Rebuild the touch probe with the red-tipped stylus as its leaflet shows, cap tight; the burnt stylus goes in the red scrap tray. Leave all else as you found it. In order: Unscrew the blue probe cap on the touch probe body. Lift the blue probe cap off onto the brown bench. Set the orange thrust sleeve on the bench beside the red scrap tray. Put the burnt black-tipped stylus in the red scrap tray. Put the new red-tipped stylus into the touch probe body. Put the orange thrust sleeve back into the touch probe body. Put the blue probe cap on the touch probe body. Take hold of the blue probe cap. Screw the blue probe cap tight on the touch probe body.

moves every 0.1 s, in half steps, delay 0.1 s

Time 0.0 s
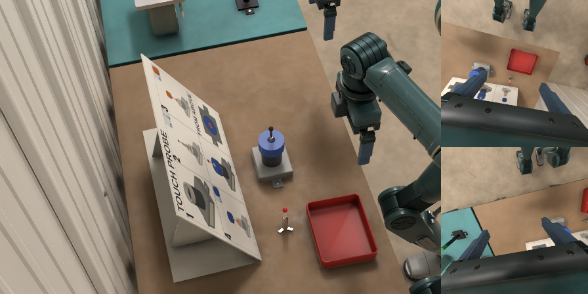C554 R534776532500600500518500402110e588724585 L541766442500600500520500402110e586724382

hold
B501497498
B504490494
B508482488
B511476484
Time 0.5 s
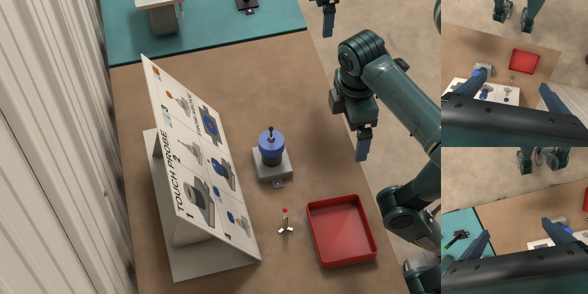C554 R533776536500600500517500401110e588724587 L540766445500600501518501402110e585724384

B512473482
B511474483
B508479487
B505488492
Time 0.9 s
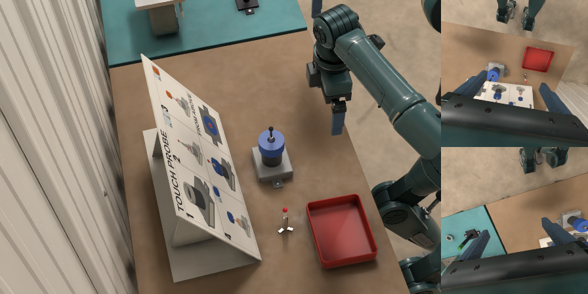C554 R529776552500600500512500401110e587724599 L531766461500600500513500401110e573724397

hold
hold
hold
hold
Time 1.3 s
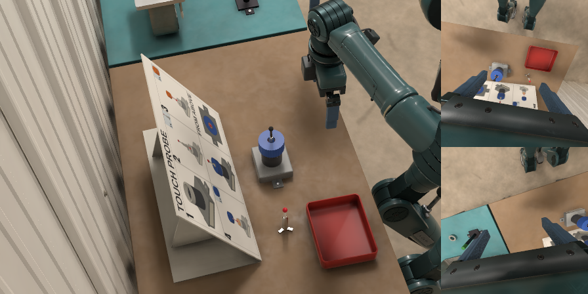C554 R529776554500600500511500401110e587724603 L530766463500600500512500401110e570724401

hold
hold
hold
L482512510500510500475
L463528520500520500500
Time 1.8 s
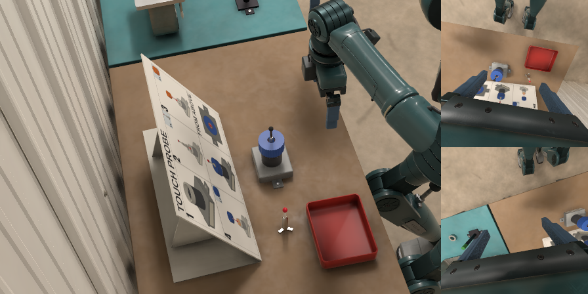C554 R529776554500600500511500401110e587724603 L530766463500600500512500401110e570724401

L444542531499530498500
L431550536500538500500
L425556539500542500500
L429560537500540500500
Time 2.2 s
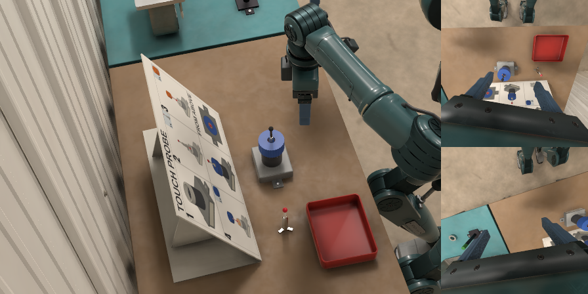C554 R529776554500600500511500401110e587724603 L521772468501600500495500400086e562730409

L440570532501538502500
L452578525501538502500e474544535
L470586515501532502500e481540517
L486586508501526502500
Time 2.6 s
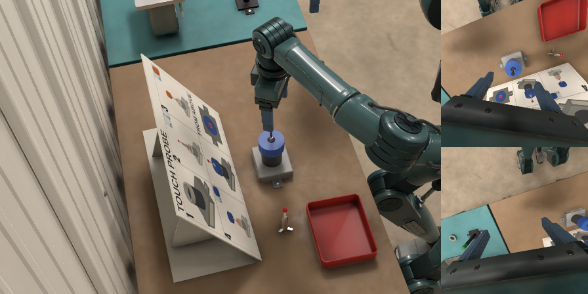C554 R529776554500600500511500401110e587724603 L505789476501600500462500407085e555740420

L496576502501520502500
L500556500501514502500
L500532500500508500500
hold
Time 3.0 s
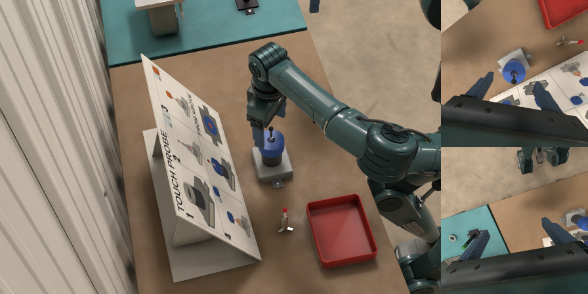C554 R529776554500600500511500401110e587724603 L504805477500600500448500415085e552748419

hold
hold
L500512500500504500485
L501528502500508500500
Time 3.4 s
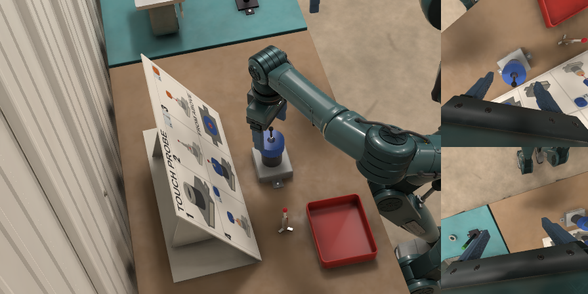C554 R529776554500600500511500401110e587724603 L504807477500600500447500415085e552748419

L503542501500514500500
L502548499500516500500
L500544500500514500500
L500532500500510500500
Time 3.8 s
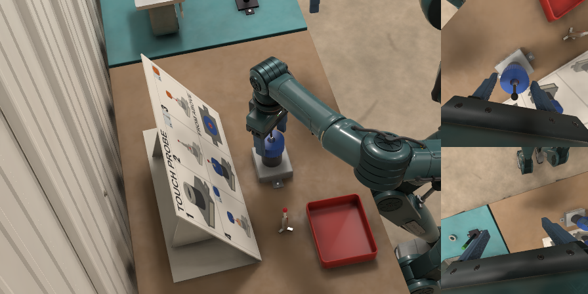C554 R529776554500600500511500401110e587724603 L504816477500600500438500421070e551753419

L500518500
hold
L502500499
L502500499500500500460
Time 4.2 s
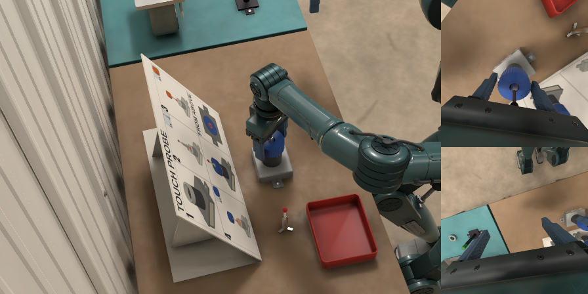C554 R529776554500600500511500401110e587724603 L504819477500600500436500423070e550755419

L500500500500500500460
L500500500500500500460
L500500500500500500460
L500500500500500500490
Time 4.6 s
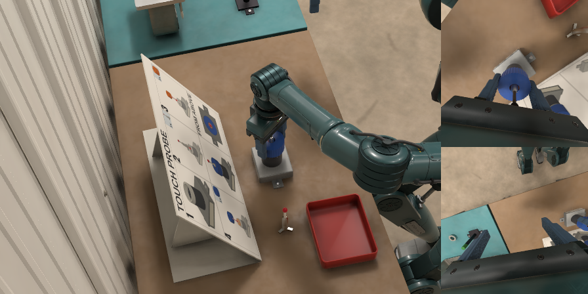C554 R529776554500600500511500401110e587724603 L504819477500600500436500423057e550755418

L500500500500500500490
L500500500500500500490
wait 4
L500500500500450500500
L500500500500400500500e502482506
L500500500500382500500
L500500500498382501500
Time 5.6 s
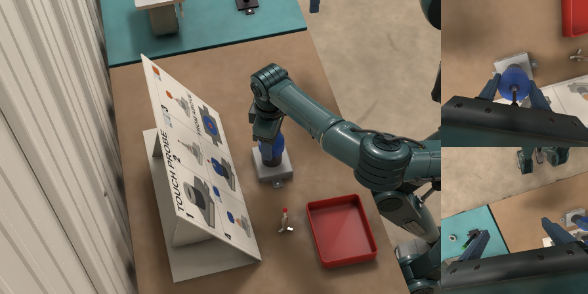C554 R529776554500600500511500401110e587724603 L504819477500600500478500402057e551753419

L500500500498382501500
L500500500498380501500
L500500500498380501500
L500500500498382501500
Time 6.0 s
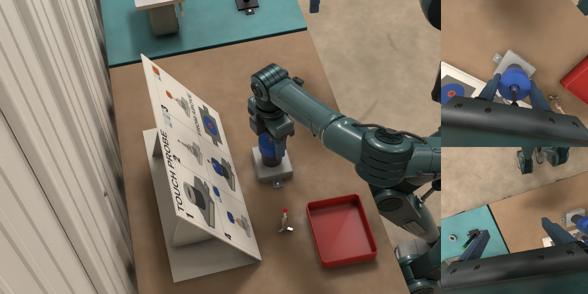C554 R529776554500600500511500401110e587724603 L504819477500600501562501422057e551751420

L500500500498380501500e505478511
L500500500499382498500
L500500500499382498500
L500500500499380498500
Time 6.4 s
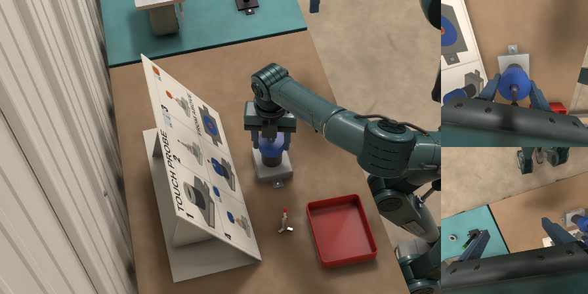C554 R529776554500600500511500401110e587724603 L504819477500600500600500499057e552747421

L500500500499380498500e506478515
L500500500500380500500
L500500500500380500500
L500500500500380500500
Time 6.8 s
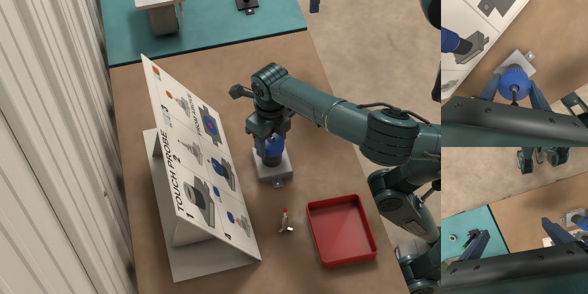C554 R529776554500600500511500401110e587724603 L504819477500600500562500578057e553743424

L500500500500382500500
L500500500500382500500
L500500500500380500500
L500500500500382500500e503494507
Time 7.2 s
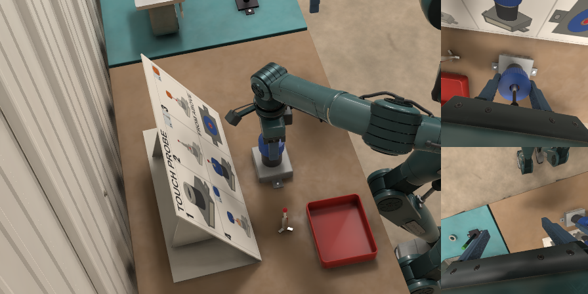C554 R529776554500600500511500401110e587724603 L504819477500600500478500598057e554739427

L500500500500380500500e500502500
L500500500500380500500e498504496
L500500500500380500500
L500500500500382500500
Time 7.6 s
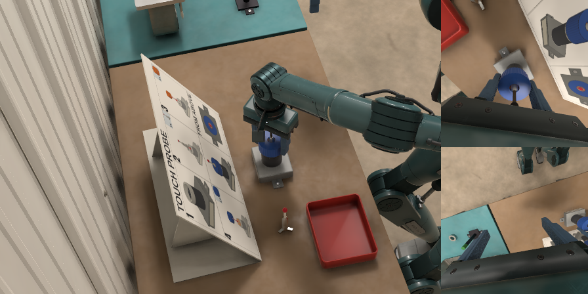C554 R529776554500600500511500401110e587724603 L504819477500600500415500553057e555738427

L501500502500380500500
L501500502500388500500
L500500500500432500500
L500500500500476500500
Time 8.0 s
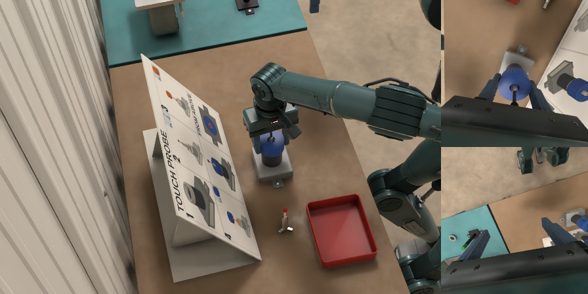C554 R529776554500600500511500401110e587724603 L504819477500600500405500469057e556735431

hold
hold
L500500500500500500510
hold
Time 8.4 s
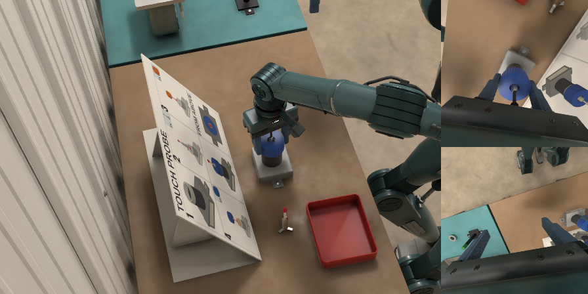C554 R529776554500600500511500401110e587724603 L504819477500600500409500459059e557734432

hold
hold
L500500500500508500500
L500500500500550500500
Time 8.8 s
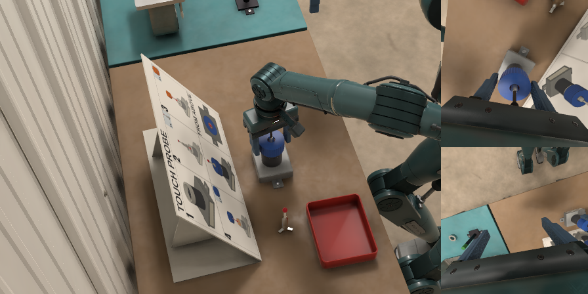C554 R529776554500600500511500401110e587724603 L504819477500600500409500459067e557734432

L500500500500594500500
L500500500500614500500
L500500500500618500500
L500500500500618500500
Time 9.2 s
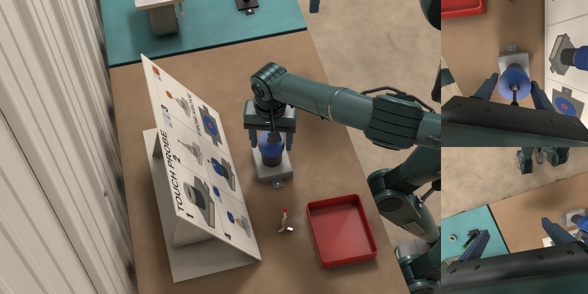C554 R529776554500600500511500401110e587724603 L504819477500600500404500527067e555737428

L500500500500620500500
L500500500500618500500
L500502500500618500500
L500500500500618500500
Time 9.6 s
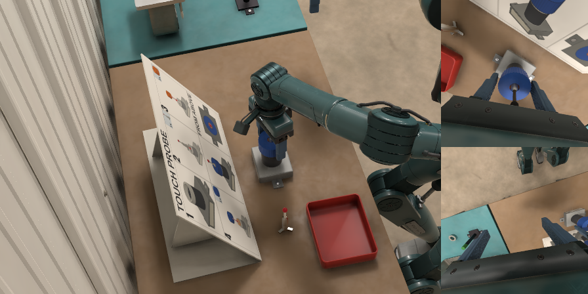C554 R529776554500600500511500401110e587724603 L504819477500600500460500592067e553742424

L500500500500620500500
L500500500500618500500
L500500500502618499500e495514493
L500500500502620499500
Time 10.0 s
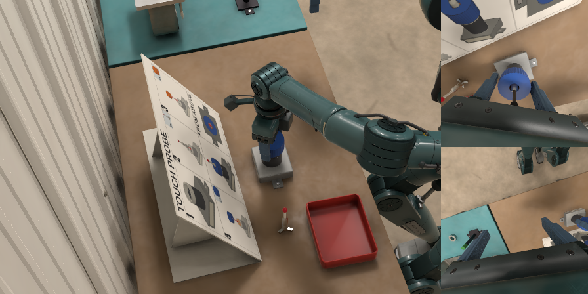C554 R529776554500600500511500401110e587724603 L504819477500600500547500588067e552747422

L498500501500618500500
L500500500500620500500
L500500500500620500500
L500500500500620500500
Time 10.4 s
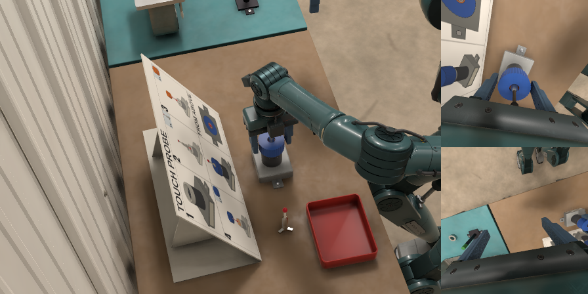C554 R529776554500600500511500401110e587724603 L504819477500600500598500518067e551750420

L500502500500618500500e498510496
L500500500502618499500
L500500500500610500460
L500500500500568500460
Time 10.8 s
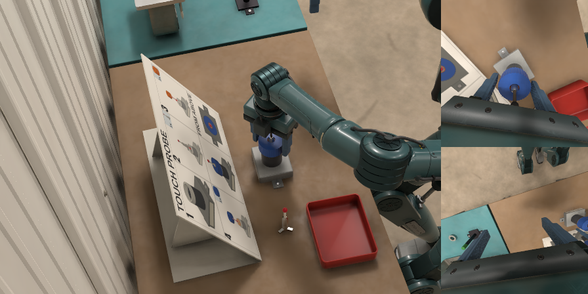C554 R529776554500600500511500401110e587724603 L504819477500600500576500435067e551753419

L500500500500526500460
L500500500500504500460
L500500500500490500490
L500500500500450500490
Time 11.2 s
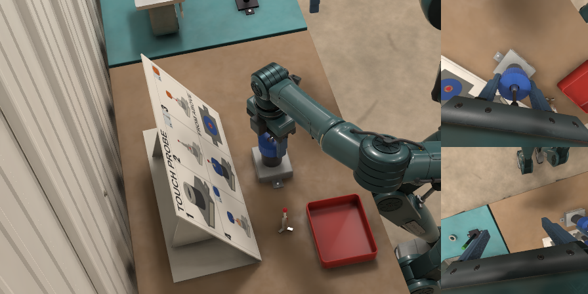C554 R529776554500600500511500401110e587724603 L504819477500600500562500421057e551754419

L500500500500406500490
L500500500500384500500e502484506
L500500500500382500500
L500500500500382500500
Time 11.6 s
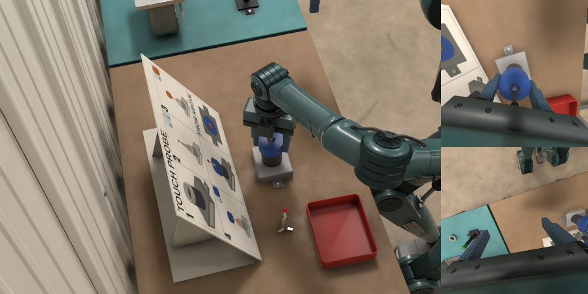C554 R529776554500600500511500401110e587724603 L504819477500600500598500479057e551752419

L500500500500380500500
L500500500500380500500e504480509
L500500500500382500500
L500500500500382500500
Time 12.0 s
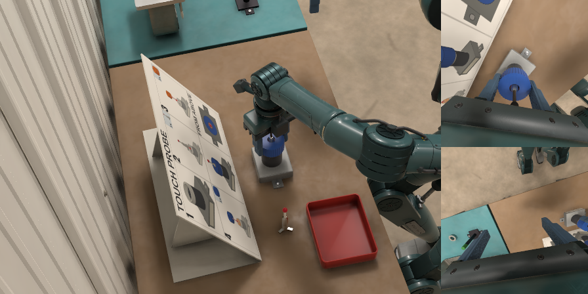C554 R529776554500600500511500401110e587724603 L504819477500600500578500563057e552749420

L500500500500380500500
L502500499500380500500
L502500499500382500500
L502500499499382498500e506478515
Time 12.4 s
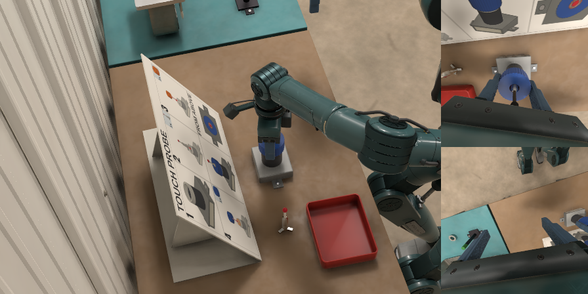C554 R529776554500600500511500401110e587724603 L504819477500600500499500600057e552745422

L501500502499382498500
L501500502500380500500
L501500502500382500500
L501500502499382498500
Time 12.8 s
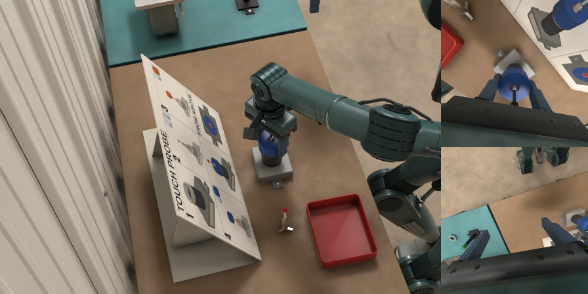C554 R529776554500600500511500401110e587724603 L504818477500600500421500562057e554741425

L501500502499382498500
L501500502499380498500
L501500502499388498500
L501500502499432498500
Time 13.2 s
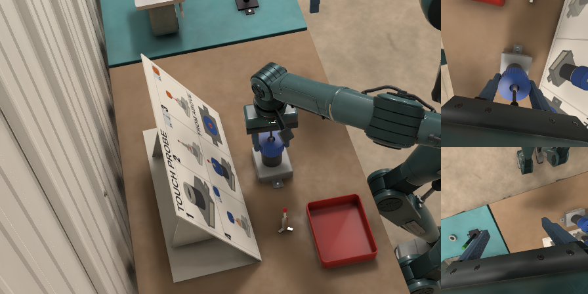C554 R529776554500600500511500401110e587724603 L504818477500600500403500478057e555737428

L501500502499476498500
hold
hold
L501500502499502498510
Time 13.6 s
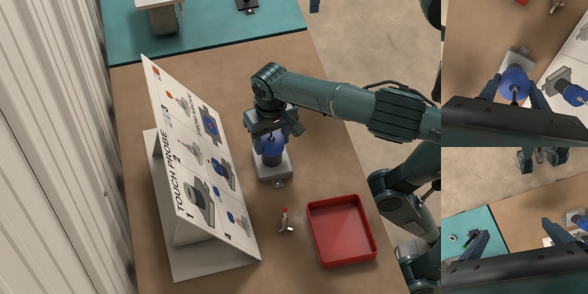C554 R529776554500600500511500401110e587724603 L504818477500600500409500458057e556735430

hold
hold
hold
L499500498500508500500
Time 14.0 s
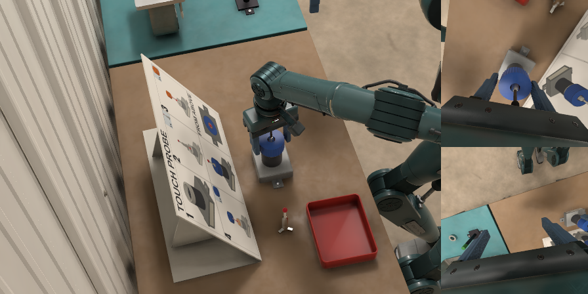C554 R529776554500600500511500401110e587724603 L504818477500600500409500459067e556735430

L499500498500550500500
L500500500500594500500
L500500500500614500500e492516486
L500500500500618500500
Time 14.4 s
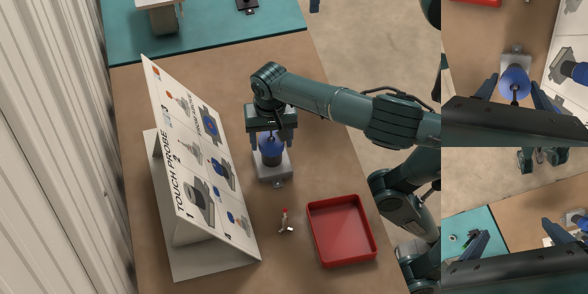C554 R529776554500600500511500401110e587724603 L504818477500600500400500505067e555737428

L500500500500620500500
L500502500500618500500
L500500500500618500500
L499500498502618499500
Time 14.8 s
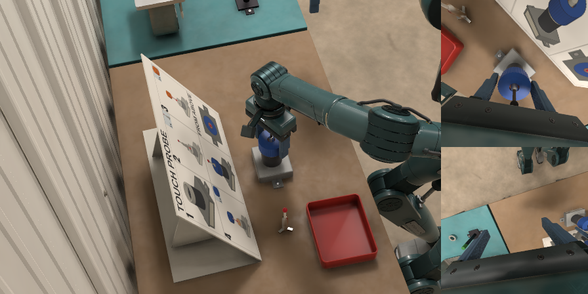C554 R529776554500600500511500401110e587724603 L504818477500600500441500581067e553742425

L500500500502618499500
L500500500500618500500e497512493
L500500500500618500500
L500500500500618500500
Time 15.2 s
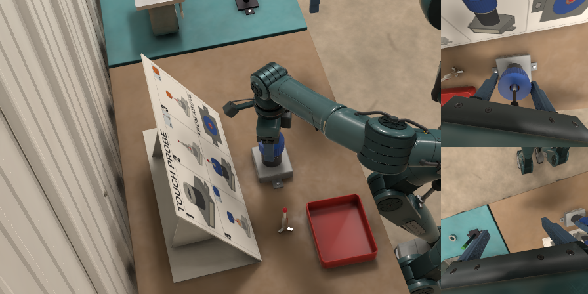C554 R529776554500600500511500401110e587724603 L504818477500600500527500596067e552746422

L500502500500618500500
L500500500500618500500
L500500500500620500500
L500500500502620499500
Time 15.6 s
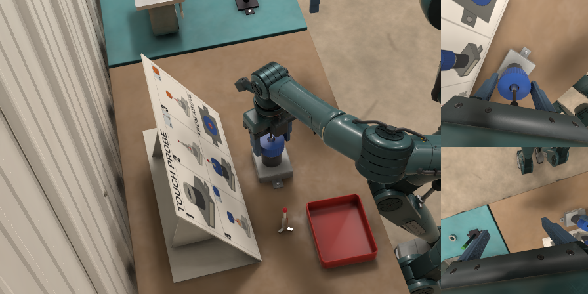C554 R529776554500600500511500401110e587724603 L504818477500600500592500540067e551749420

L500500500502620499500e498508496
L500500500500620500500
L500500500500618500500
L500500500500610500460
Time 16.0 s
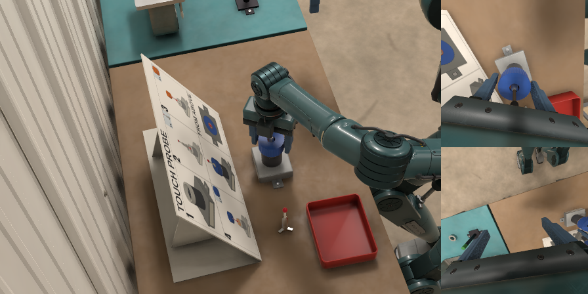C554 R529776554500600500511500401110e587724603 L504818477500600500588500453067e551752419

L498500501500568500460
L500500500500524500460
L500500500500504500460
L500500500500492500490
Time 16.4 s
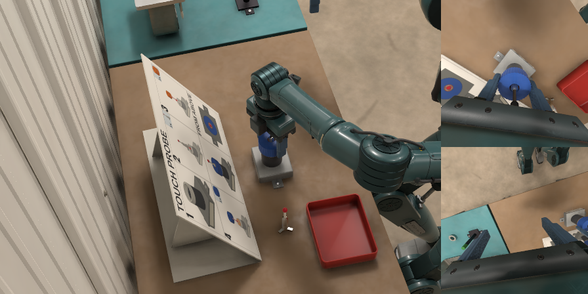C554 R529776554500600500511500401110e587724603 L504818477500600500561500421058e551754418

L500500500500450500490
L500500500500406500490
L500500500500386500500
L500500500500380500500e502484506
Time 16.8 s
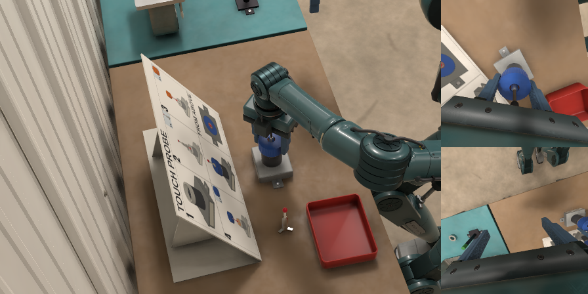C554 R529776554500600500511500401110e587724603 L504818477500600500591500457057e551753419

L500500500500380500500
L500500500500380500500
L500500500500382500500
L500500500500382500500e504480509
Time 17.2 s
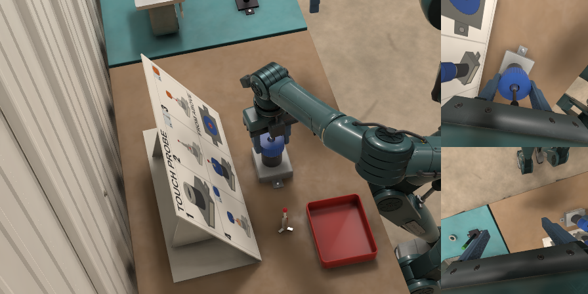C554 R529776554500600500511500401110e587724603 L504818477500600500590500545057e551750420

L500500500500382500500
L500500500500380500500
L500500500500380500500
L500500500500382500500
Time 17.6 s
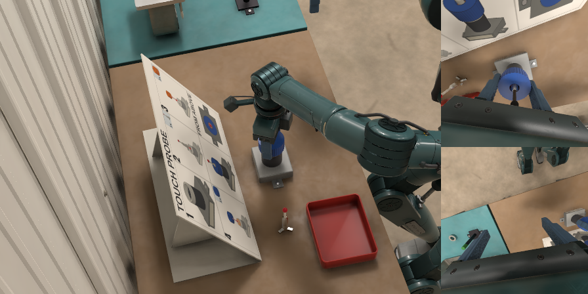C554 R529776554500600500511500401110e587724603 L504818477500600500521500598057e552746421

L500500500500382500500e506476515
L500500500499380498500
L500500500499382498500
L500500500500382500500
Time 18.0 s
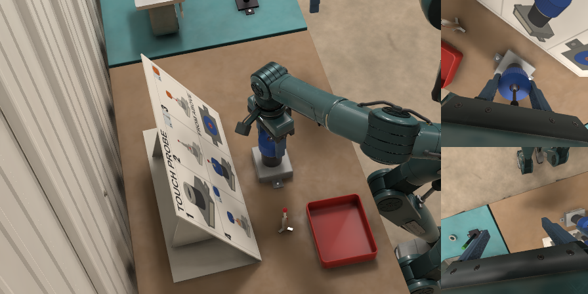C554 R529776554500600500511500401110e587724603 L504818477500600500437500577057e553742424

L500500500500382500500
L500500500499382498500
L500500500499380498500
L500502500499388498500
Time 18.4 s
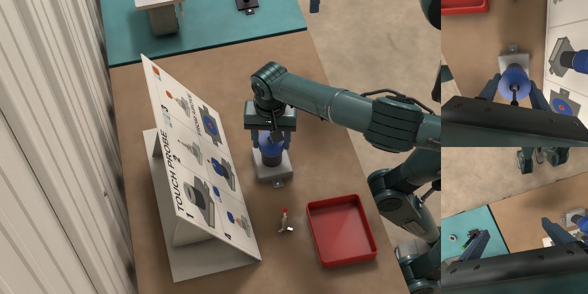C554 R529776554500600500511500401110e587724603 L504818477500600500400500500057e555738427

L500502500499430498500
hold
hold
hold
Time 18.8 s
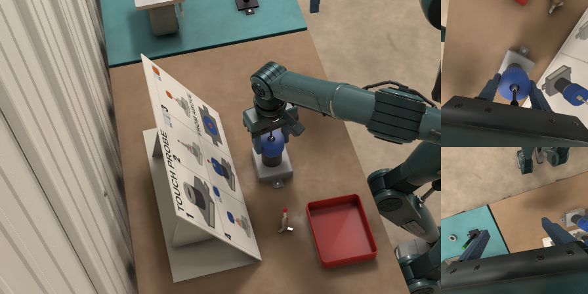C554 R529776554500600500511500401110e587724603 L504818477500600500409500459057e556735430

L500502500500500500510
hold
hold
hold
L500498500500528500500
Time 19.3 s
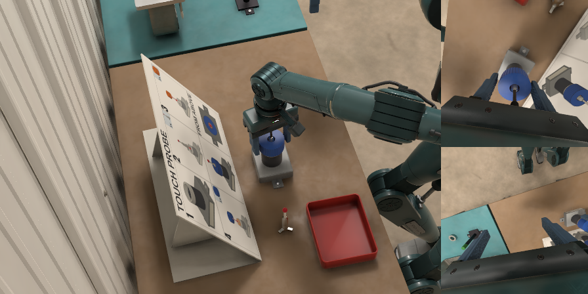C554 R529776554500600500511500401110e587724603 L504818477500600500409500459067e556735430

L500498500500574500500
L500500500500608500500
L500502500500616500500
L500500500500618500500e493516488
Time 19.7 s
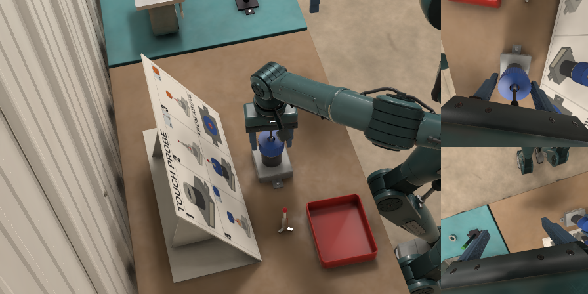C554 R529776554500600500511500401110e587724603 L504818477500600500400500505067e555738427

L500500500500620500500
L500500500500618500500
L500500500500618500500
L500500500500618500500
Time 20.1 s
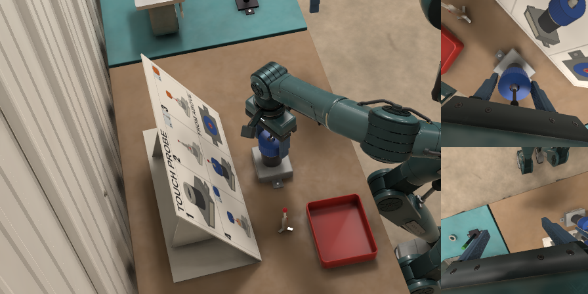C554 R529776554500600500511500401110e587724603 L504818477500600500441500581067e553742424

L500500500500620500500
L500500500500618500500
L500500500500620500500
L500500500500620500500e498512494
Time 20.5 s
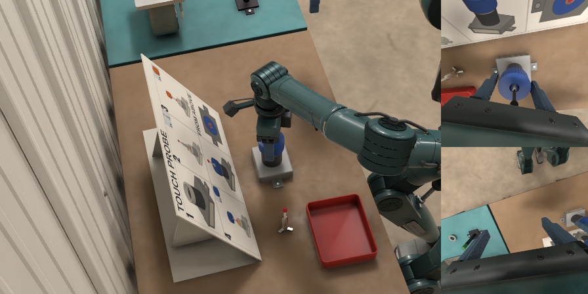C554 R529776554500600500511500401110e587724603 L504818477500600500527500596067e552747421

L500500500500618500500
L500500500502618499500
L500500500502618499500
L500500500500618500500
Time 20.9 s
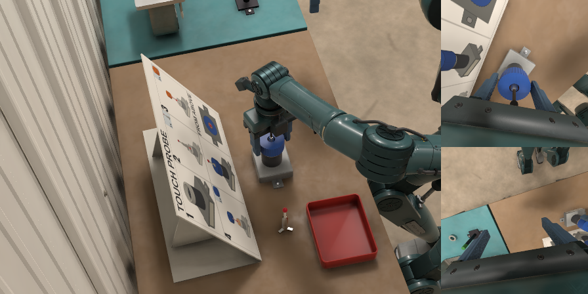C554 R529776554500600500511500401110e587724603 L504818477500600500592500539067e551750420

L501500502500620500500
L500500500500620500500e497508499
L499500498500618500500
L500500500500592500460
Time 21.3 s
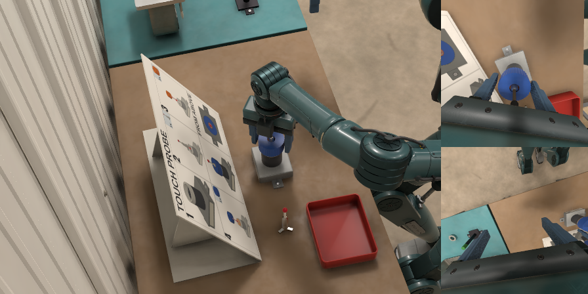C554 R529776554500600500511500401110e587724603 L504818477500600500588500453067e551753419

L500502500500544500460
L500500500500512500460
L500500500500502500460
L500500500500500500490
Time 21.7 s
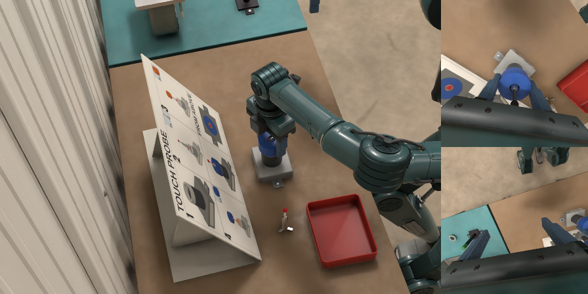C554 R529776554500600500511500401110e587724603 L504818477500600500561500421057e551754418

L500500500500498500490
L500500500500472500490
L500500500500426500500
L500500500500392500500
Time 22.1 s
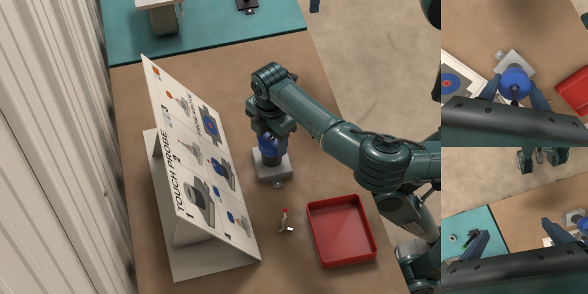C554 R529776554500600500511500401110e587724603 L504818477500600500573500431057e551754418

L500500500500382500500e503480507
L500500500500382500500
L500500500500382500500
L500500500500380500500
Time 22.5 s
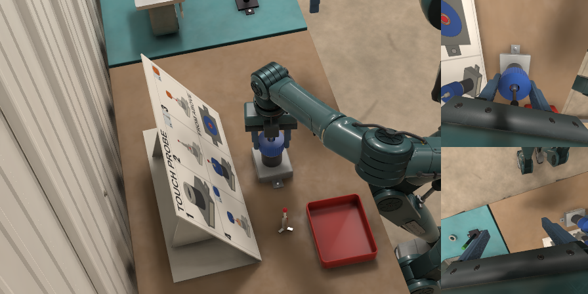C554 R529776554500600500511500401110e587724603 L504818477500600500599500512057e551751419

L500500500500380500500
L500500500500380500500
L500500500500382500500
L500500500500382500500
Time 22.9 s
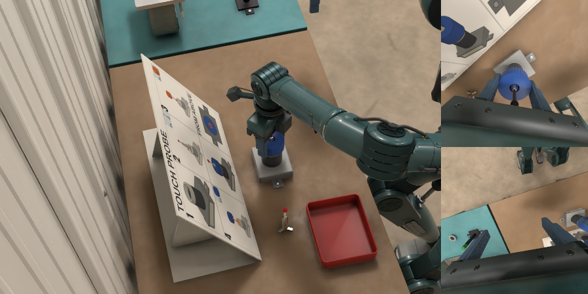C554 R529776554500600500511500401110e587724603 L504818477500600500552500585057e552748421

L500500500500380500500e506478513
L500500500500380500500
L500500500500380500500
L500500500499382498500
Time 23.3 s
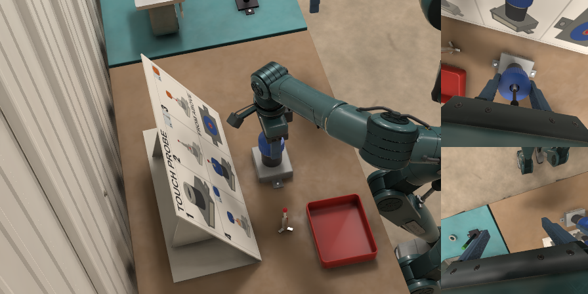C554 R529776554500600500511500401110e587724603 L504818477500600500477500597057e553744423

L500500500499382498500
L500498500500382500500
L500496500500380500500
L500492500499382498500e509474522
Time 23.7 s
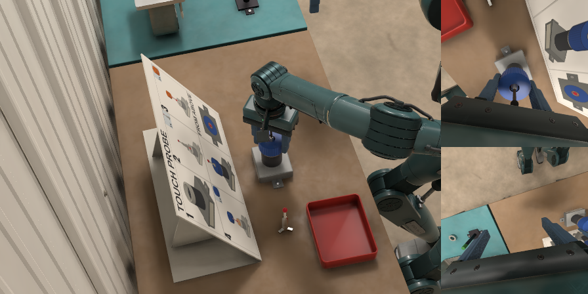C554 R529776554500600500511500401110e587724603 L504818477500600500406500533057e554740425

L500488500499382498500
L500486500499408498500
L502494499500454500500
L500500500
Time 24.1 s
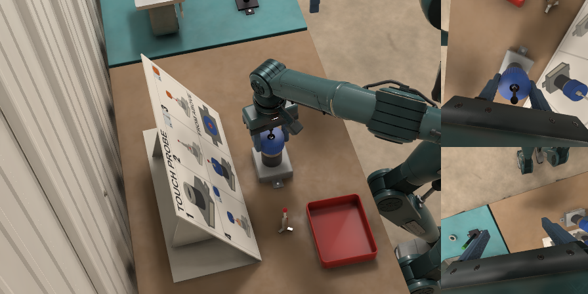C554 R529776554500600500511500401110e587724603 L504816477500600500408500460057e556735430

L500500500
hold
L500486500500504500500
L502462499500508500500
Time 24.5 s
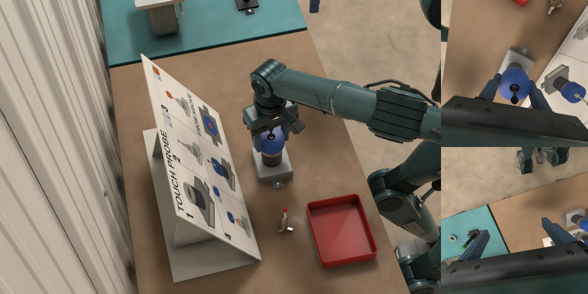C554 R529776554500600500511500401110e587724603 L504816477500600500409500459057e556734430

L500438500500512500500
L500422500500516500500
L509428511499520498500
L526444535499522498500
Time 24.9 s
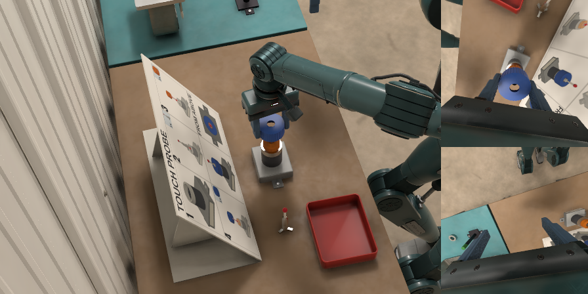C554 R529776554500600500511500401110e587724603 L504802477500600500405500468057e559730429

L541472559500522500500
L551498574500522500500
L554522579500524500500
L553538577500524500500
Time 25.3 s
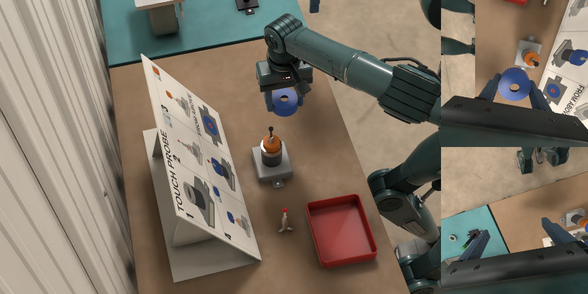C554 R529776554500600500511500401110e587724603 L513798491500600500401500485057e561726434

L545558563500522500500
L530574544500518500500
L517586525500516500500
L507592512502514499500
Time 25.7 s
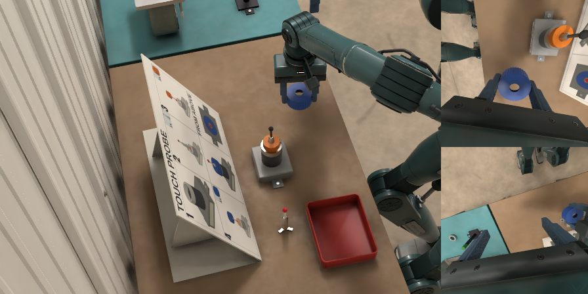C554 R529776554500600500511500401110e587724603 L521812503500600499400500501057e560730443

L502592504502512499500
L500590500501512502500e476556504
L499576498501510502500e478552501
L500554500e485540500
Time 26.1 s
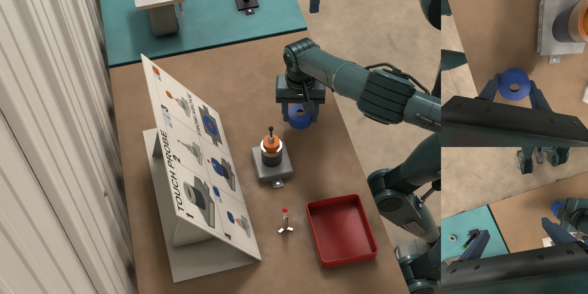C554 R529776554500600500511500401110e587724603 L522832504500600500401500511057e555741445

L500528500500502500513e492524497
L500510500e495514498
Le499502498
hold
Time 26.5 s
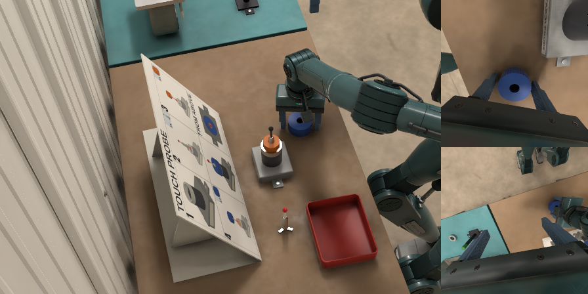C554 R529776554500600500511500401110e587724603 L522837504500600500401500512070e553747445

hold
hold
L500472500
L500442500
L500414500
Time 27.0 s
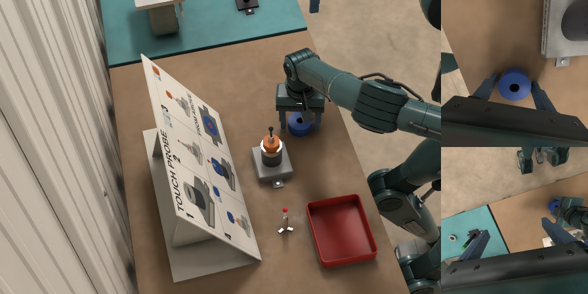C554 R529776554500600500511500401110e587724603 L522835504500600500401500512070e553746444

L500400500
L494394492
L488398481500500500480
L473412462
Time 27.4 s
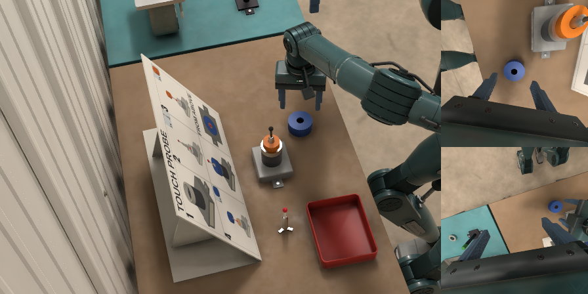C554 R529776554500600500511500401110e587724603 L522817504500600500401500512070e556736441

L459428441
L449452426
L440474417
L443500418
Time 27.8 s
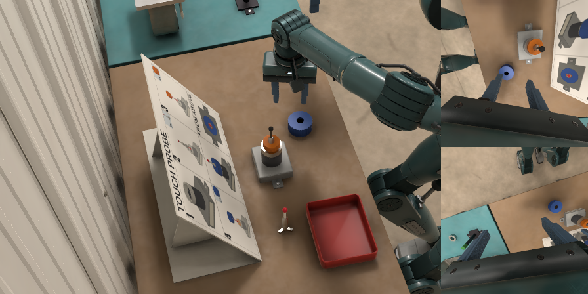C554 R529776554500600500511500401110e587724603 L514798491500600500401500512050e559730432

L453520431
L471542458
L490550487
L500536500
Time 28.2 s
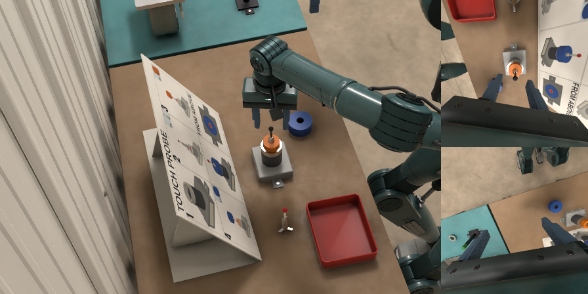C554 R529776554500600500511500401110e587724603 L504802477500600500401500512050e557734425

hold
hold
hold
L499520503
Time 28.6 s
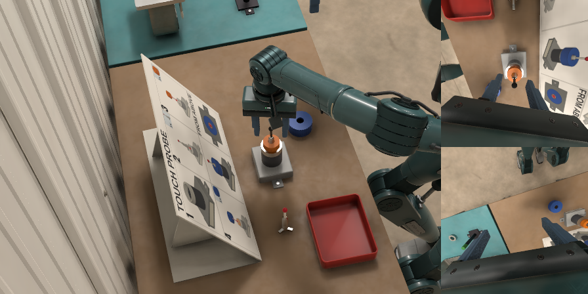C554 R529776554500600500511500401110e587724603 L504807477500600500401500512050e556736424

L499540503
L500548500
L500542500
L500526500
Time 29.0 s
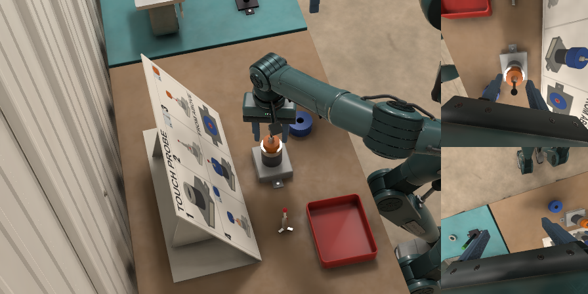C554 R529776554500600500511500401110e587724603 L504813477500600500401500512050e554739425

hold
hold
L500498500500500500460
L500498500500500500460
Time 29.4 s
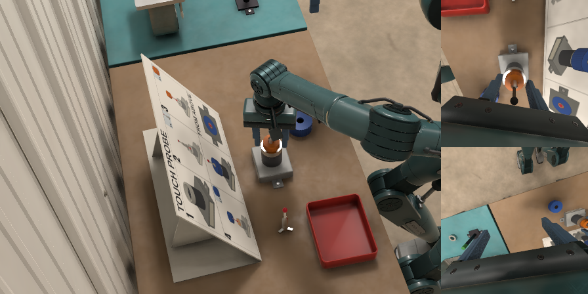C554 R529776554500600500511500401110e587724603 L504817477500600500401500512050e554741425

L500500500500500500460
L500500500500500500460
hold
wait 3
L500476500
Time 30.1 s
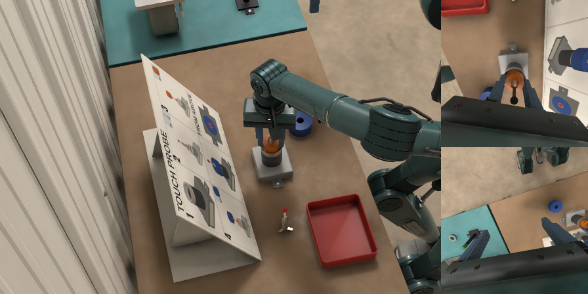C554 R529776554500600500511500401110e587724603 L504817477500600500401500512036e554741425

L500448500500502500500
L500426500
L500418500500504500500
L502414499
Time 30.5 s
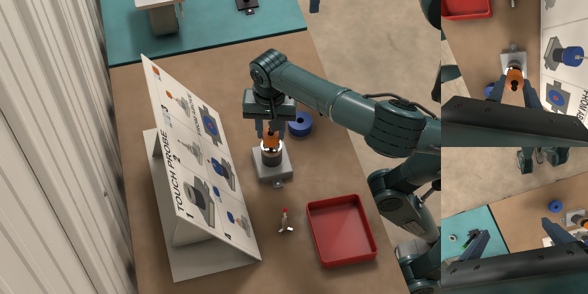C554 R529776554500600500511500401110e587724603 L504807477500600500401500513036e556737425

L511420495500504500500
L540444481500504500500
L569476468499504498500
L585500459499504498500
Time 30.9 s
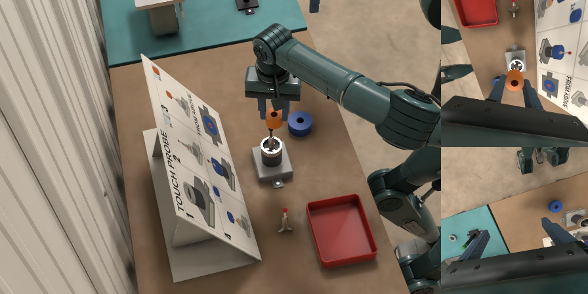C554 R529776554500600500511500401110e587724603 L508791475500600500401500516036e560729422

L588520458500504500500e540470431
L581542461500504500500
L568560466
L548578475499502498500
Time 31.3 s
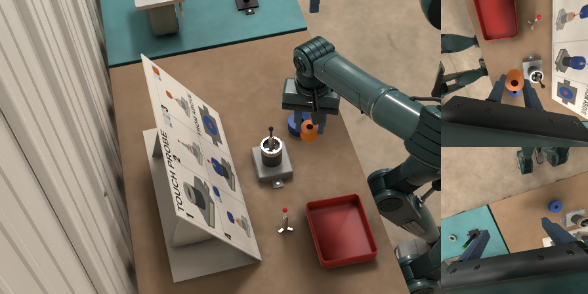C554 R529776554500600500511500401110e587724603 L526794467499600500402499519036e568723407

L529588486499504498500
L513594494
L504594498
L502592499500502500500
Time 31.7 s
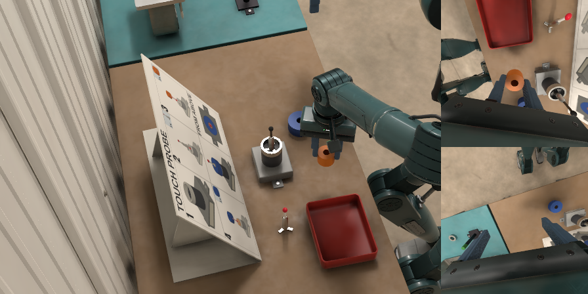C554 R529776554500600500511500401110e587724603 L533813464500600499402500521036e566727403

L500584500
L500564500
L500542500501502502515
L500520500
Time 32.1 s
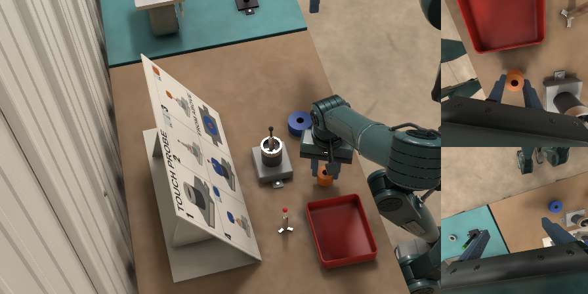C554 R529776554500600500511500401110e587724603 L534830463501600499402501522036e560735406

L500506500500500500500
hold
hold
hold
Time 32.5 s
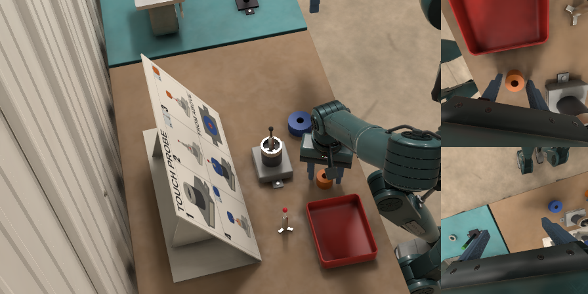C554 R529776554500600500511500401110e587724603 L534834464500600500403500523051e560737407

L500474500
L500446500500502500500
L500422500500504500500
L498408501500504500500
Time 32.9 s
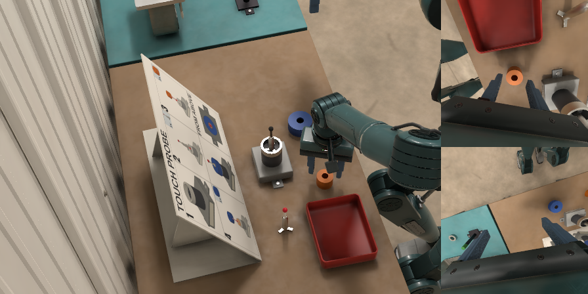C554 R529776554500600500511500401110e587724603 L533826463500600500403500523051e561734406

L489402505500504500500
L477404512500506500481
L455420522499506498500
L435440532499506498500
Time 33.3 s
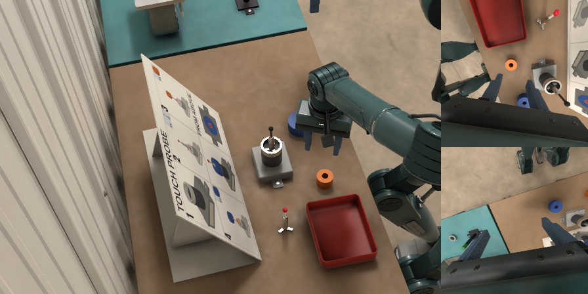C554 R529776554500600500511500401110e587724603 L530805465499600500404499527045e567727404

L419462539
L413480542500504500500
L414498539501506502500
L425516534501504502500
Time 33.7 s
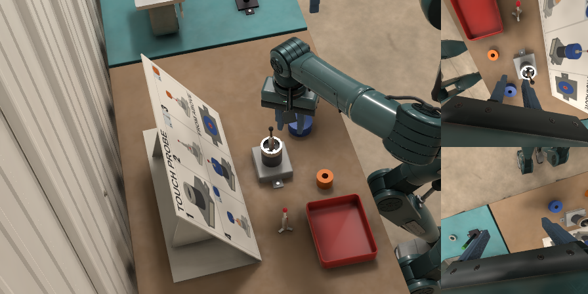C554 R529776554500600500511500401110e587724603 L512797473501600500405501531032e561729415

L453536522500502500500
L482548508500502500500
L497534499
hold
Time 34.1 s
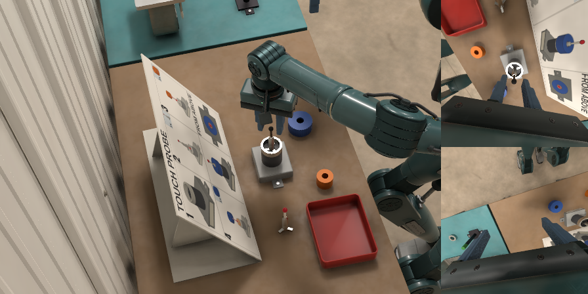C554 R529776554500600500511500401110e587724603 L504805477501600500406501533032e555737424

L500502500
hold
L500504500500500500493
L500524500
L500544500e494512502
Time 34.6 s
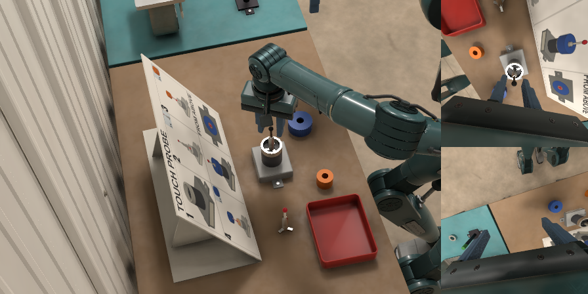C554 R529776554500600500511500401110e587724603 L504805477500600500405500533032e555738424

L498552501
L500548500
L500530500
hold
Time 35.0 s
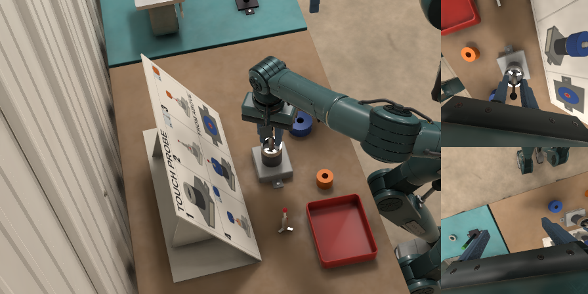C554 R529776554500600500511500401110e587724603 L504816477501600500406501533025e553741424

hold
L500500500501500502475
hold
L500500500500500500500
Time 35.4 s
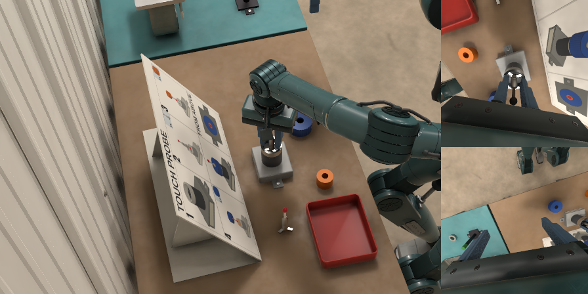C554 R529776554500600500511500401110e587724603 L504817477500600500406500533019e553742424

hold
hold
hold
L500474500
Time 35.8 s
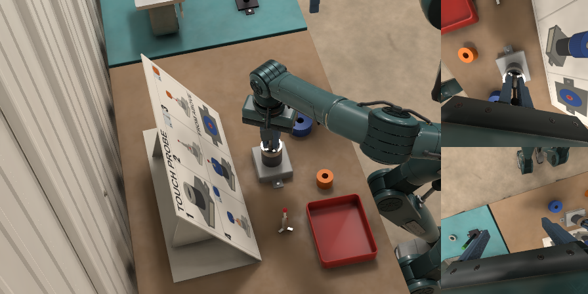C554 R529776554500600500511500401110e587724603 L504817477500600500406500533012e553742424

L503450497
L512440482
L525448463
L542472441
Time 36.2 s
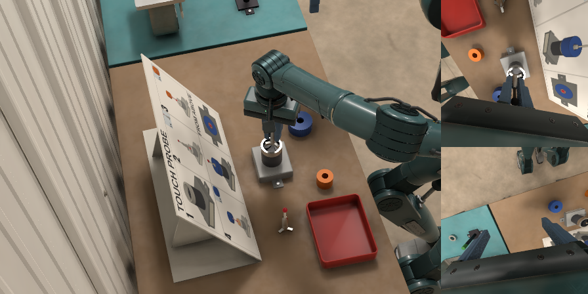C554 R529776554500600500511500401110e587724603 L506807474500600500406500533012e555737422

L554496422
L557506415
L557508415
L559508416
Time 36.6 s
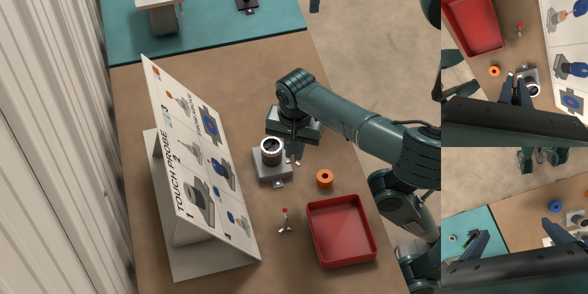C554 R529776554500600500511500401110e587724603 L517806458500600500406499533012e563731405

L559510416
L557510415e559496425
L556512417e561504428
L551526426e551532426
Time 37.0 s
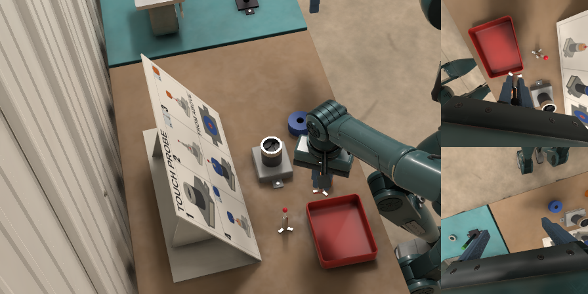C554 R529776554500600500511500401110e587724603 L530808440500600501406499533012e575730387

L543542438e536546437
L523552462e514544461
L508552488e493540483
L500532500e489526494
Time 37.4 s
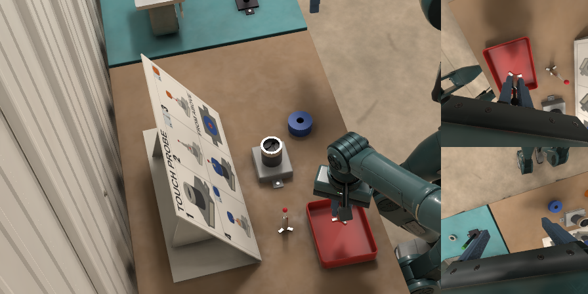C554 R529776554500600500511500401110e587724603 L538817429500600500405500533012e584738374

L498510501
hold
hold
L500514500
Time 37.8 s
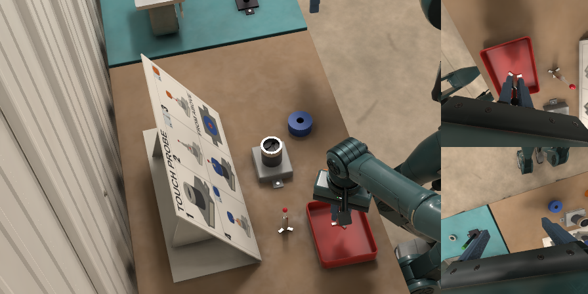C554 R529776554500600500511500401110e587724603 L538820429500600500406500533012e582741373

L500530500
L500540500
L500540500
L500534500
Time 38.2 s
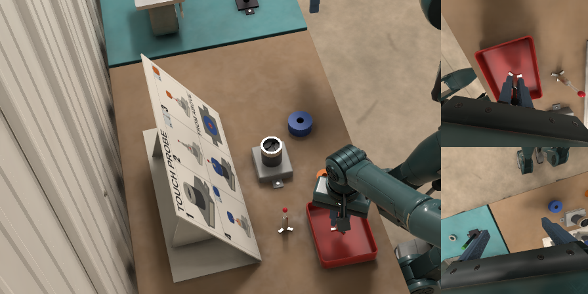C554 R529776554500600500511500401110e587724603 L538826429500600500406500533012e581744373

L500522500500500500516e495518498
L500510500
hold
L500500500
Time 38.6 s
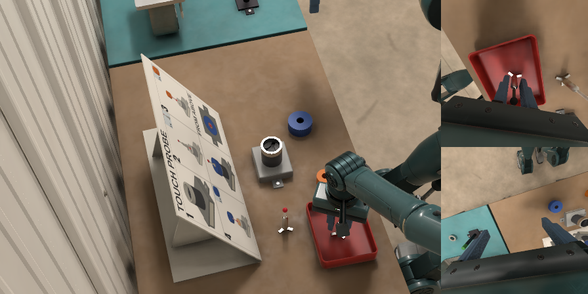C554 R529776554500600500511500401110e587724603 L538831429500600500406500533027e579747373

hold
hold
L500478500500494500500
L500454500500488500500
L500430500498482501500
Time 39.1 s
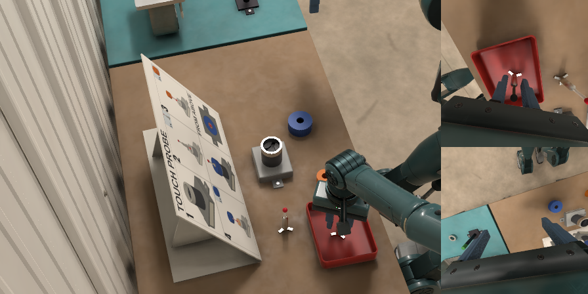C554 R529776554500600500511500401110e587724603 L538827429500600500405500530028e580746373

L496418502500476500504
L474426505500474500500
L449446509500472500500
L426468515500472500500
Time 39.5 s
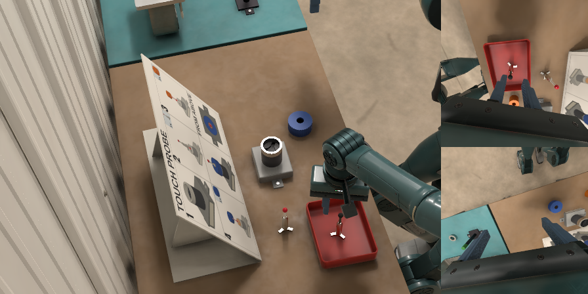C554 R529776554500600500511500401110e587724603 L534812430500600500401500513032e583740373

L411486516500474500500e450490552
L407496516500476500500
L410502515500476500500
L439518511500480500500
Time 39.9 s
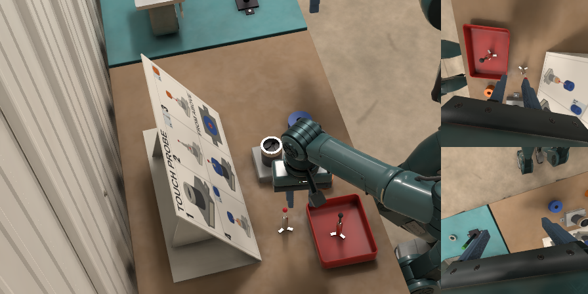C554 R529776554500600500511500401110e587724603 L517808432500600500400500495032e573738384

L469532505501486502500
L489526500
hold
hold
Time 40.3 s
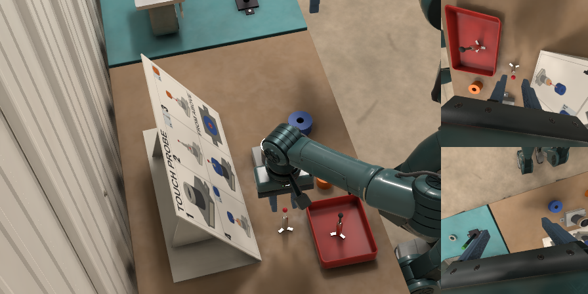C554 R529776554500600500511500401110e587724603 L509813433500600500401500484032e567741389

hold
L503520501
L504542505
L503560503
L500566500
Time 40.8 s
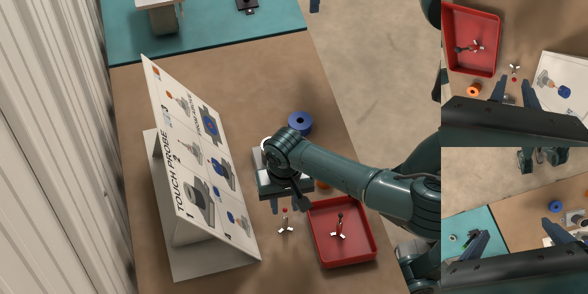C554 R529776554500600500511500401110e587724603 L509818434500600500401500484032e566743389

L500562500
L498548501
L500528500
hold
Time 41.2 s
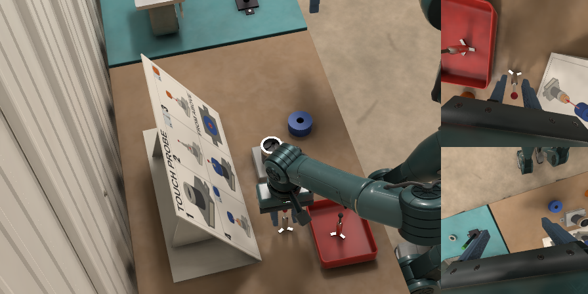C554 R529776554500600500511500401110e587724603 L509830434500600500401500484032e564749389

hold
L500500500500500500468
hold
hold
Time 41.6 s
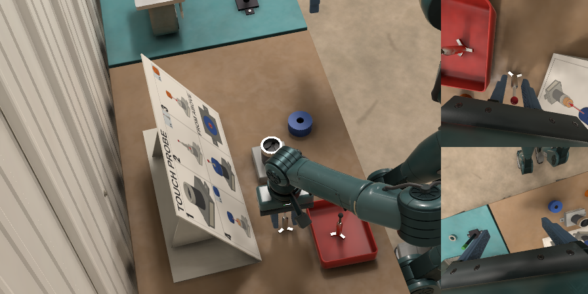C554 R529776554500600500511500401110e587724603 L509831434500600500401500484027e563750389

hold
hold
hold
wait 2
L501476502500504500500
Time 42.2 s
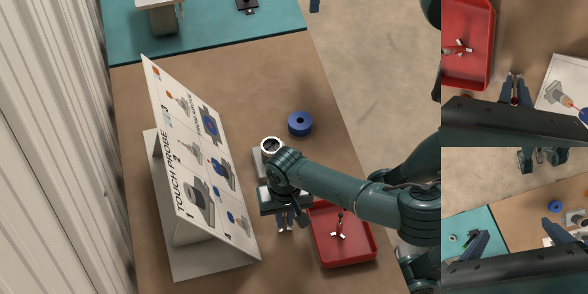C554 R529776554500600500511500401110e587724603 L509832434500600500401500484012e563750389

L501450502500510500500
L499424503500516500500
L498414512499520498500e510460509
L496418537500524500500
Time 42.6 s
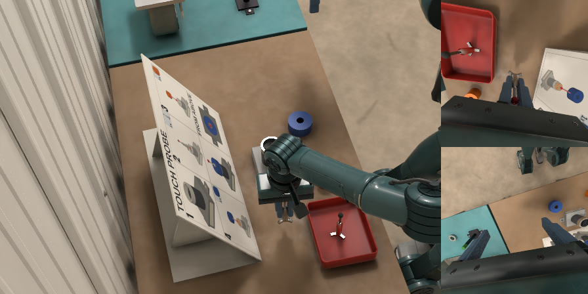C554 R529776554500600500511500401110e587724603 L509819435500600500400500493012e565746389

L493436564500526500500
L492460582498524501500
L489480592500522500500
L489488596500520500500
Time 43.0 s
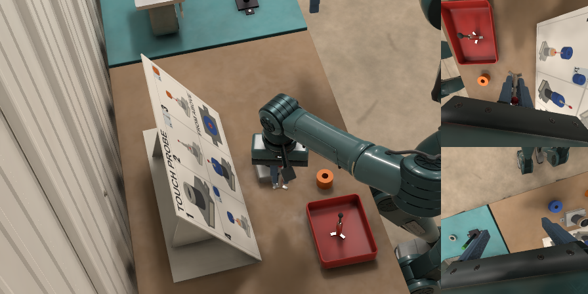C554 R529776554500600500511500401110e587724603 L507807449500600500401500512012e563739397

L490490598500520500500
L490490598500520500500
L489494592500520500500
L492512562501516502500
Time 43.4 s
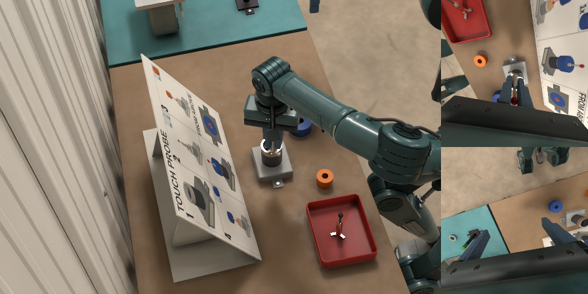C554 R529776554500600500511500401110e587724603 L505805470501600499404501527012e556740414

L496528532503510501500
L498524510
L498508501500502500500
hold
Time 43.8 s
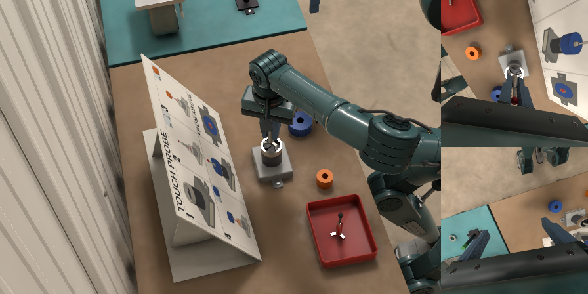C554 R529776554500600500511500401110e587724603 L504809477500600500406500533012e553744421

hold
L502508499
L503518501
L502526499
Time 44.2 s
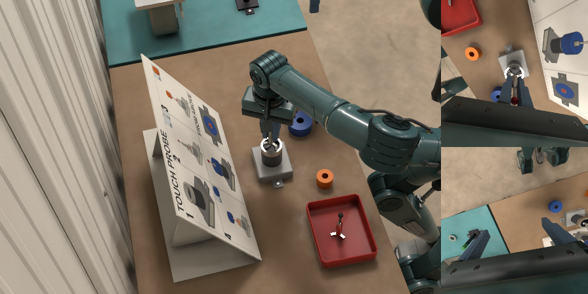C554 R529776554500600500511500401110e587724603 L504811477500600500406500534012e553744421

L500526500
L500522500
L500518500
L500510500
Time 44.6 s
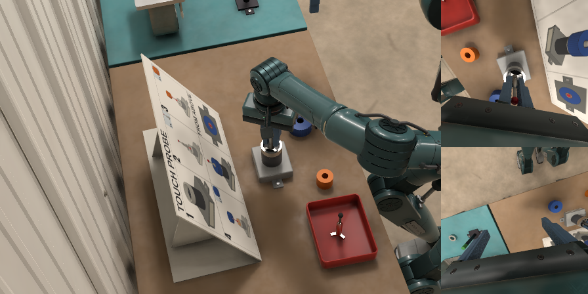C554 R529776554500600500511500401110e587724603 L504816477500600500406500533012e552746421

hold
hold
L500502500500500500514
hold
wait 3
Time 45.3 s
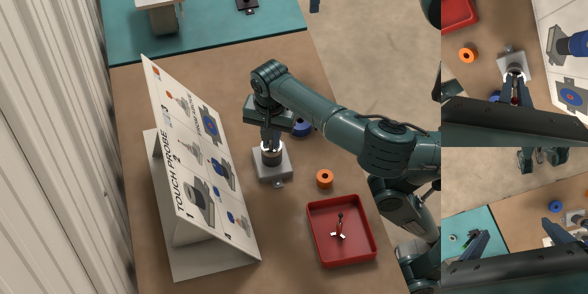C554 R529776554500600500511500401110e587724603 L504817477500600500406500533012e552747421

L500500500
hold
hold
L500486500
L500464500
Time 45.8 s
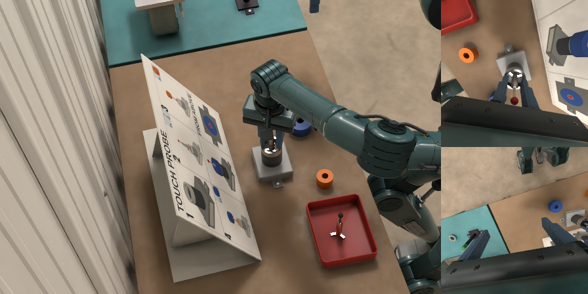C554 R529776554500600500511500401110e587724603 L504817477500600500406500533026e552747421

L500438500500498500500
L500418500
L517422493500498500526
L545448478500496500500
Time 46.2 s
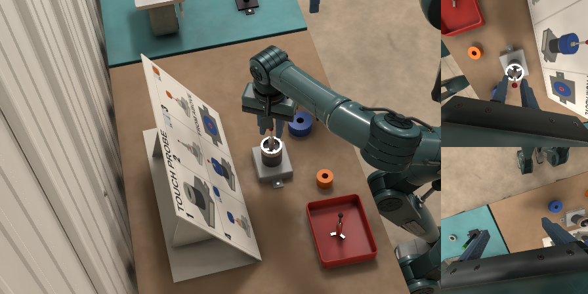C554 R529776554500600500511500401110e587724603 L504804477500600500405500533026e554742421

L568476466e531460441
L581500461500498500500
L585520459500496500500
L581534461
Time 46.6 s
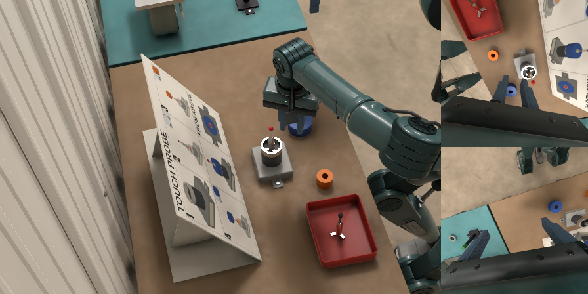C554 R529776554500600500511500401110e587725603 L517798471499600500405499531026e560733410

L568550466499498498500
L547568478499498498500
L528582488
L513588494499498498500
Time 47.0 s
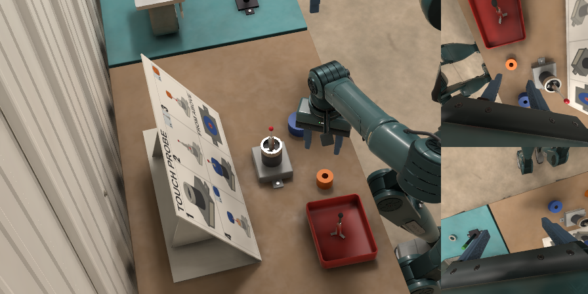C554 R529776554500600500511500401110e587724603 L532808464499600500404499529052e564734399

L504580498
L500564500500498500500
L500542500
L500518500
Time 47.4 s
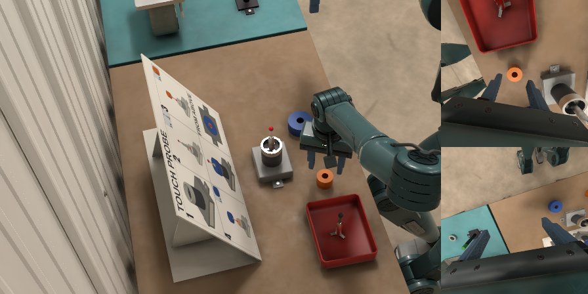C554 R529776554500600500511500401110e587724603 L533825464500600500404500527052e560741400

hold
hold
L500510500
L499522498
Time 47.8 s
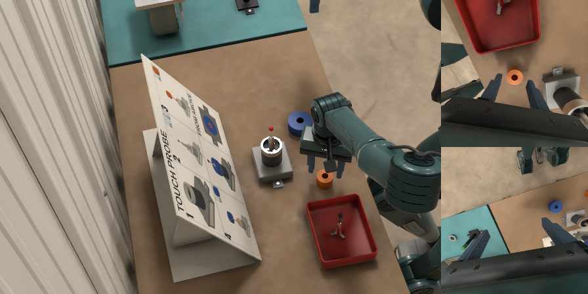C554 R529776554500600500511500401110e587724603 L534828464500600500404500527052e560742400

L499528498
L499524498
L500514500
hold
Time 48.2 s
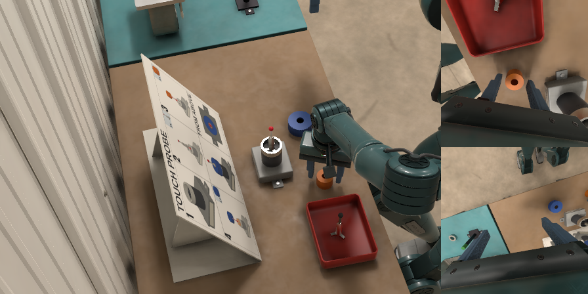C554 R529776554500600500511500401110e587724603 L533833463500600500404500527052e559745401

hold
L499500498500500500460
L499500498500500500460
L500500500500500500460
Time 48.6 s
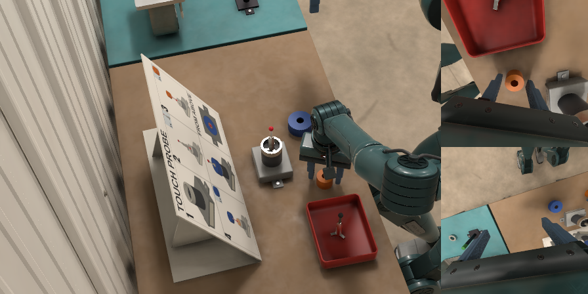C554 R529776554500600500511500401110e587724603 L533833463500600500404500527050e559745401

L500500500500500500463
hold
hold
L500474500
L500446500500498500500
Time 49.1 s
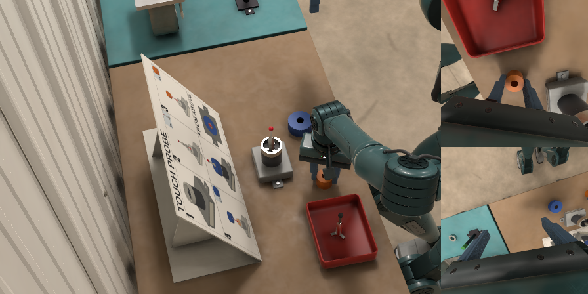C554 R529776554500600500511500401110e587724603 L533833463500600500404500527036e559745401

L501420502500496500500e521456493
L500406500500494500500
L494398502500494500500
L487400506499494498500
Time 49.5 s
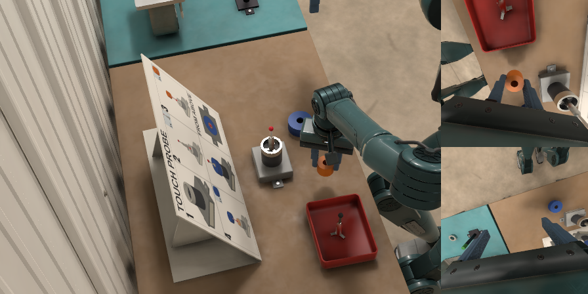C554 R529776554500600500511500401110e587724603 L533817463500600500403500525036e563737399

L471406514499492498500
L454422524500492500500
L432442534500494500500
L417462540500494500500
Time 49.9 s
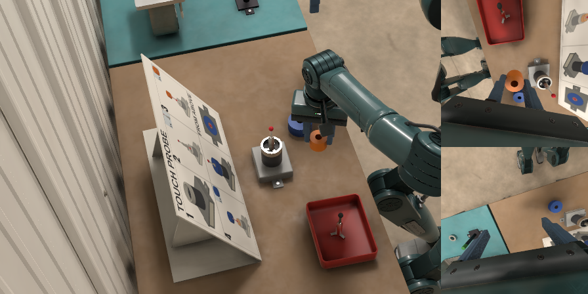C554 R529776554500600500511500401110e587724603 L527797466500600500402500519036e565730402

L411478545500494500500
L412488544501494502500
L437512531
L465530515501496502500
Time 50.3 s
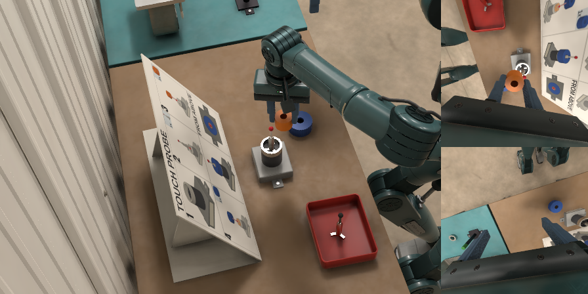C554 R529776554500600500511500401110e587724603 L508791475501600500401501515036e558733419

L485524504
hold
hold
hold
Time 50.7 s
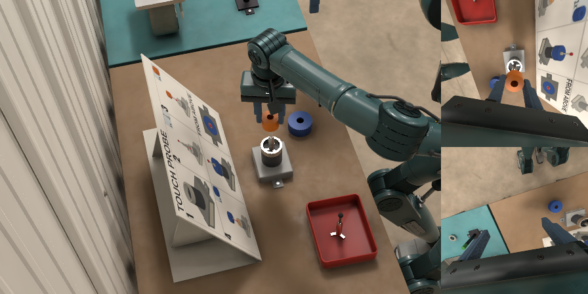C554 R529776554500600500511500401110e587724603 L504795477501600500401500513036e556737423

L500514500
L500530500
L500540500
L500542500
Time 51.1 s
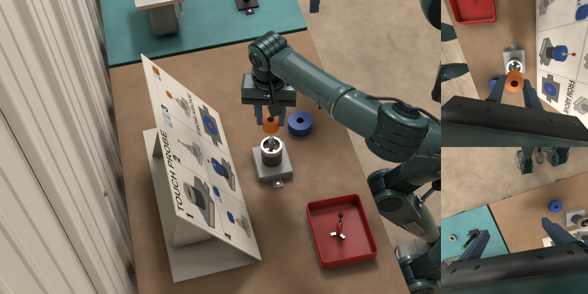C554 R529776554500600500511500401110e587724603 L504798477500600500401500513036e555738422

L500546500
L500546500
L500540500
L500532500
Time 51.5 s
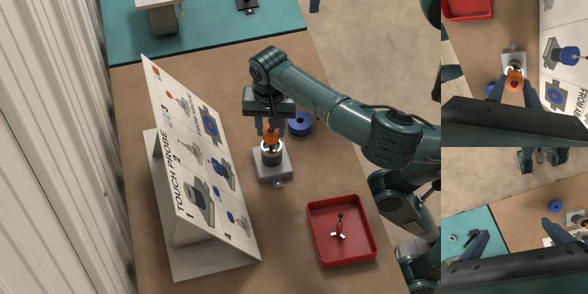C554 R529776554500600500511500401110e587724603 L504808477500600500401500513036e554742422

L500518500
hold
hold
hold
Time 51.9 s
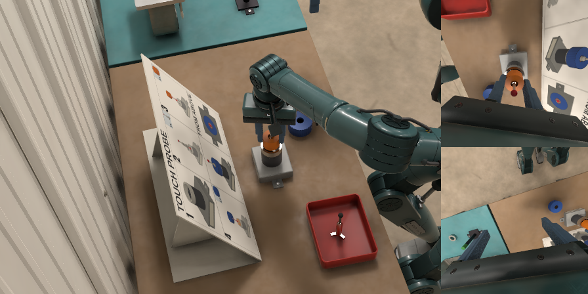C554 R529776554500600500511500401110e587724603 L504812477500600500401500513036e553744422

L500502500500496500500
L500506500500490500500
L500510500500480500500
L500512500500474500500
L500514500500474500500
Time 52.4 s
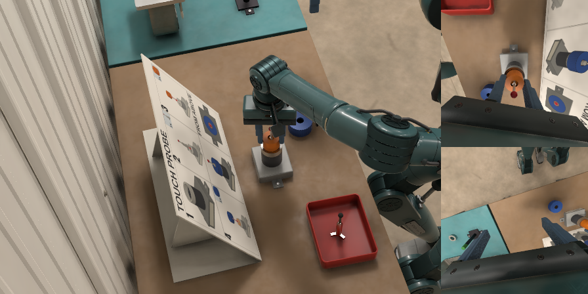C554 R529776554500600500511500401110e587724603 L504814477500600500400500505036e553744422

L500514500500478500500
L500510500500488500500
L500508500
hold
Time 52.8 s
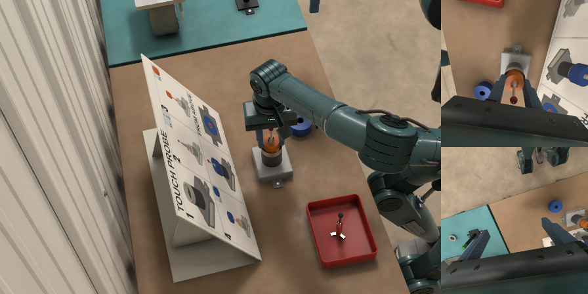C554 R529776554500600500511500401110e587724603 L504816477500600500401500490036e553745422

hold
L500502500500500500514
hold
hold
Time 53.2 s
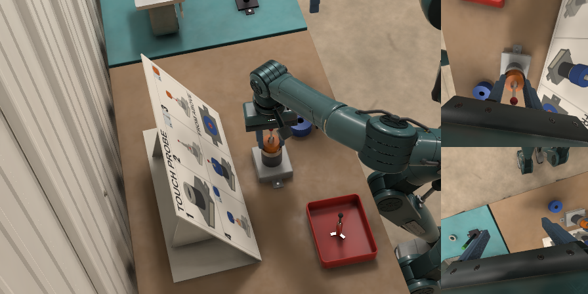C554 R529776554500600500511500401110e587724603 L504817477500600500401500489040e552745422

hold
L500496500
L500476500500504500500
L500450500500506500500
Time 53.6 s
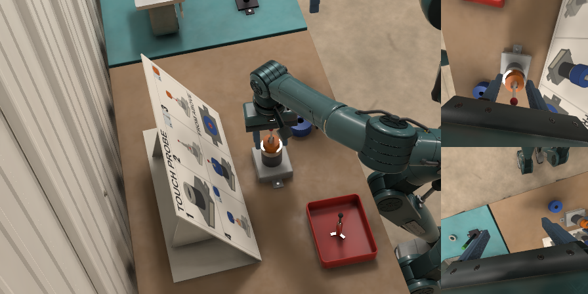C554 R529776554500600500511500401110e587724603 L504817477500600500401500489050e552745422

L500426500500510500500
L504414505500512500522
L520432526500514500500
L536462552500516500500
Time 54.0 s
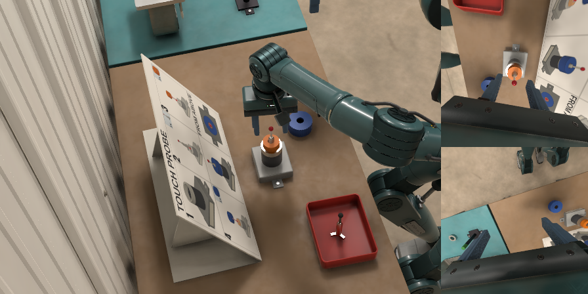C554 R529776554500600500511500401110e587724603 L504802477500600500400500496055e555739422

L547490569500516500500e506482539
L552510576498514501500
L554526575500514500500
L550540570500514500500
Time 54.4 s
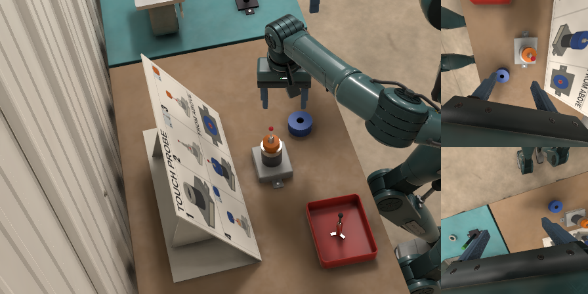C554 R529776554500600500511500401110e587724603 L513798491500600500400500508072e556735430

L536560554500512500500
L524574535500510500500
L512584517502510499500
L504586505502508499500
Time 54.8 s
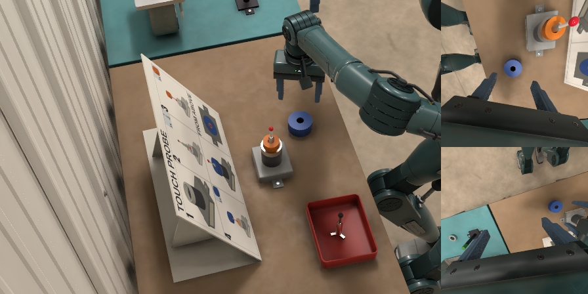C554 R529776554500600500511500401110e587724603 L521810503500600499401500517072e554739438

L500572500500506500500
L500554500500504500500
L500530500
hold
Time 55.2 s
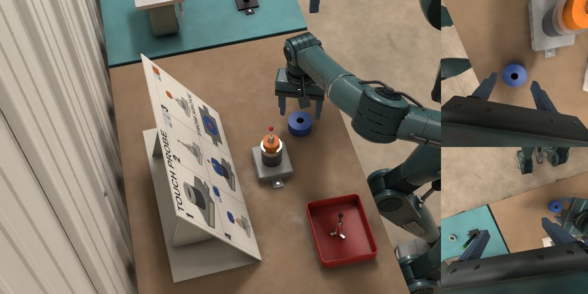C554 R529776554500600500511500401110e587724603 L522826504500600500402500522072e552747439

L500500500
L500500500
L500504500
L500520500
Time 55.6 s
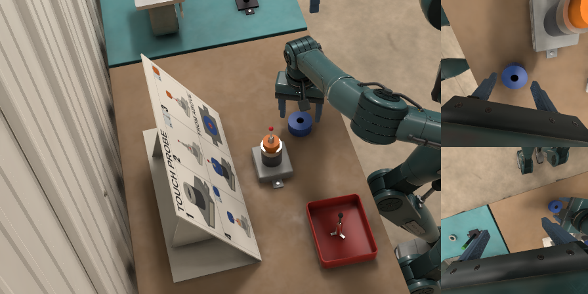C554 R529776554500600500511500401110e587724603 L522827504500600500402500522072e552748439

L500536500
L498542501
L500540500
L500524500
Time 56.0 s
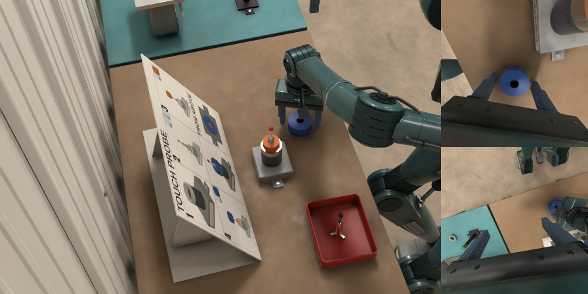C554 R529776554500600500511500401110e587724603 L522835504500600500402500522072e551751440

L500508500
hold
L500500500500500500460
L500500500500500500460
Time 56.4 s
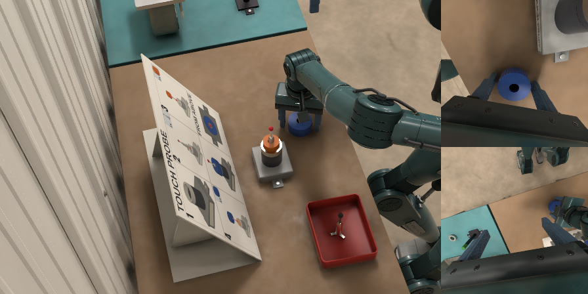C554 R529776554500600500511500401110e587724603 L522837504500600500402500522072e550753441

L500500500500500500460
L500500500500500500460
L500500500500500500490
L500500500500500500490
L500500500500500500490
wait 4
L500474500500496500500
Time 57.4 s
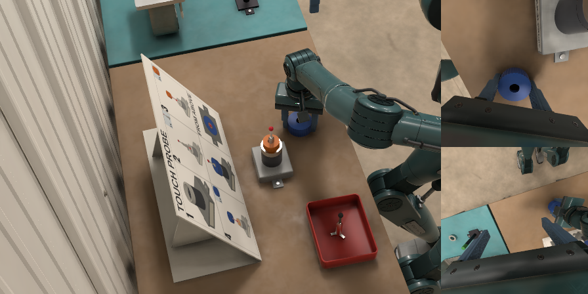C554 R529776554500600500511500401110e587724603 L522837504500600500402500522057e550753441

L500446500500488500500
L500420500500482500500
L500406500500478500500
L498400494500476500500
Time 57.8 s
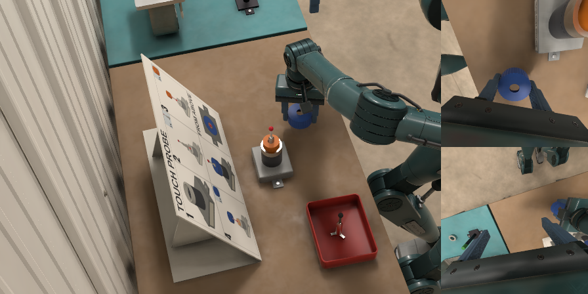C554 R529776554500600500511500401110e587724603 L522829504500600500401500516057e552747439

L493400488500476500500
L482406473500474500500
L468418457499470498500
L457442440499472498500
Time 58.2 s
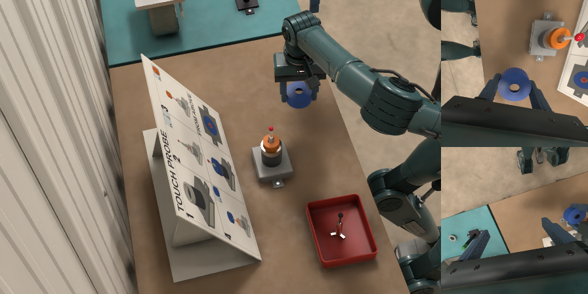C554 R529776554500600500511500401110e587724603 L521808502500600500400500498057e556736436

L449462426500474500500
L443476418500474500500
L444488422500476500500
L460510443498482501500
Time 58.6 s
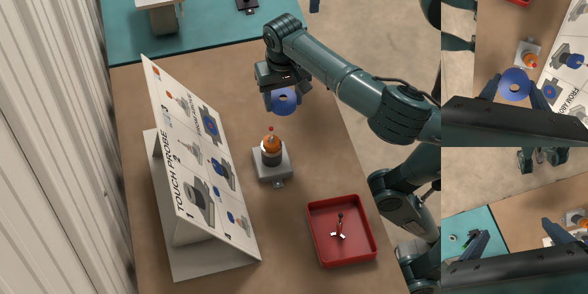C554 R529776554500600500511500401110e587724603 L510795485500600500403500474057e557733427

L478526470498488501500
L491522489
L497508497500498500500
hold
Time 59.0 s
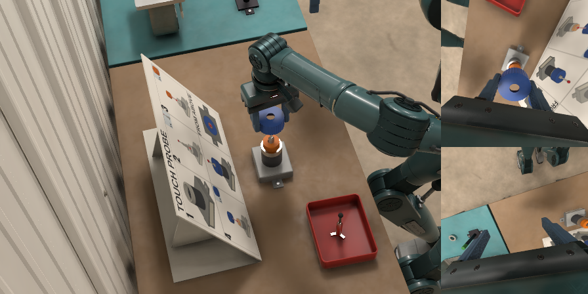C554 R529776554500600500511500401110e587724603 L504799477500600500406500465057e556736424

hold
L503520501
L503540501500498500500
L500554500500494500500
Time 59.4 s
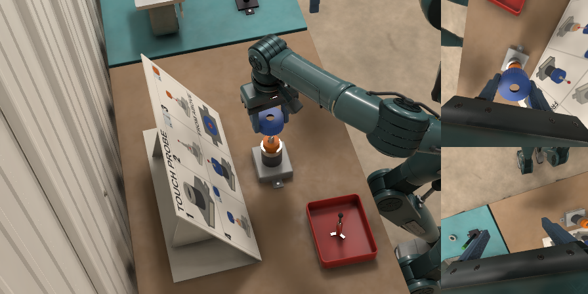C554 R529776554500600500511500401110e587724603 L504800477500600500406500465057e556736424

L499558498500494500500
L500556500500494500500
L500548500
L500536500501498502500
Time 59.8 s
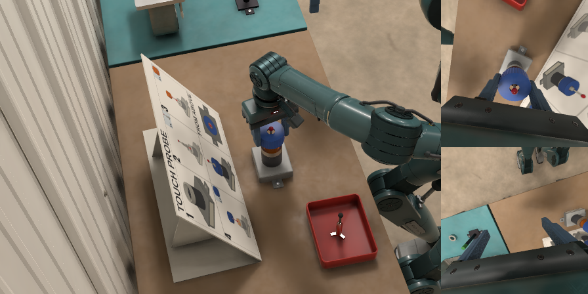C554 R529776554500600500511500401110e587724603 L504813477501600500408500461057e554741423

L500524500
L500512500
hold
hold
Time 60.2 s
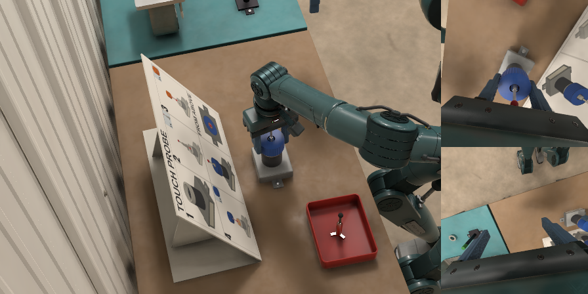C554 R529776554500600500511500401110e587724603 L504818477500600500408500460057e553744423

L500502500500550500500
L500502500500600500500
L500502500500618500500
L500502500500618500500
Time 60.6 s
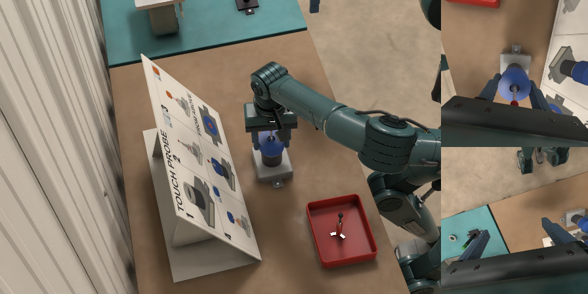C554 R529776554500600500511500401110e587724603 L504818477500600500400500506057e552745422

L500502500500622500500
L500502500500620500500
L500502500500620500500e497510497
L500502500500620500500
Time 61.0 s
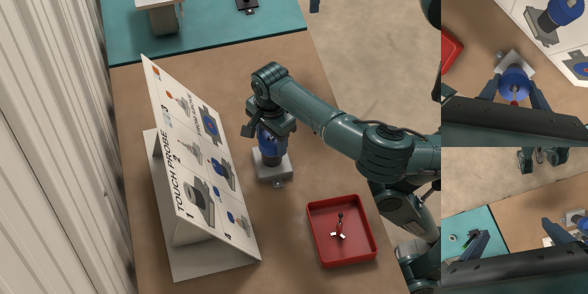C554 R529776554500600500511500401110e587724603 L504818477500600500442500582057e551749420

L500502500500620500500
L500502500500620500500
L500502500500618500500
L500502500500618500500
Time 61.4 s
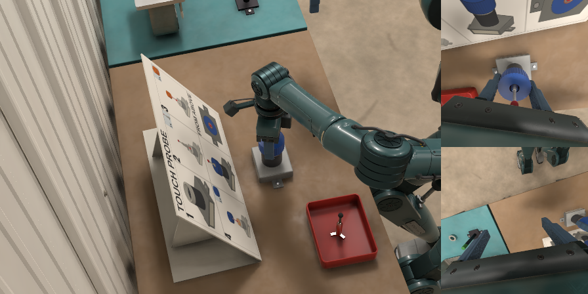C554 R529776554500600500511500401110e587724603 L504818477499600500528500596057e551752419

L500502500500620500500
L500502500500620500500
L500502500500620500500
L500502500500618500500
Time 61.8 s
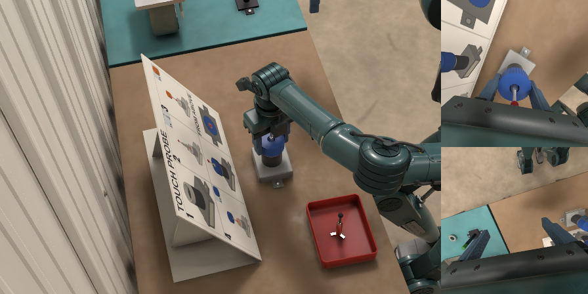C554 R529776554500600500511500401110e587724603 L504818477499600500588500548057e550755418

L500502500500620500500e498506501
L500502500500620500500
L500502500500618500500
L500502500500620500500
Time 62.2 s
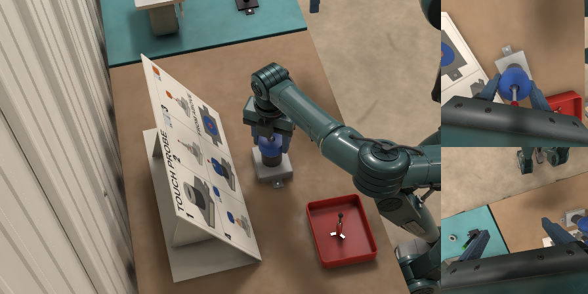C554 R529776554500600500511500401110e587724603 L504818477500600501592500461057e550757418

L500502500500620500500
L500502500500618500500
L500502500500618500500
L500502500500620500500
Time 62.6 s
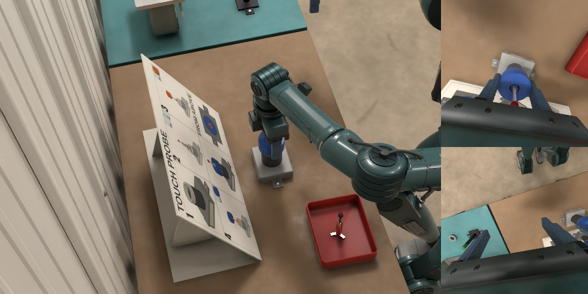C554 R529776554500600500511500401110e587724603 L504819477500600500527500404057e550760417

L500502500500620500500
L500502500500612500500e499500503
L500502500500570500500
L500502500500524500500
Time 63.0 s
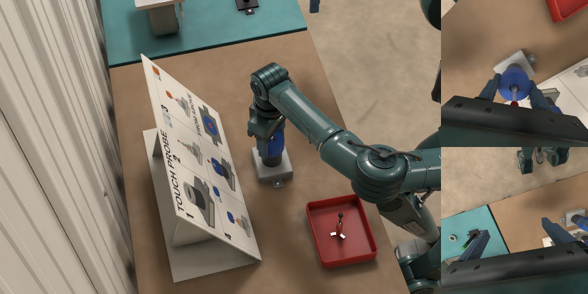C554 R529776554500600500511500401110e587724603 L504819477500600500443500418057e550761417

hold
hold
L500502500500500500510
hold
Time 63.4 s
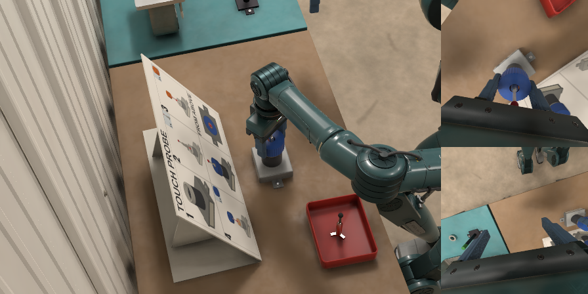C554 R529776554500600500511500401110e587724603 L504819477500600500435500424057e550761417

hold
hold
L498498501500490500500
L498498501500450500500
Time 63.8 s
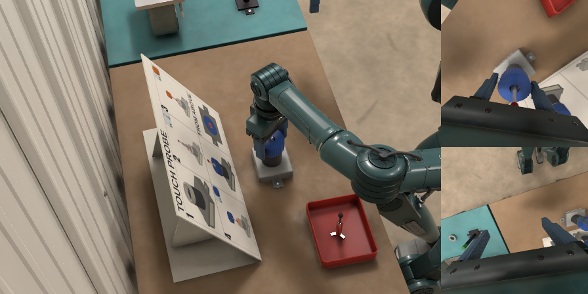C554 R529776554500600500511500401110e587724603 L504819477500600500435500424067e550761417

L500500500500406500500
L500500500500384500500
L500500500500380500500
L501500502500382500500
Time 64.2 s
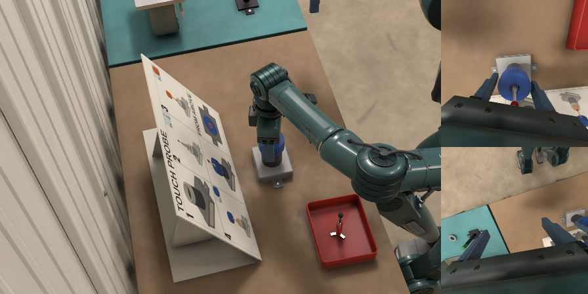C554 R529776554500600500511500401110e587724603 L504819477500600500499500400067e550760418

L501500502500382500500
L500500500500380500500
L499500498500380500500
L500500500500382500500e503484501
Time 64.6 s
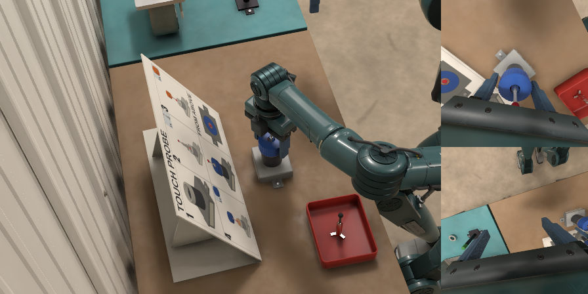C554 R529776554500600500511500401110e587724603 L504819477500600500578500437067e550759418

L500500500500382500500
L500500500500380500500
L500500500500380500500
L500498500500380500500
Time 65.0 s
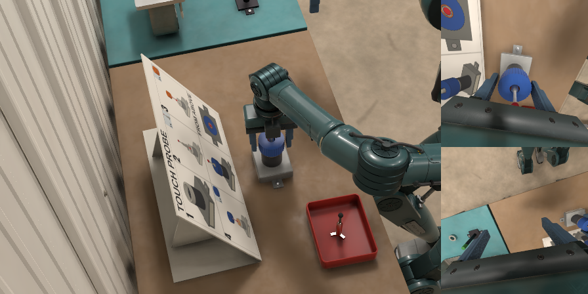C554 R529776554500600500511500401110e587724603 L504819477500600500598500521067e550756418

L500500500500380500500
L502500499500380500500
L500500500500382500500
L500500500500382500500e501482508
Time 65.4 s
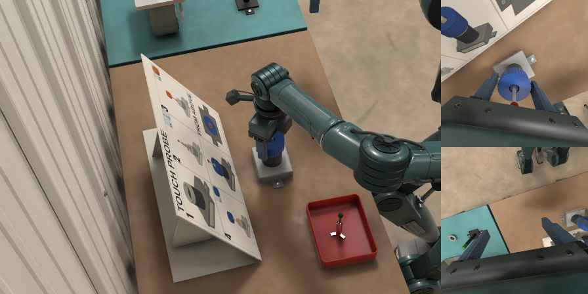C554 R529776554500600500511500401110e587724603 L504819477500600500554500584067e551754418

L500500500499380498500
L500500500500380500500
L500500500498380501500
L502500499500380500500
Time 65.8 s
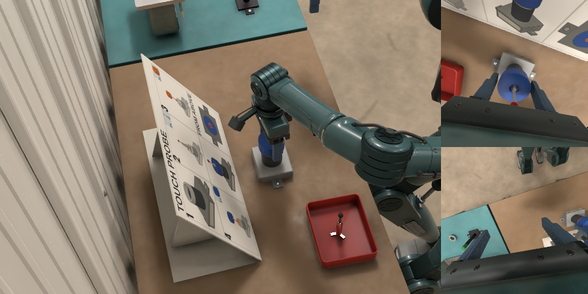C554 R529776554500600500511500401110e587724603 L504819477500600500458500591067e551751420

L500498500500390500460
L500500500500430500460
L500500500500476500460
L500500500500496500460
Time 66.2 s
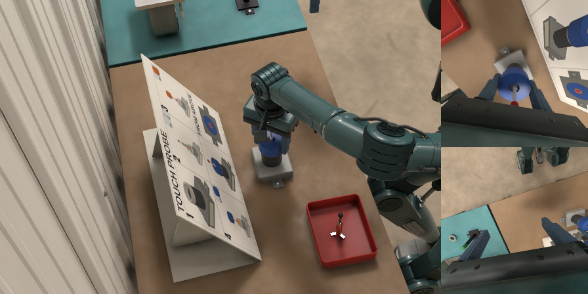C554 R529776554500600500511500401110e587724603 L504819477500600500412500547058e552748421

L500500500500508500490
L500500500500550500490
L500500500500596500490
L500500500500616500500
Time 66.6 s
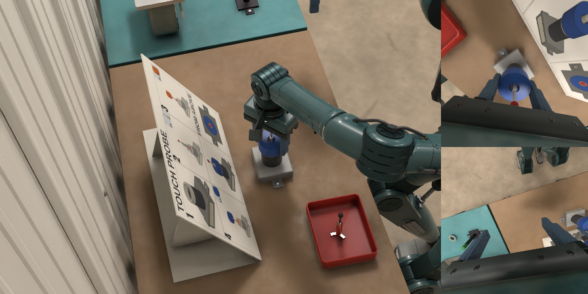C554 R529776554500600500511500401110e587724603 L504819477500600500419500559057e552749420

L500500500500620500500
L500500500500620500500e497508499
L500500500500618500500
L498500501500620500500
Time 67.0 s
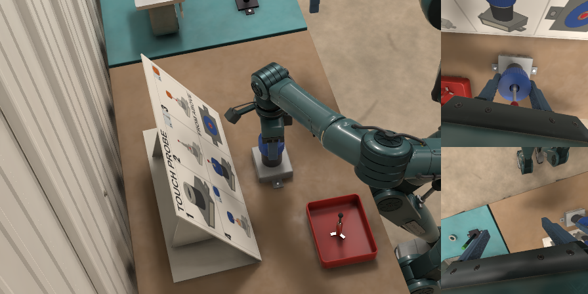C554 R529776554500600500511500401110e587724603 L504819477500600500506500600057e551752419

L498500501500620500500
L500500500500618500500
L500500500500620500500
L500500500500620500500
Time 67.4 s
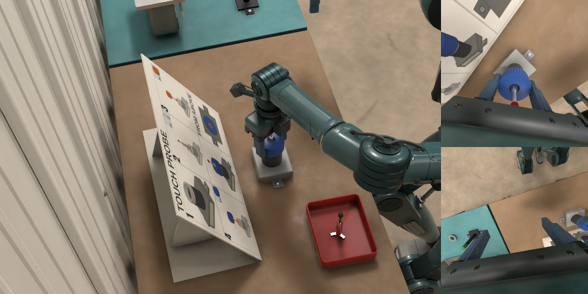C554 R529776554500600500511500401110e587724603 L504819477500600500582500558057e551755418

L498500501500620500500
L498500501500620500500
L500500500500618500500
L500500500500618500500e498504501
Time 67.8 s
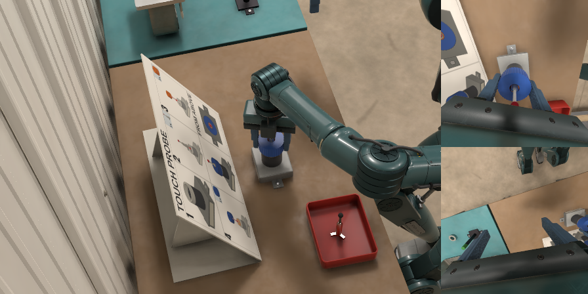C554 R529776554500600500511500401110e587724603 L504819477500600500596500472057e550758418

L501500502500620500500
L501500502500620500500
L500500500500618500500
L500500500500620500500
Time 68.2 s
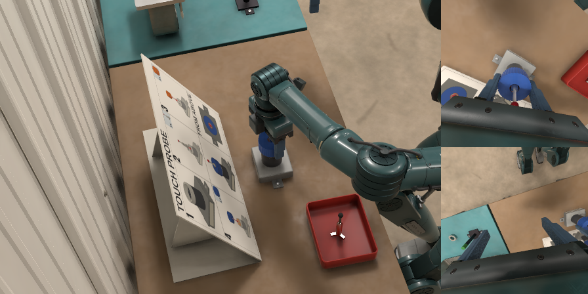C554 R529776554500600500511500401110e587724603 L504819477500600500538500407057e550759417

L500500500500620500500
L500500500500618500500
L500500500500610500500
L500500500500572500500
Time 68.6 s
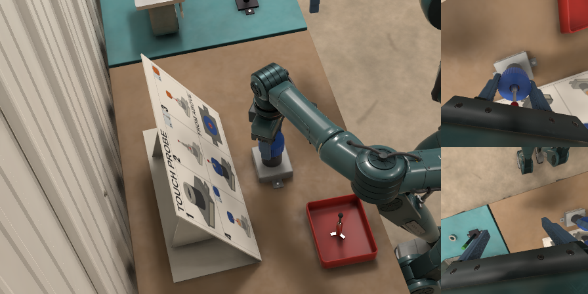C554 R529776554500600500511500401110e587724603 L504819477500600500452500412057e550761417

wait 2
L500500500500500500500
hold
L500500500500500500510
hold
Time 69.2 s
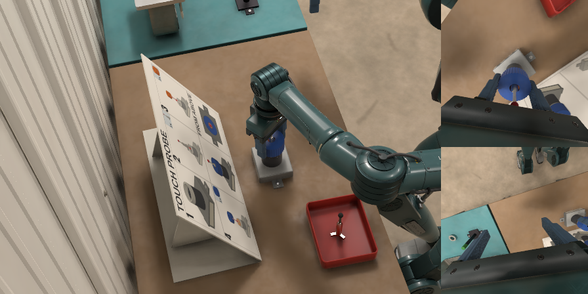C554 R529776554500600500511500401110e587724603 L504819477500600500435500424057e550762417

hold
hold
L500500500500492500500
L500500500500450500500
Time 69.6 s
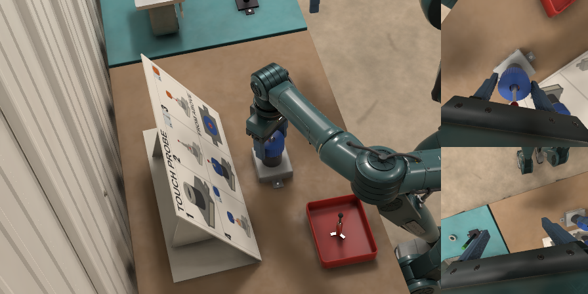C554 R529776554500600500511500401110e587724603 L504819477500600500435500424067e550762417

L500500500500406500500e501488502
L500500500500386500500
L500500500500380500500
L500500500500380500500
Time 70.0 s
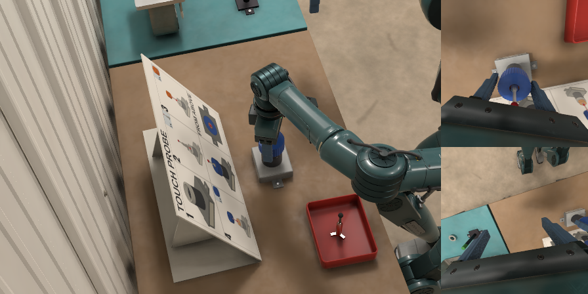C554 R529776554500600500511500401110e587724603 L504819477500600500488500401067e550760417

L500500500500380500500
L500500500500382500500
L500500500500380500500
L500500500500380500500
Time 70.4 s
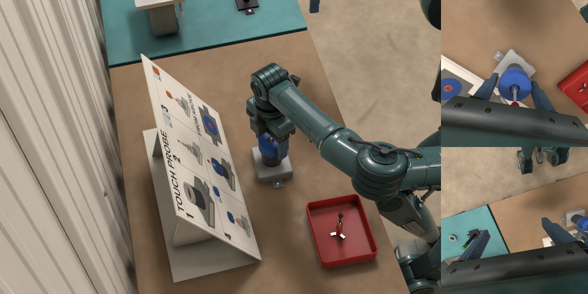C554 R529776554500600500511500401110e587724603 L504819477500600500570500428067e550759418

L500500500500382500500e502484504
L500500500500382500500
L500500500500380500500
L500500500500380500500
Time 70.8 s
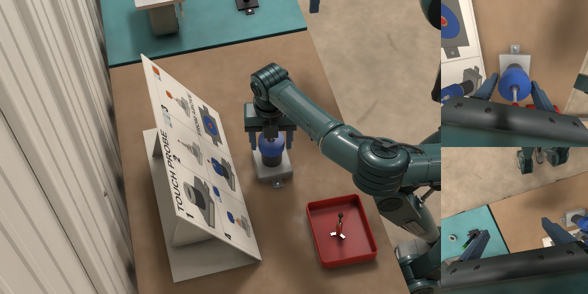C554 R529776554500600500511500401110e587724603 L504819477500600500600500510067e550756418

L500500500500380500500
L500500500498380501500
L500500500498382501500
L500500500500380500500
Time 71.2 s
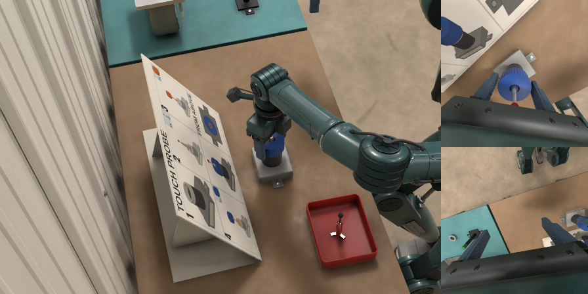C554 R529776554500600500511500401110e587724603 L504819477500600500563500578067e550754419

L501500502500380500500
L500500500500382500500e503480507
L500500500500382500500
L500498500500380500500
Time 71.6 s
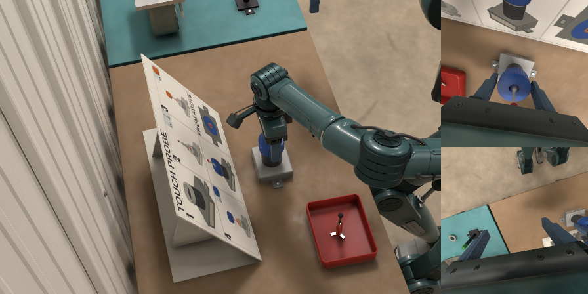C554 R529776554500600500511500401110e587724603 L504819477500600500468500595067e551751420

L500500500500388500460
L500500500500430500460
L500500500500476500460
L500500500500496500490
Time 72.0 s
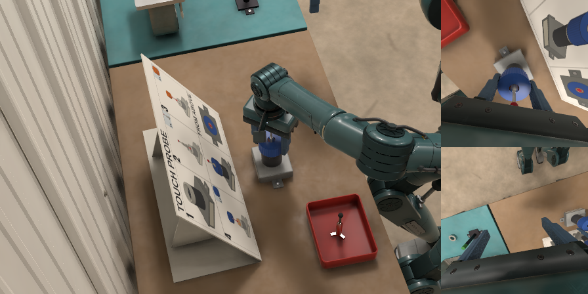C554 R529776554500600500511500401110e587724603 L504819477500600500412500548057e552748421

L500500500500508500490
L500500500500552500490
L500500500500596500500
L500500500500614500500
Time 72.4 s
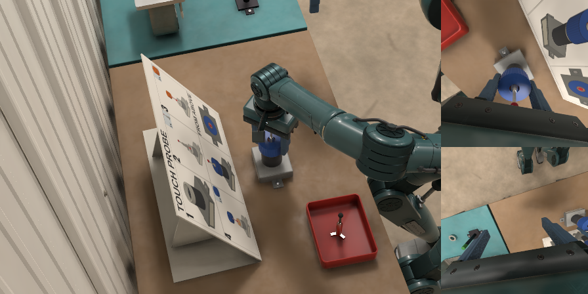C554 R529776554500600500511500401110e587724603 L504819477500600500420500560057e551749420

L500500500500620500500
L500500500500620500500
L500500500500618500500
L500500500500620500500
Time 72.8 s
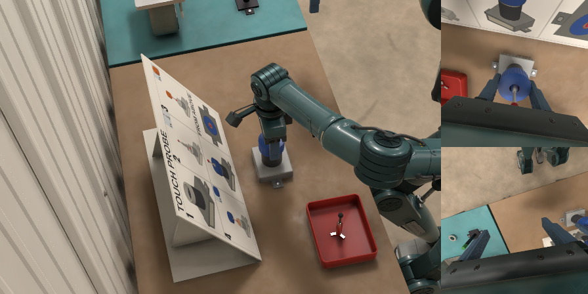C554 R529776554500600500511500401110e587724603 L504819477500600500495500600057e551753419

L500500500500620500500
L500500500500620500500e499506498
L500500500500618500500
L500500500500620500500
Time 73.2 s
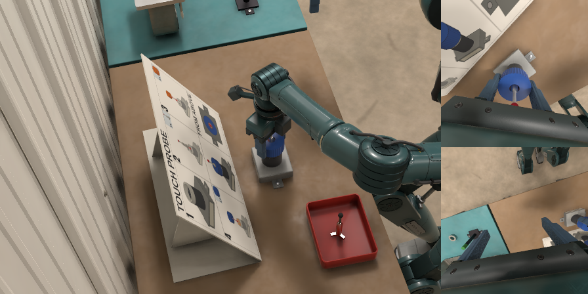C554 R529776554500600500511500401110e587724603 L504819477500600500575500566057e550755418

L500500500500620500500
L500500500500618500500
L500500500500618500500
L500500500500620500500
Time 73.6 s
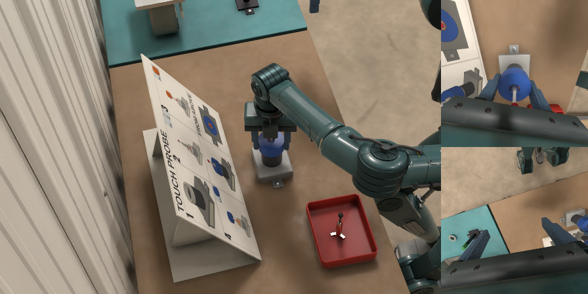C554 R529776554500600500511500401110e587724603 L504819477500600500599500483057e550757418

L500500500500620500500
L500500500500620500500
L500500500500618500500
L500500500500618500500e499498503
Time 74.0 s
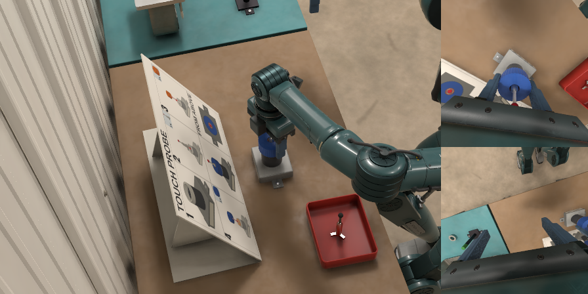C554 R529776554500600500511500401110e587724603 L504819477500600500548500412057e550760417

L500500500500620500500
L500500500500620500500
L500500500500612500500
L500500500500568500500
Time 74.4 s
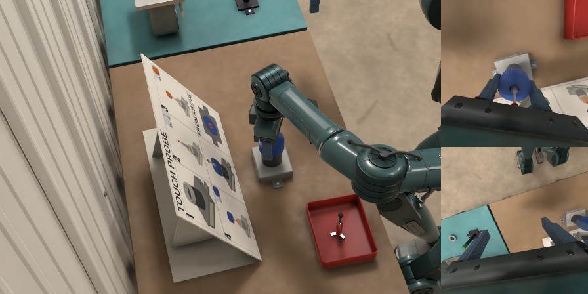C554 R529776554500600500511500401110e587724603 L504819477500600500461500408057e550761417

L500500500500526500500
hold
hold
L500500500500500500510
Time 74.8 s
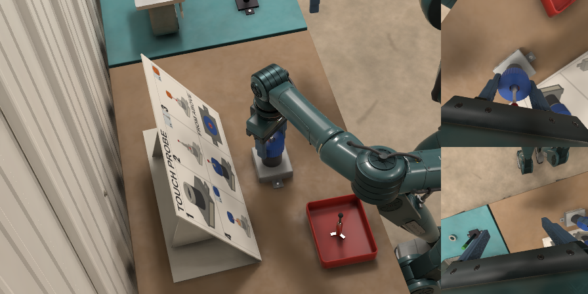C554 R529776554500600500511500401110e587724603 L504819477500600500434500424057e550761417

hold
hold
hold
L500500500500492500500
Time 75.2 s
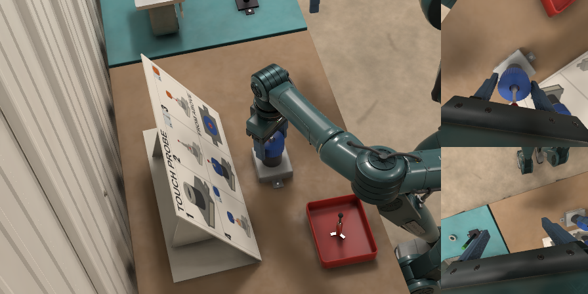C554 R529776554500600500511500401110e587724603 L504819477500600500434500425067e550761417

L500500500500452500500
L500500500500408500500
L500500500500388500500
L499498503500386500500
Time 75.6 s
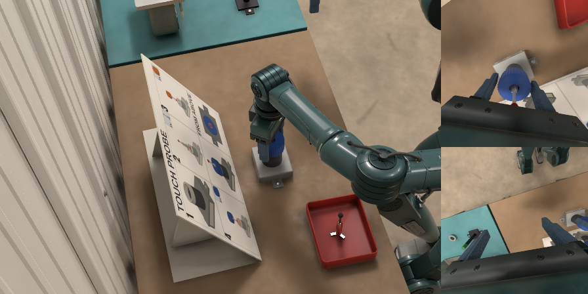C554 R529776554500600500511500401110e587724603 L504819477500600500465500406067e550761417

L499498503500386500500
L500500500500386500500
L501502497500386500500
L501500497500386500500e501486502
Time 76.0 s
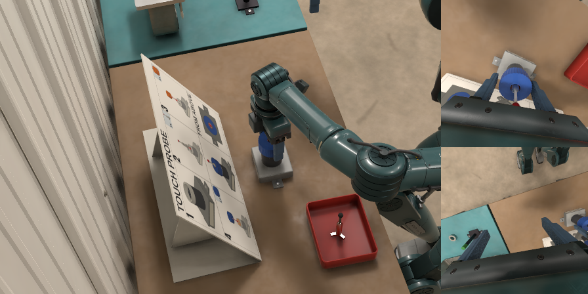C554 R529776554500600500511500401110e587724603 L504819477500600500548500412067e550760418

L500500500500386500500
L499500503500386500500
L500500500500386500500
L499500498500384500500
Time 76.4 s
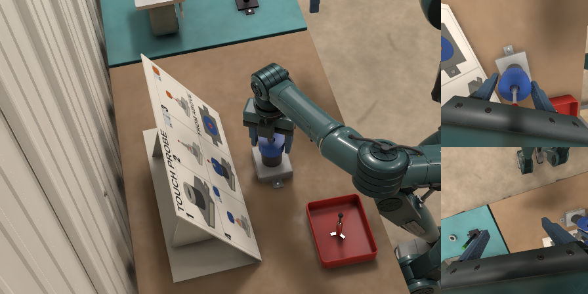C554 R529776554500600500511500401110e587724603 L504819477500600500598500479067e550757418

L500500500500386500500
L500500500500388500500
L500500500500386500500e503482503
L500500500500384500500
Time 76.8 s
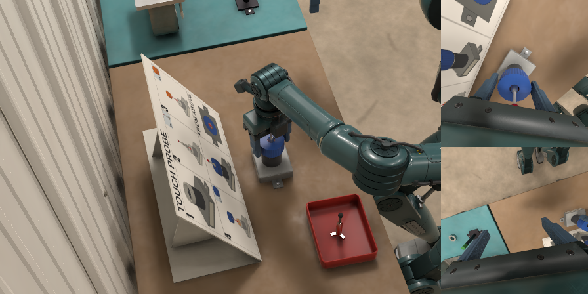C554 R529776554500600500511500401110e587724603 L504819477500600500580500560067e550756418

L501500502500386500500
L500500500500386500500
L500500500498386501500
L500500500498386501500
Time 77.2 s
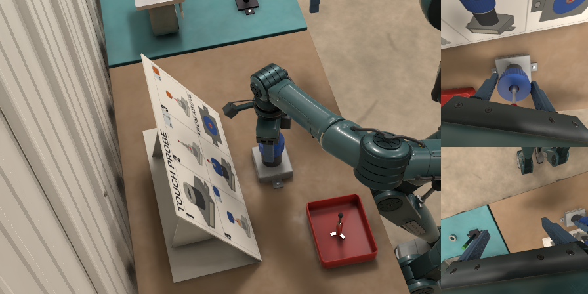C554 R529776554500600500511500401110e587724603 L504819477500600500505500600067e551753419

L500498500500386500500
L502500499500394500460
L500500500500434500460
L500500500500476500460
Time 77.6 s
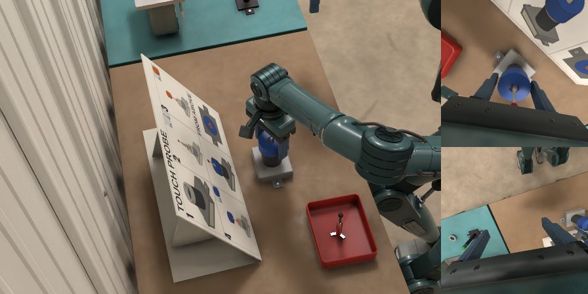C554 R529776554500600500511500401110e587724603 L504819477500600500436500577067e551750420

L500500500500496500460
L500500500500508500490
L500500500500550500490
L500500500500594500490
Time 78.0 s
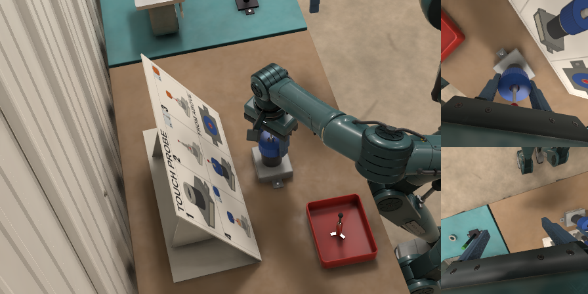C554 R529776554500600500511500401110e587724603 L504819477500600500424500565057e551750420

L500500500500616500500
L498500501500620500500
L498500501500618500500
L498500501500620500500
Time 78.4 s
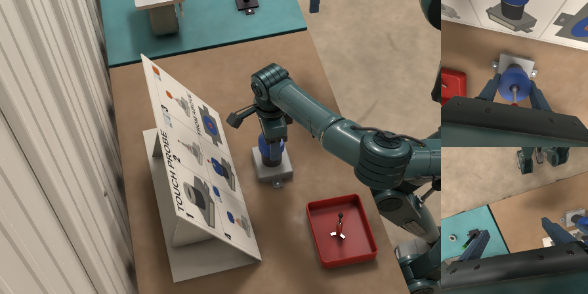C554 R529776554500600500511500401110e587724603 L504819477500600500492500600057e551753419

L498500501500620500500e499506498
L498500501500620500500
L498500501500620500500
L498500501500620500500
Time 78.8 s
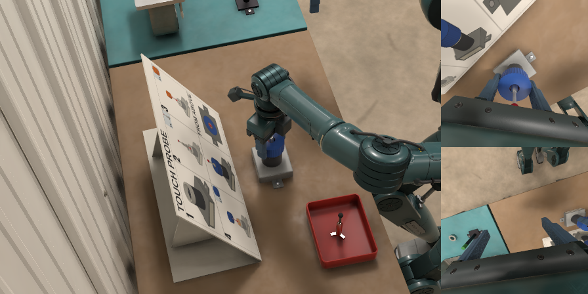C554 R529776554500600500511500401110e587724603 L504819477500600500573500568057e550755418

L499500503500618500500
L501500502499618498500
L501500502499620498500
L501500502499618498500
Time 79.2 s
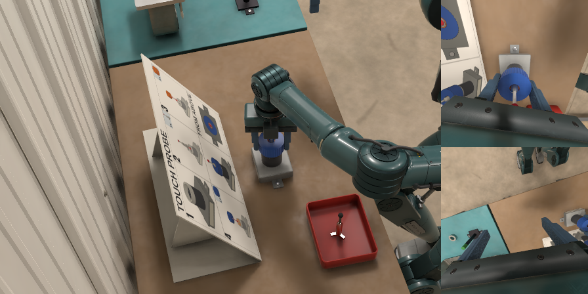C554 R529776554500600500511500401110e587724603 L504820477499600500599501485057e550758418

L501500502499620498500
L501500502499620498500
L501500502499620498500e500498504
L500500500500620500500
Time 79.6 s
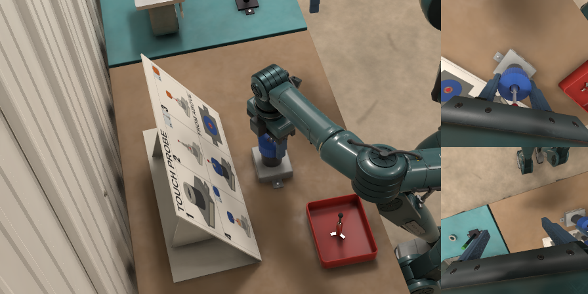C554 R529776554500600500511500401110e587724603 L504820477500600500550501414057e550760417

L500500500500620500500
L500500500500618500500
L500498500500600500500
L500498500500576500500
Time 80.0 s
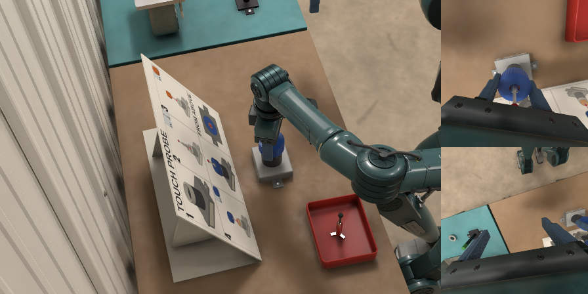C554 R529776554500600500511500401110e587724603 L504820477500600500466500406057e550761417

L500498500500544500500
L500498500500518500500
hold
hold
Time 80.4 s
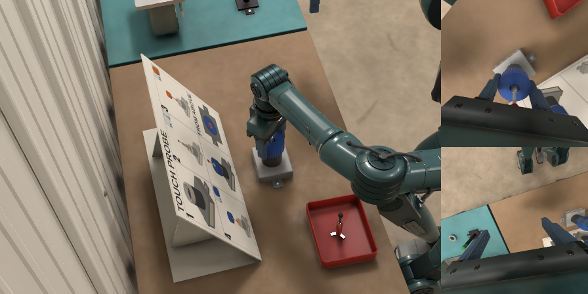C554 R529776554500600500511500401110e587724603 L504820477500600500438500422057e550762417

L500498500500508500513
hold
hold
hold
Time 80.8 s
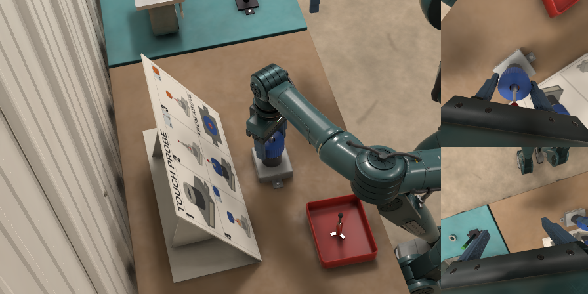C554 R529776554500600500511500401110e587724603 L504819477500600500436500423069e550761417

L500490500500502500515
L500468500
L500440500
L500416500
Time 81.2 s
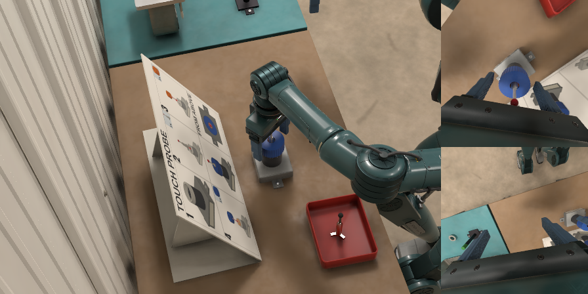C554 R529776554500600500511500401110e587724603 L504816477500600500435500424085e550760417

L507404501
L517404504500498500500
L540424507500494500500
L572454510500492500500
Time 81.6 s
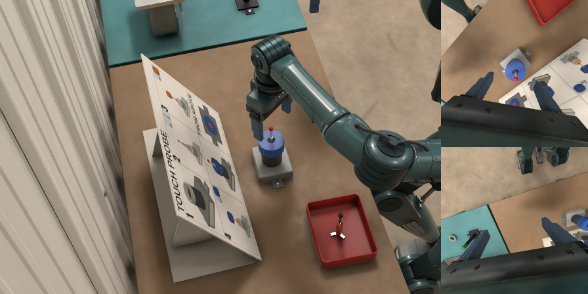C554 R529776554500600500511500401110e587724603 L505797477500600500435500424085e551751418

L591478515497490499500
L599490516499488498500e513476475
L587494515500490500500
L566496511500492500500
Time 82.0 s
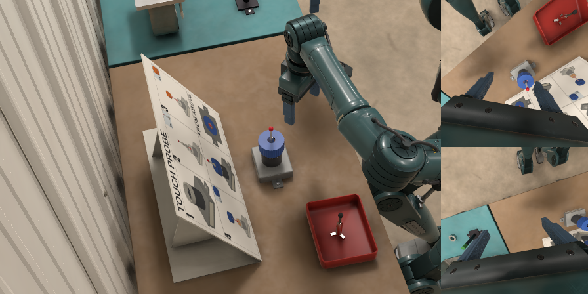C554 R529776554500600500511500401110e587724603 L524790481500600500441500419085e554745413

L541498509
L517500504
hold
hold
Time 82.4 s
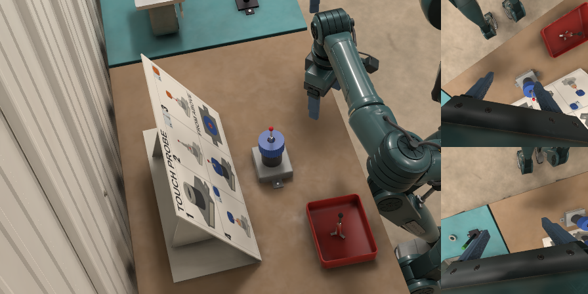C554 R529776554500600500511500401110e587724603 L533789483499600500444500417085e555743411

hold
hold
hold
hold
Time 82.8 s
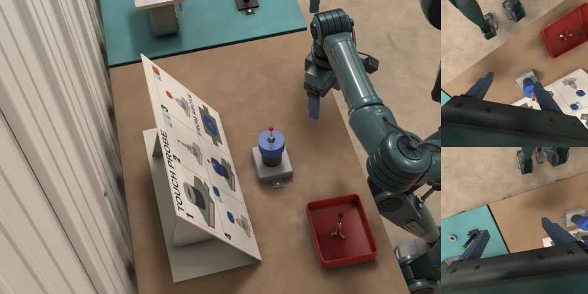C554 R529776554500600500511500401110e587724603 L533789483500600500444500417085e555743411

hold
hold
hold
hold
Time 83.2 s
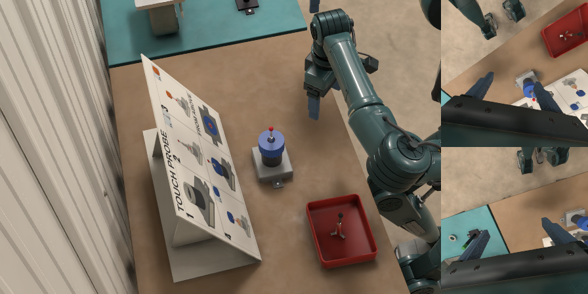C554 R529776554500600500511500401110e587724603 L533789483500600500444500417085e555743411

done
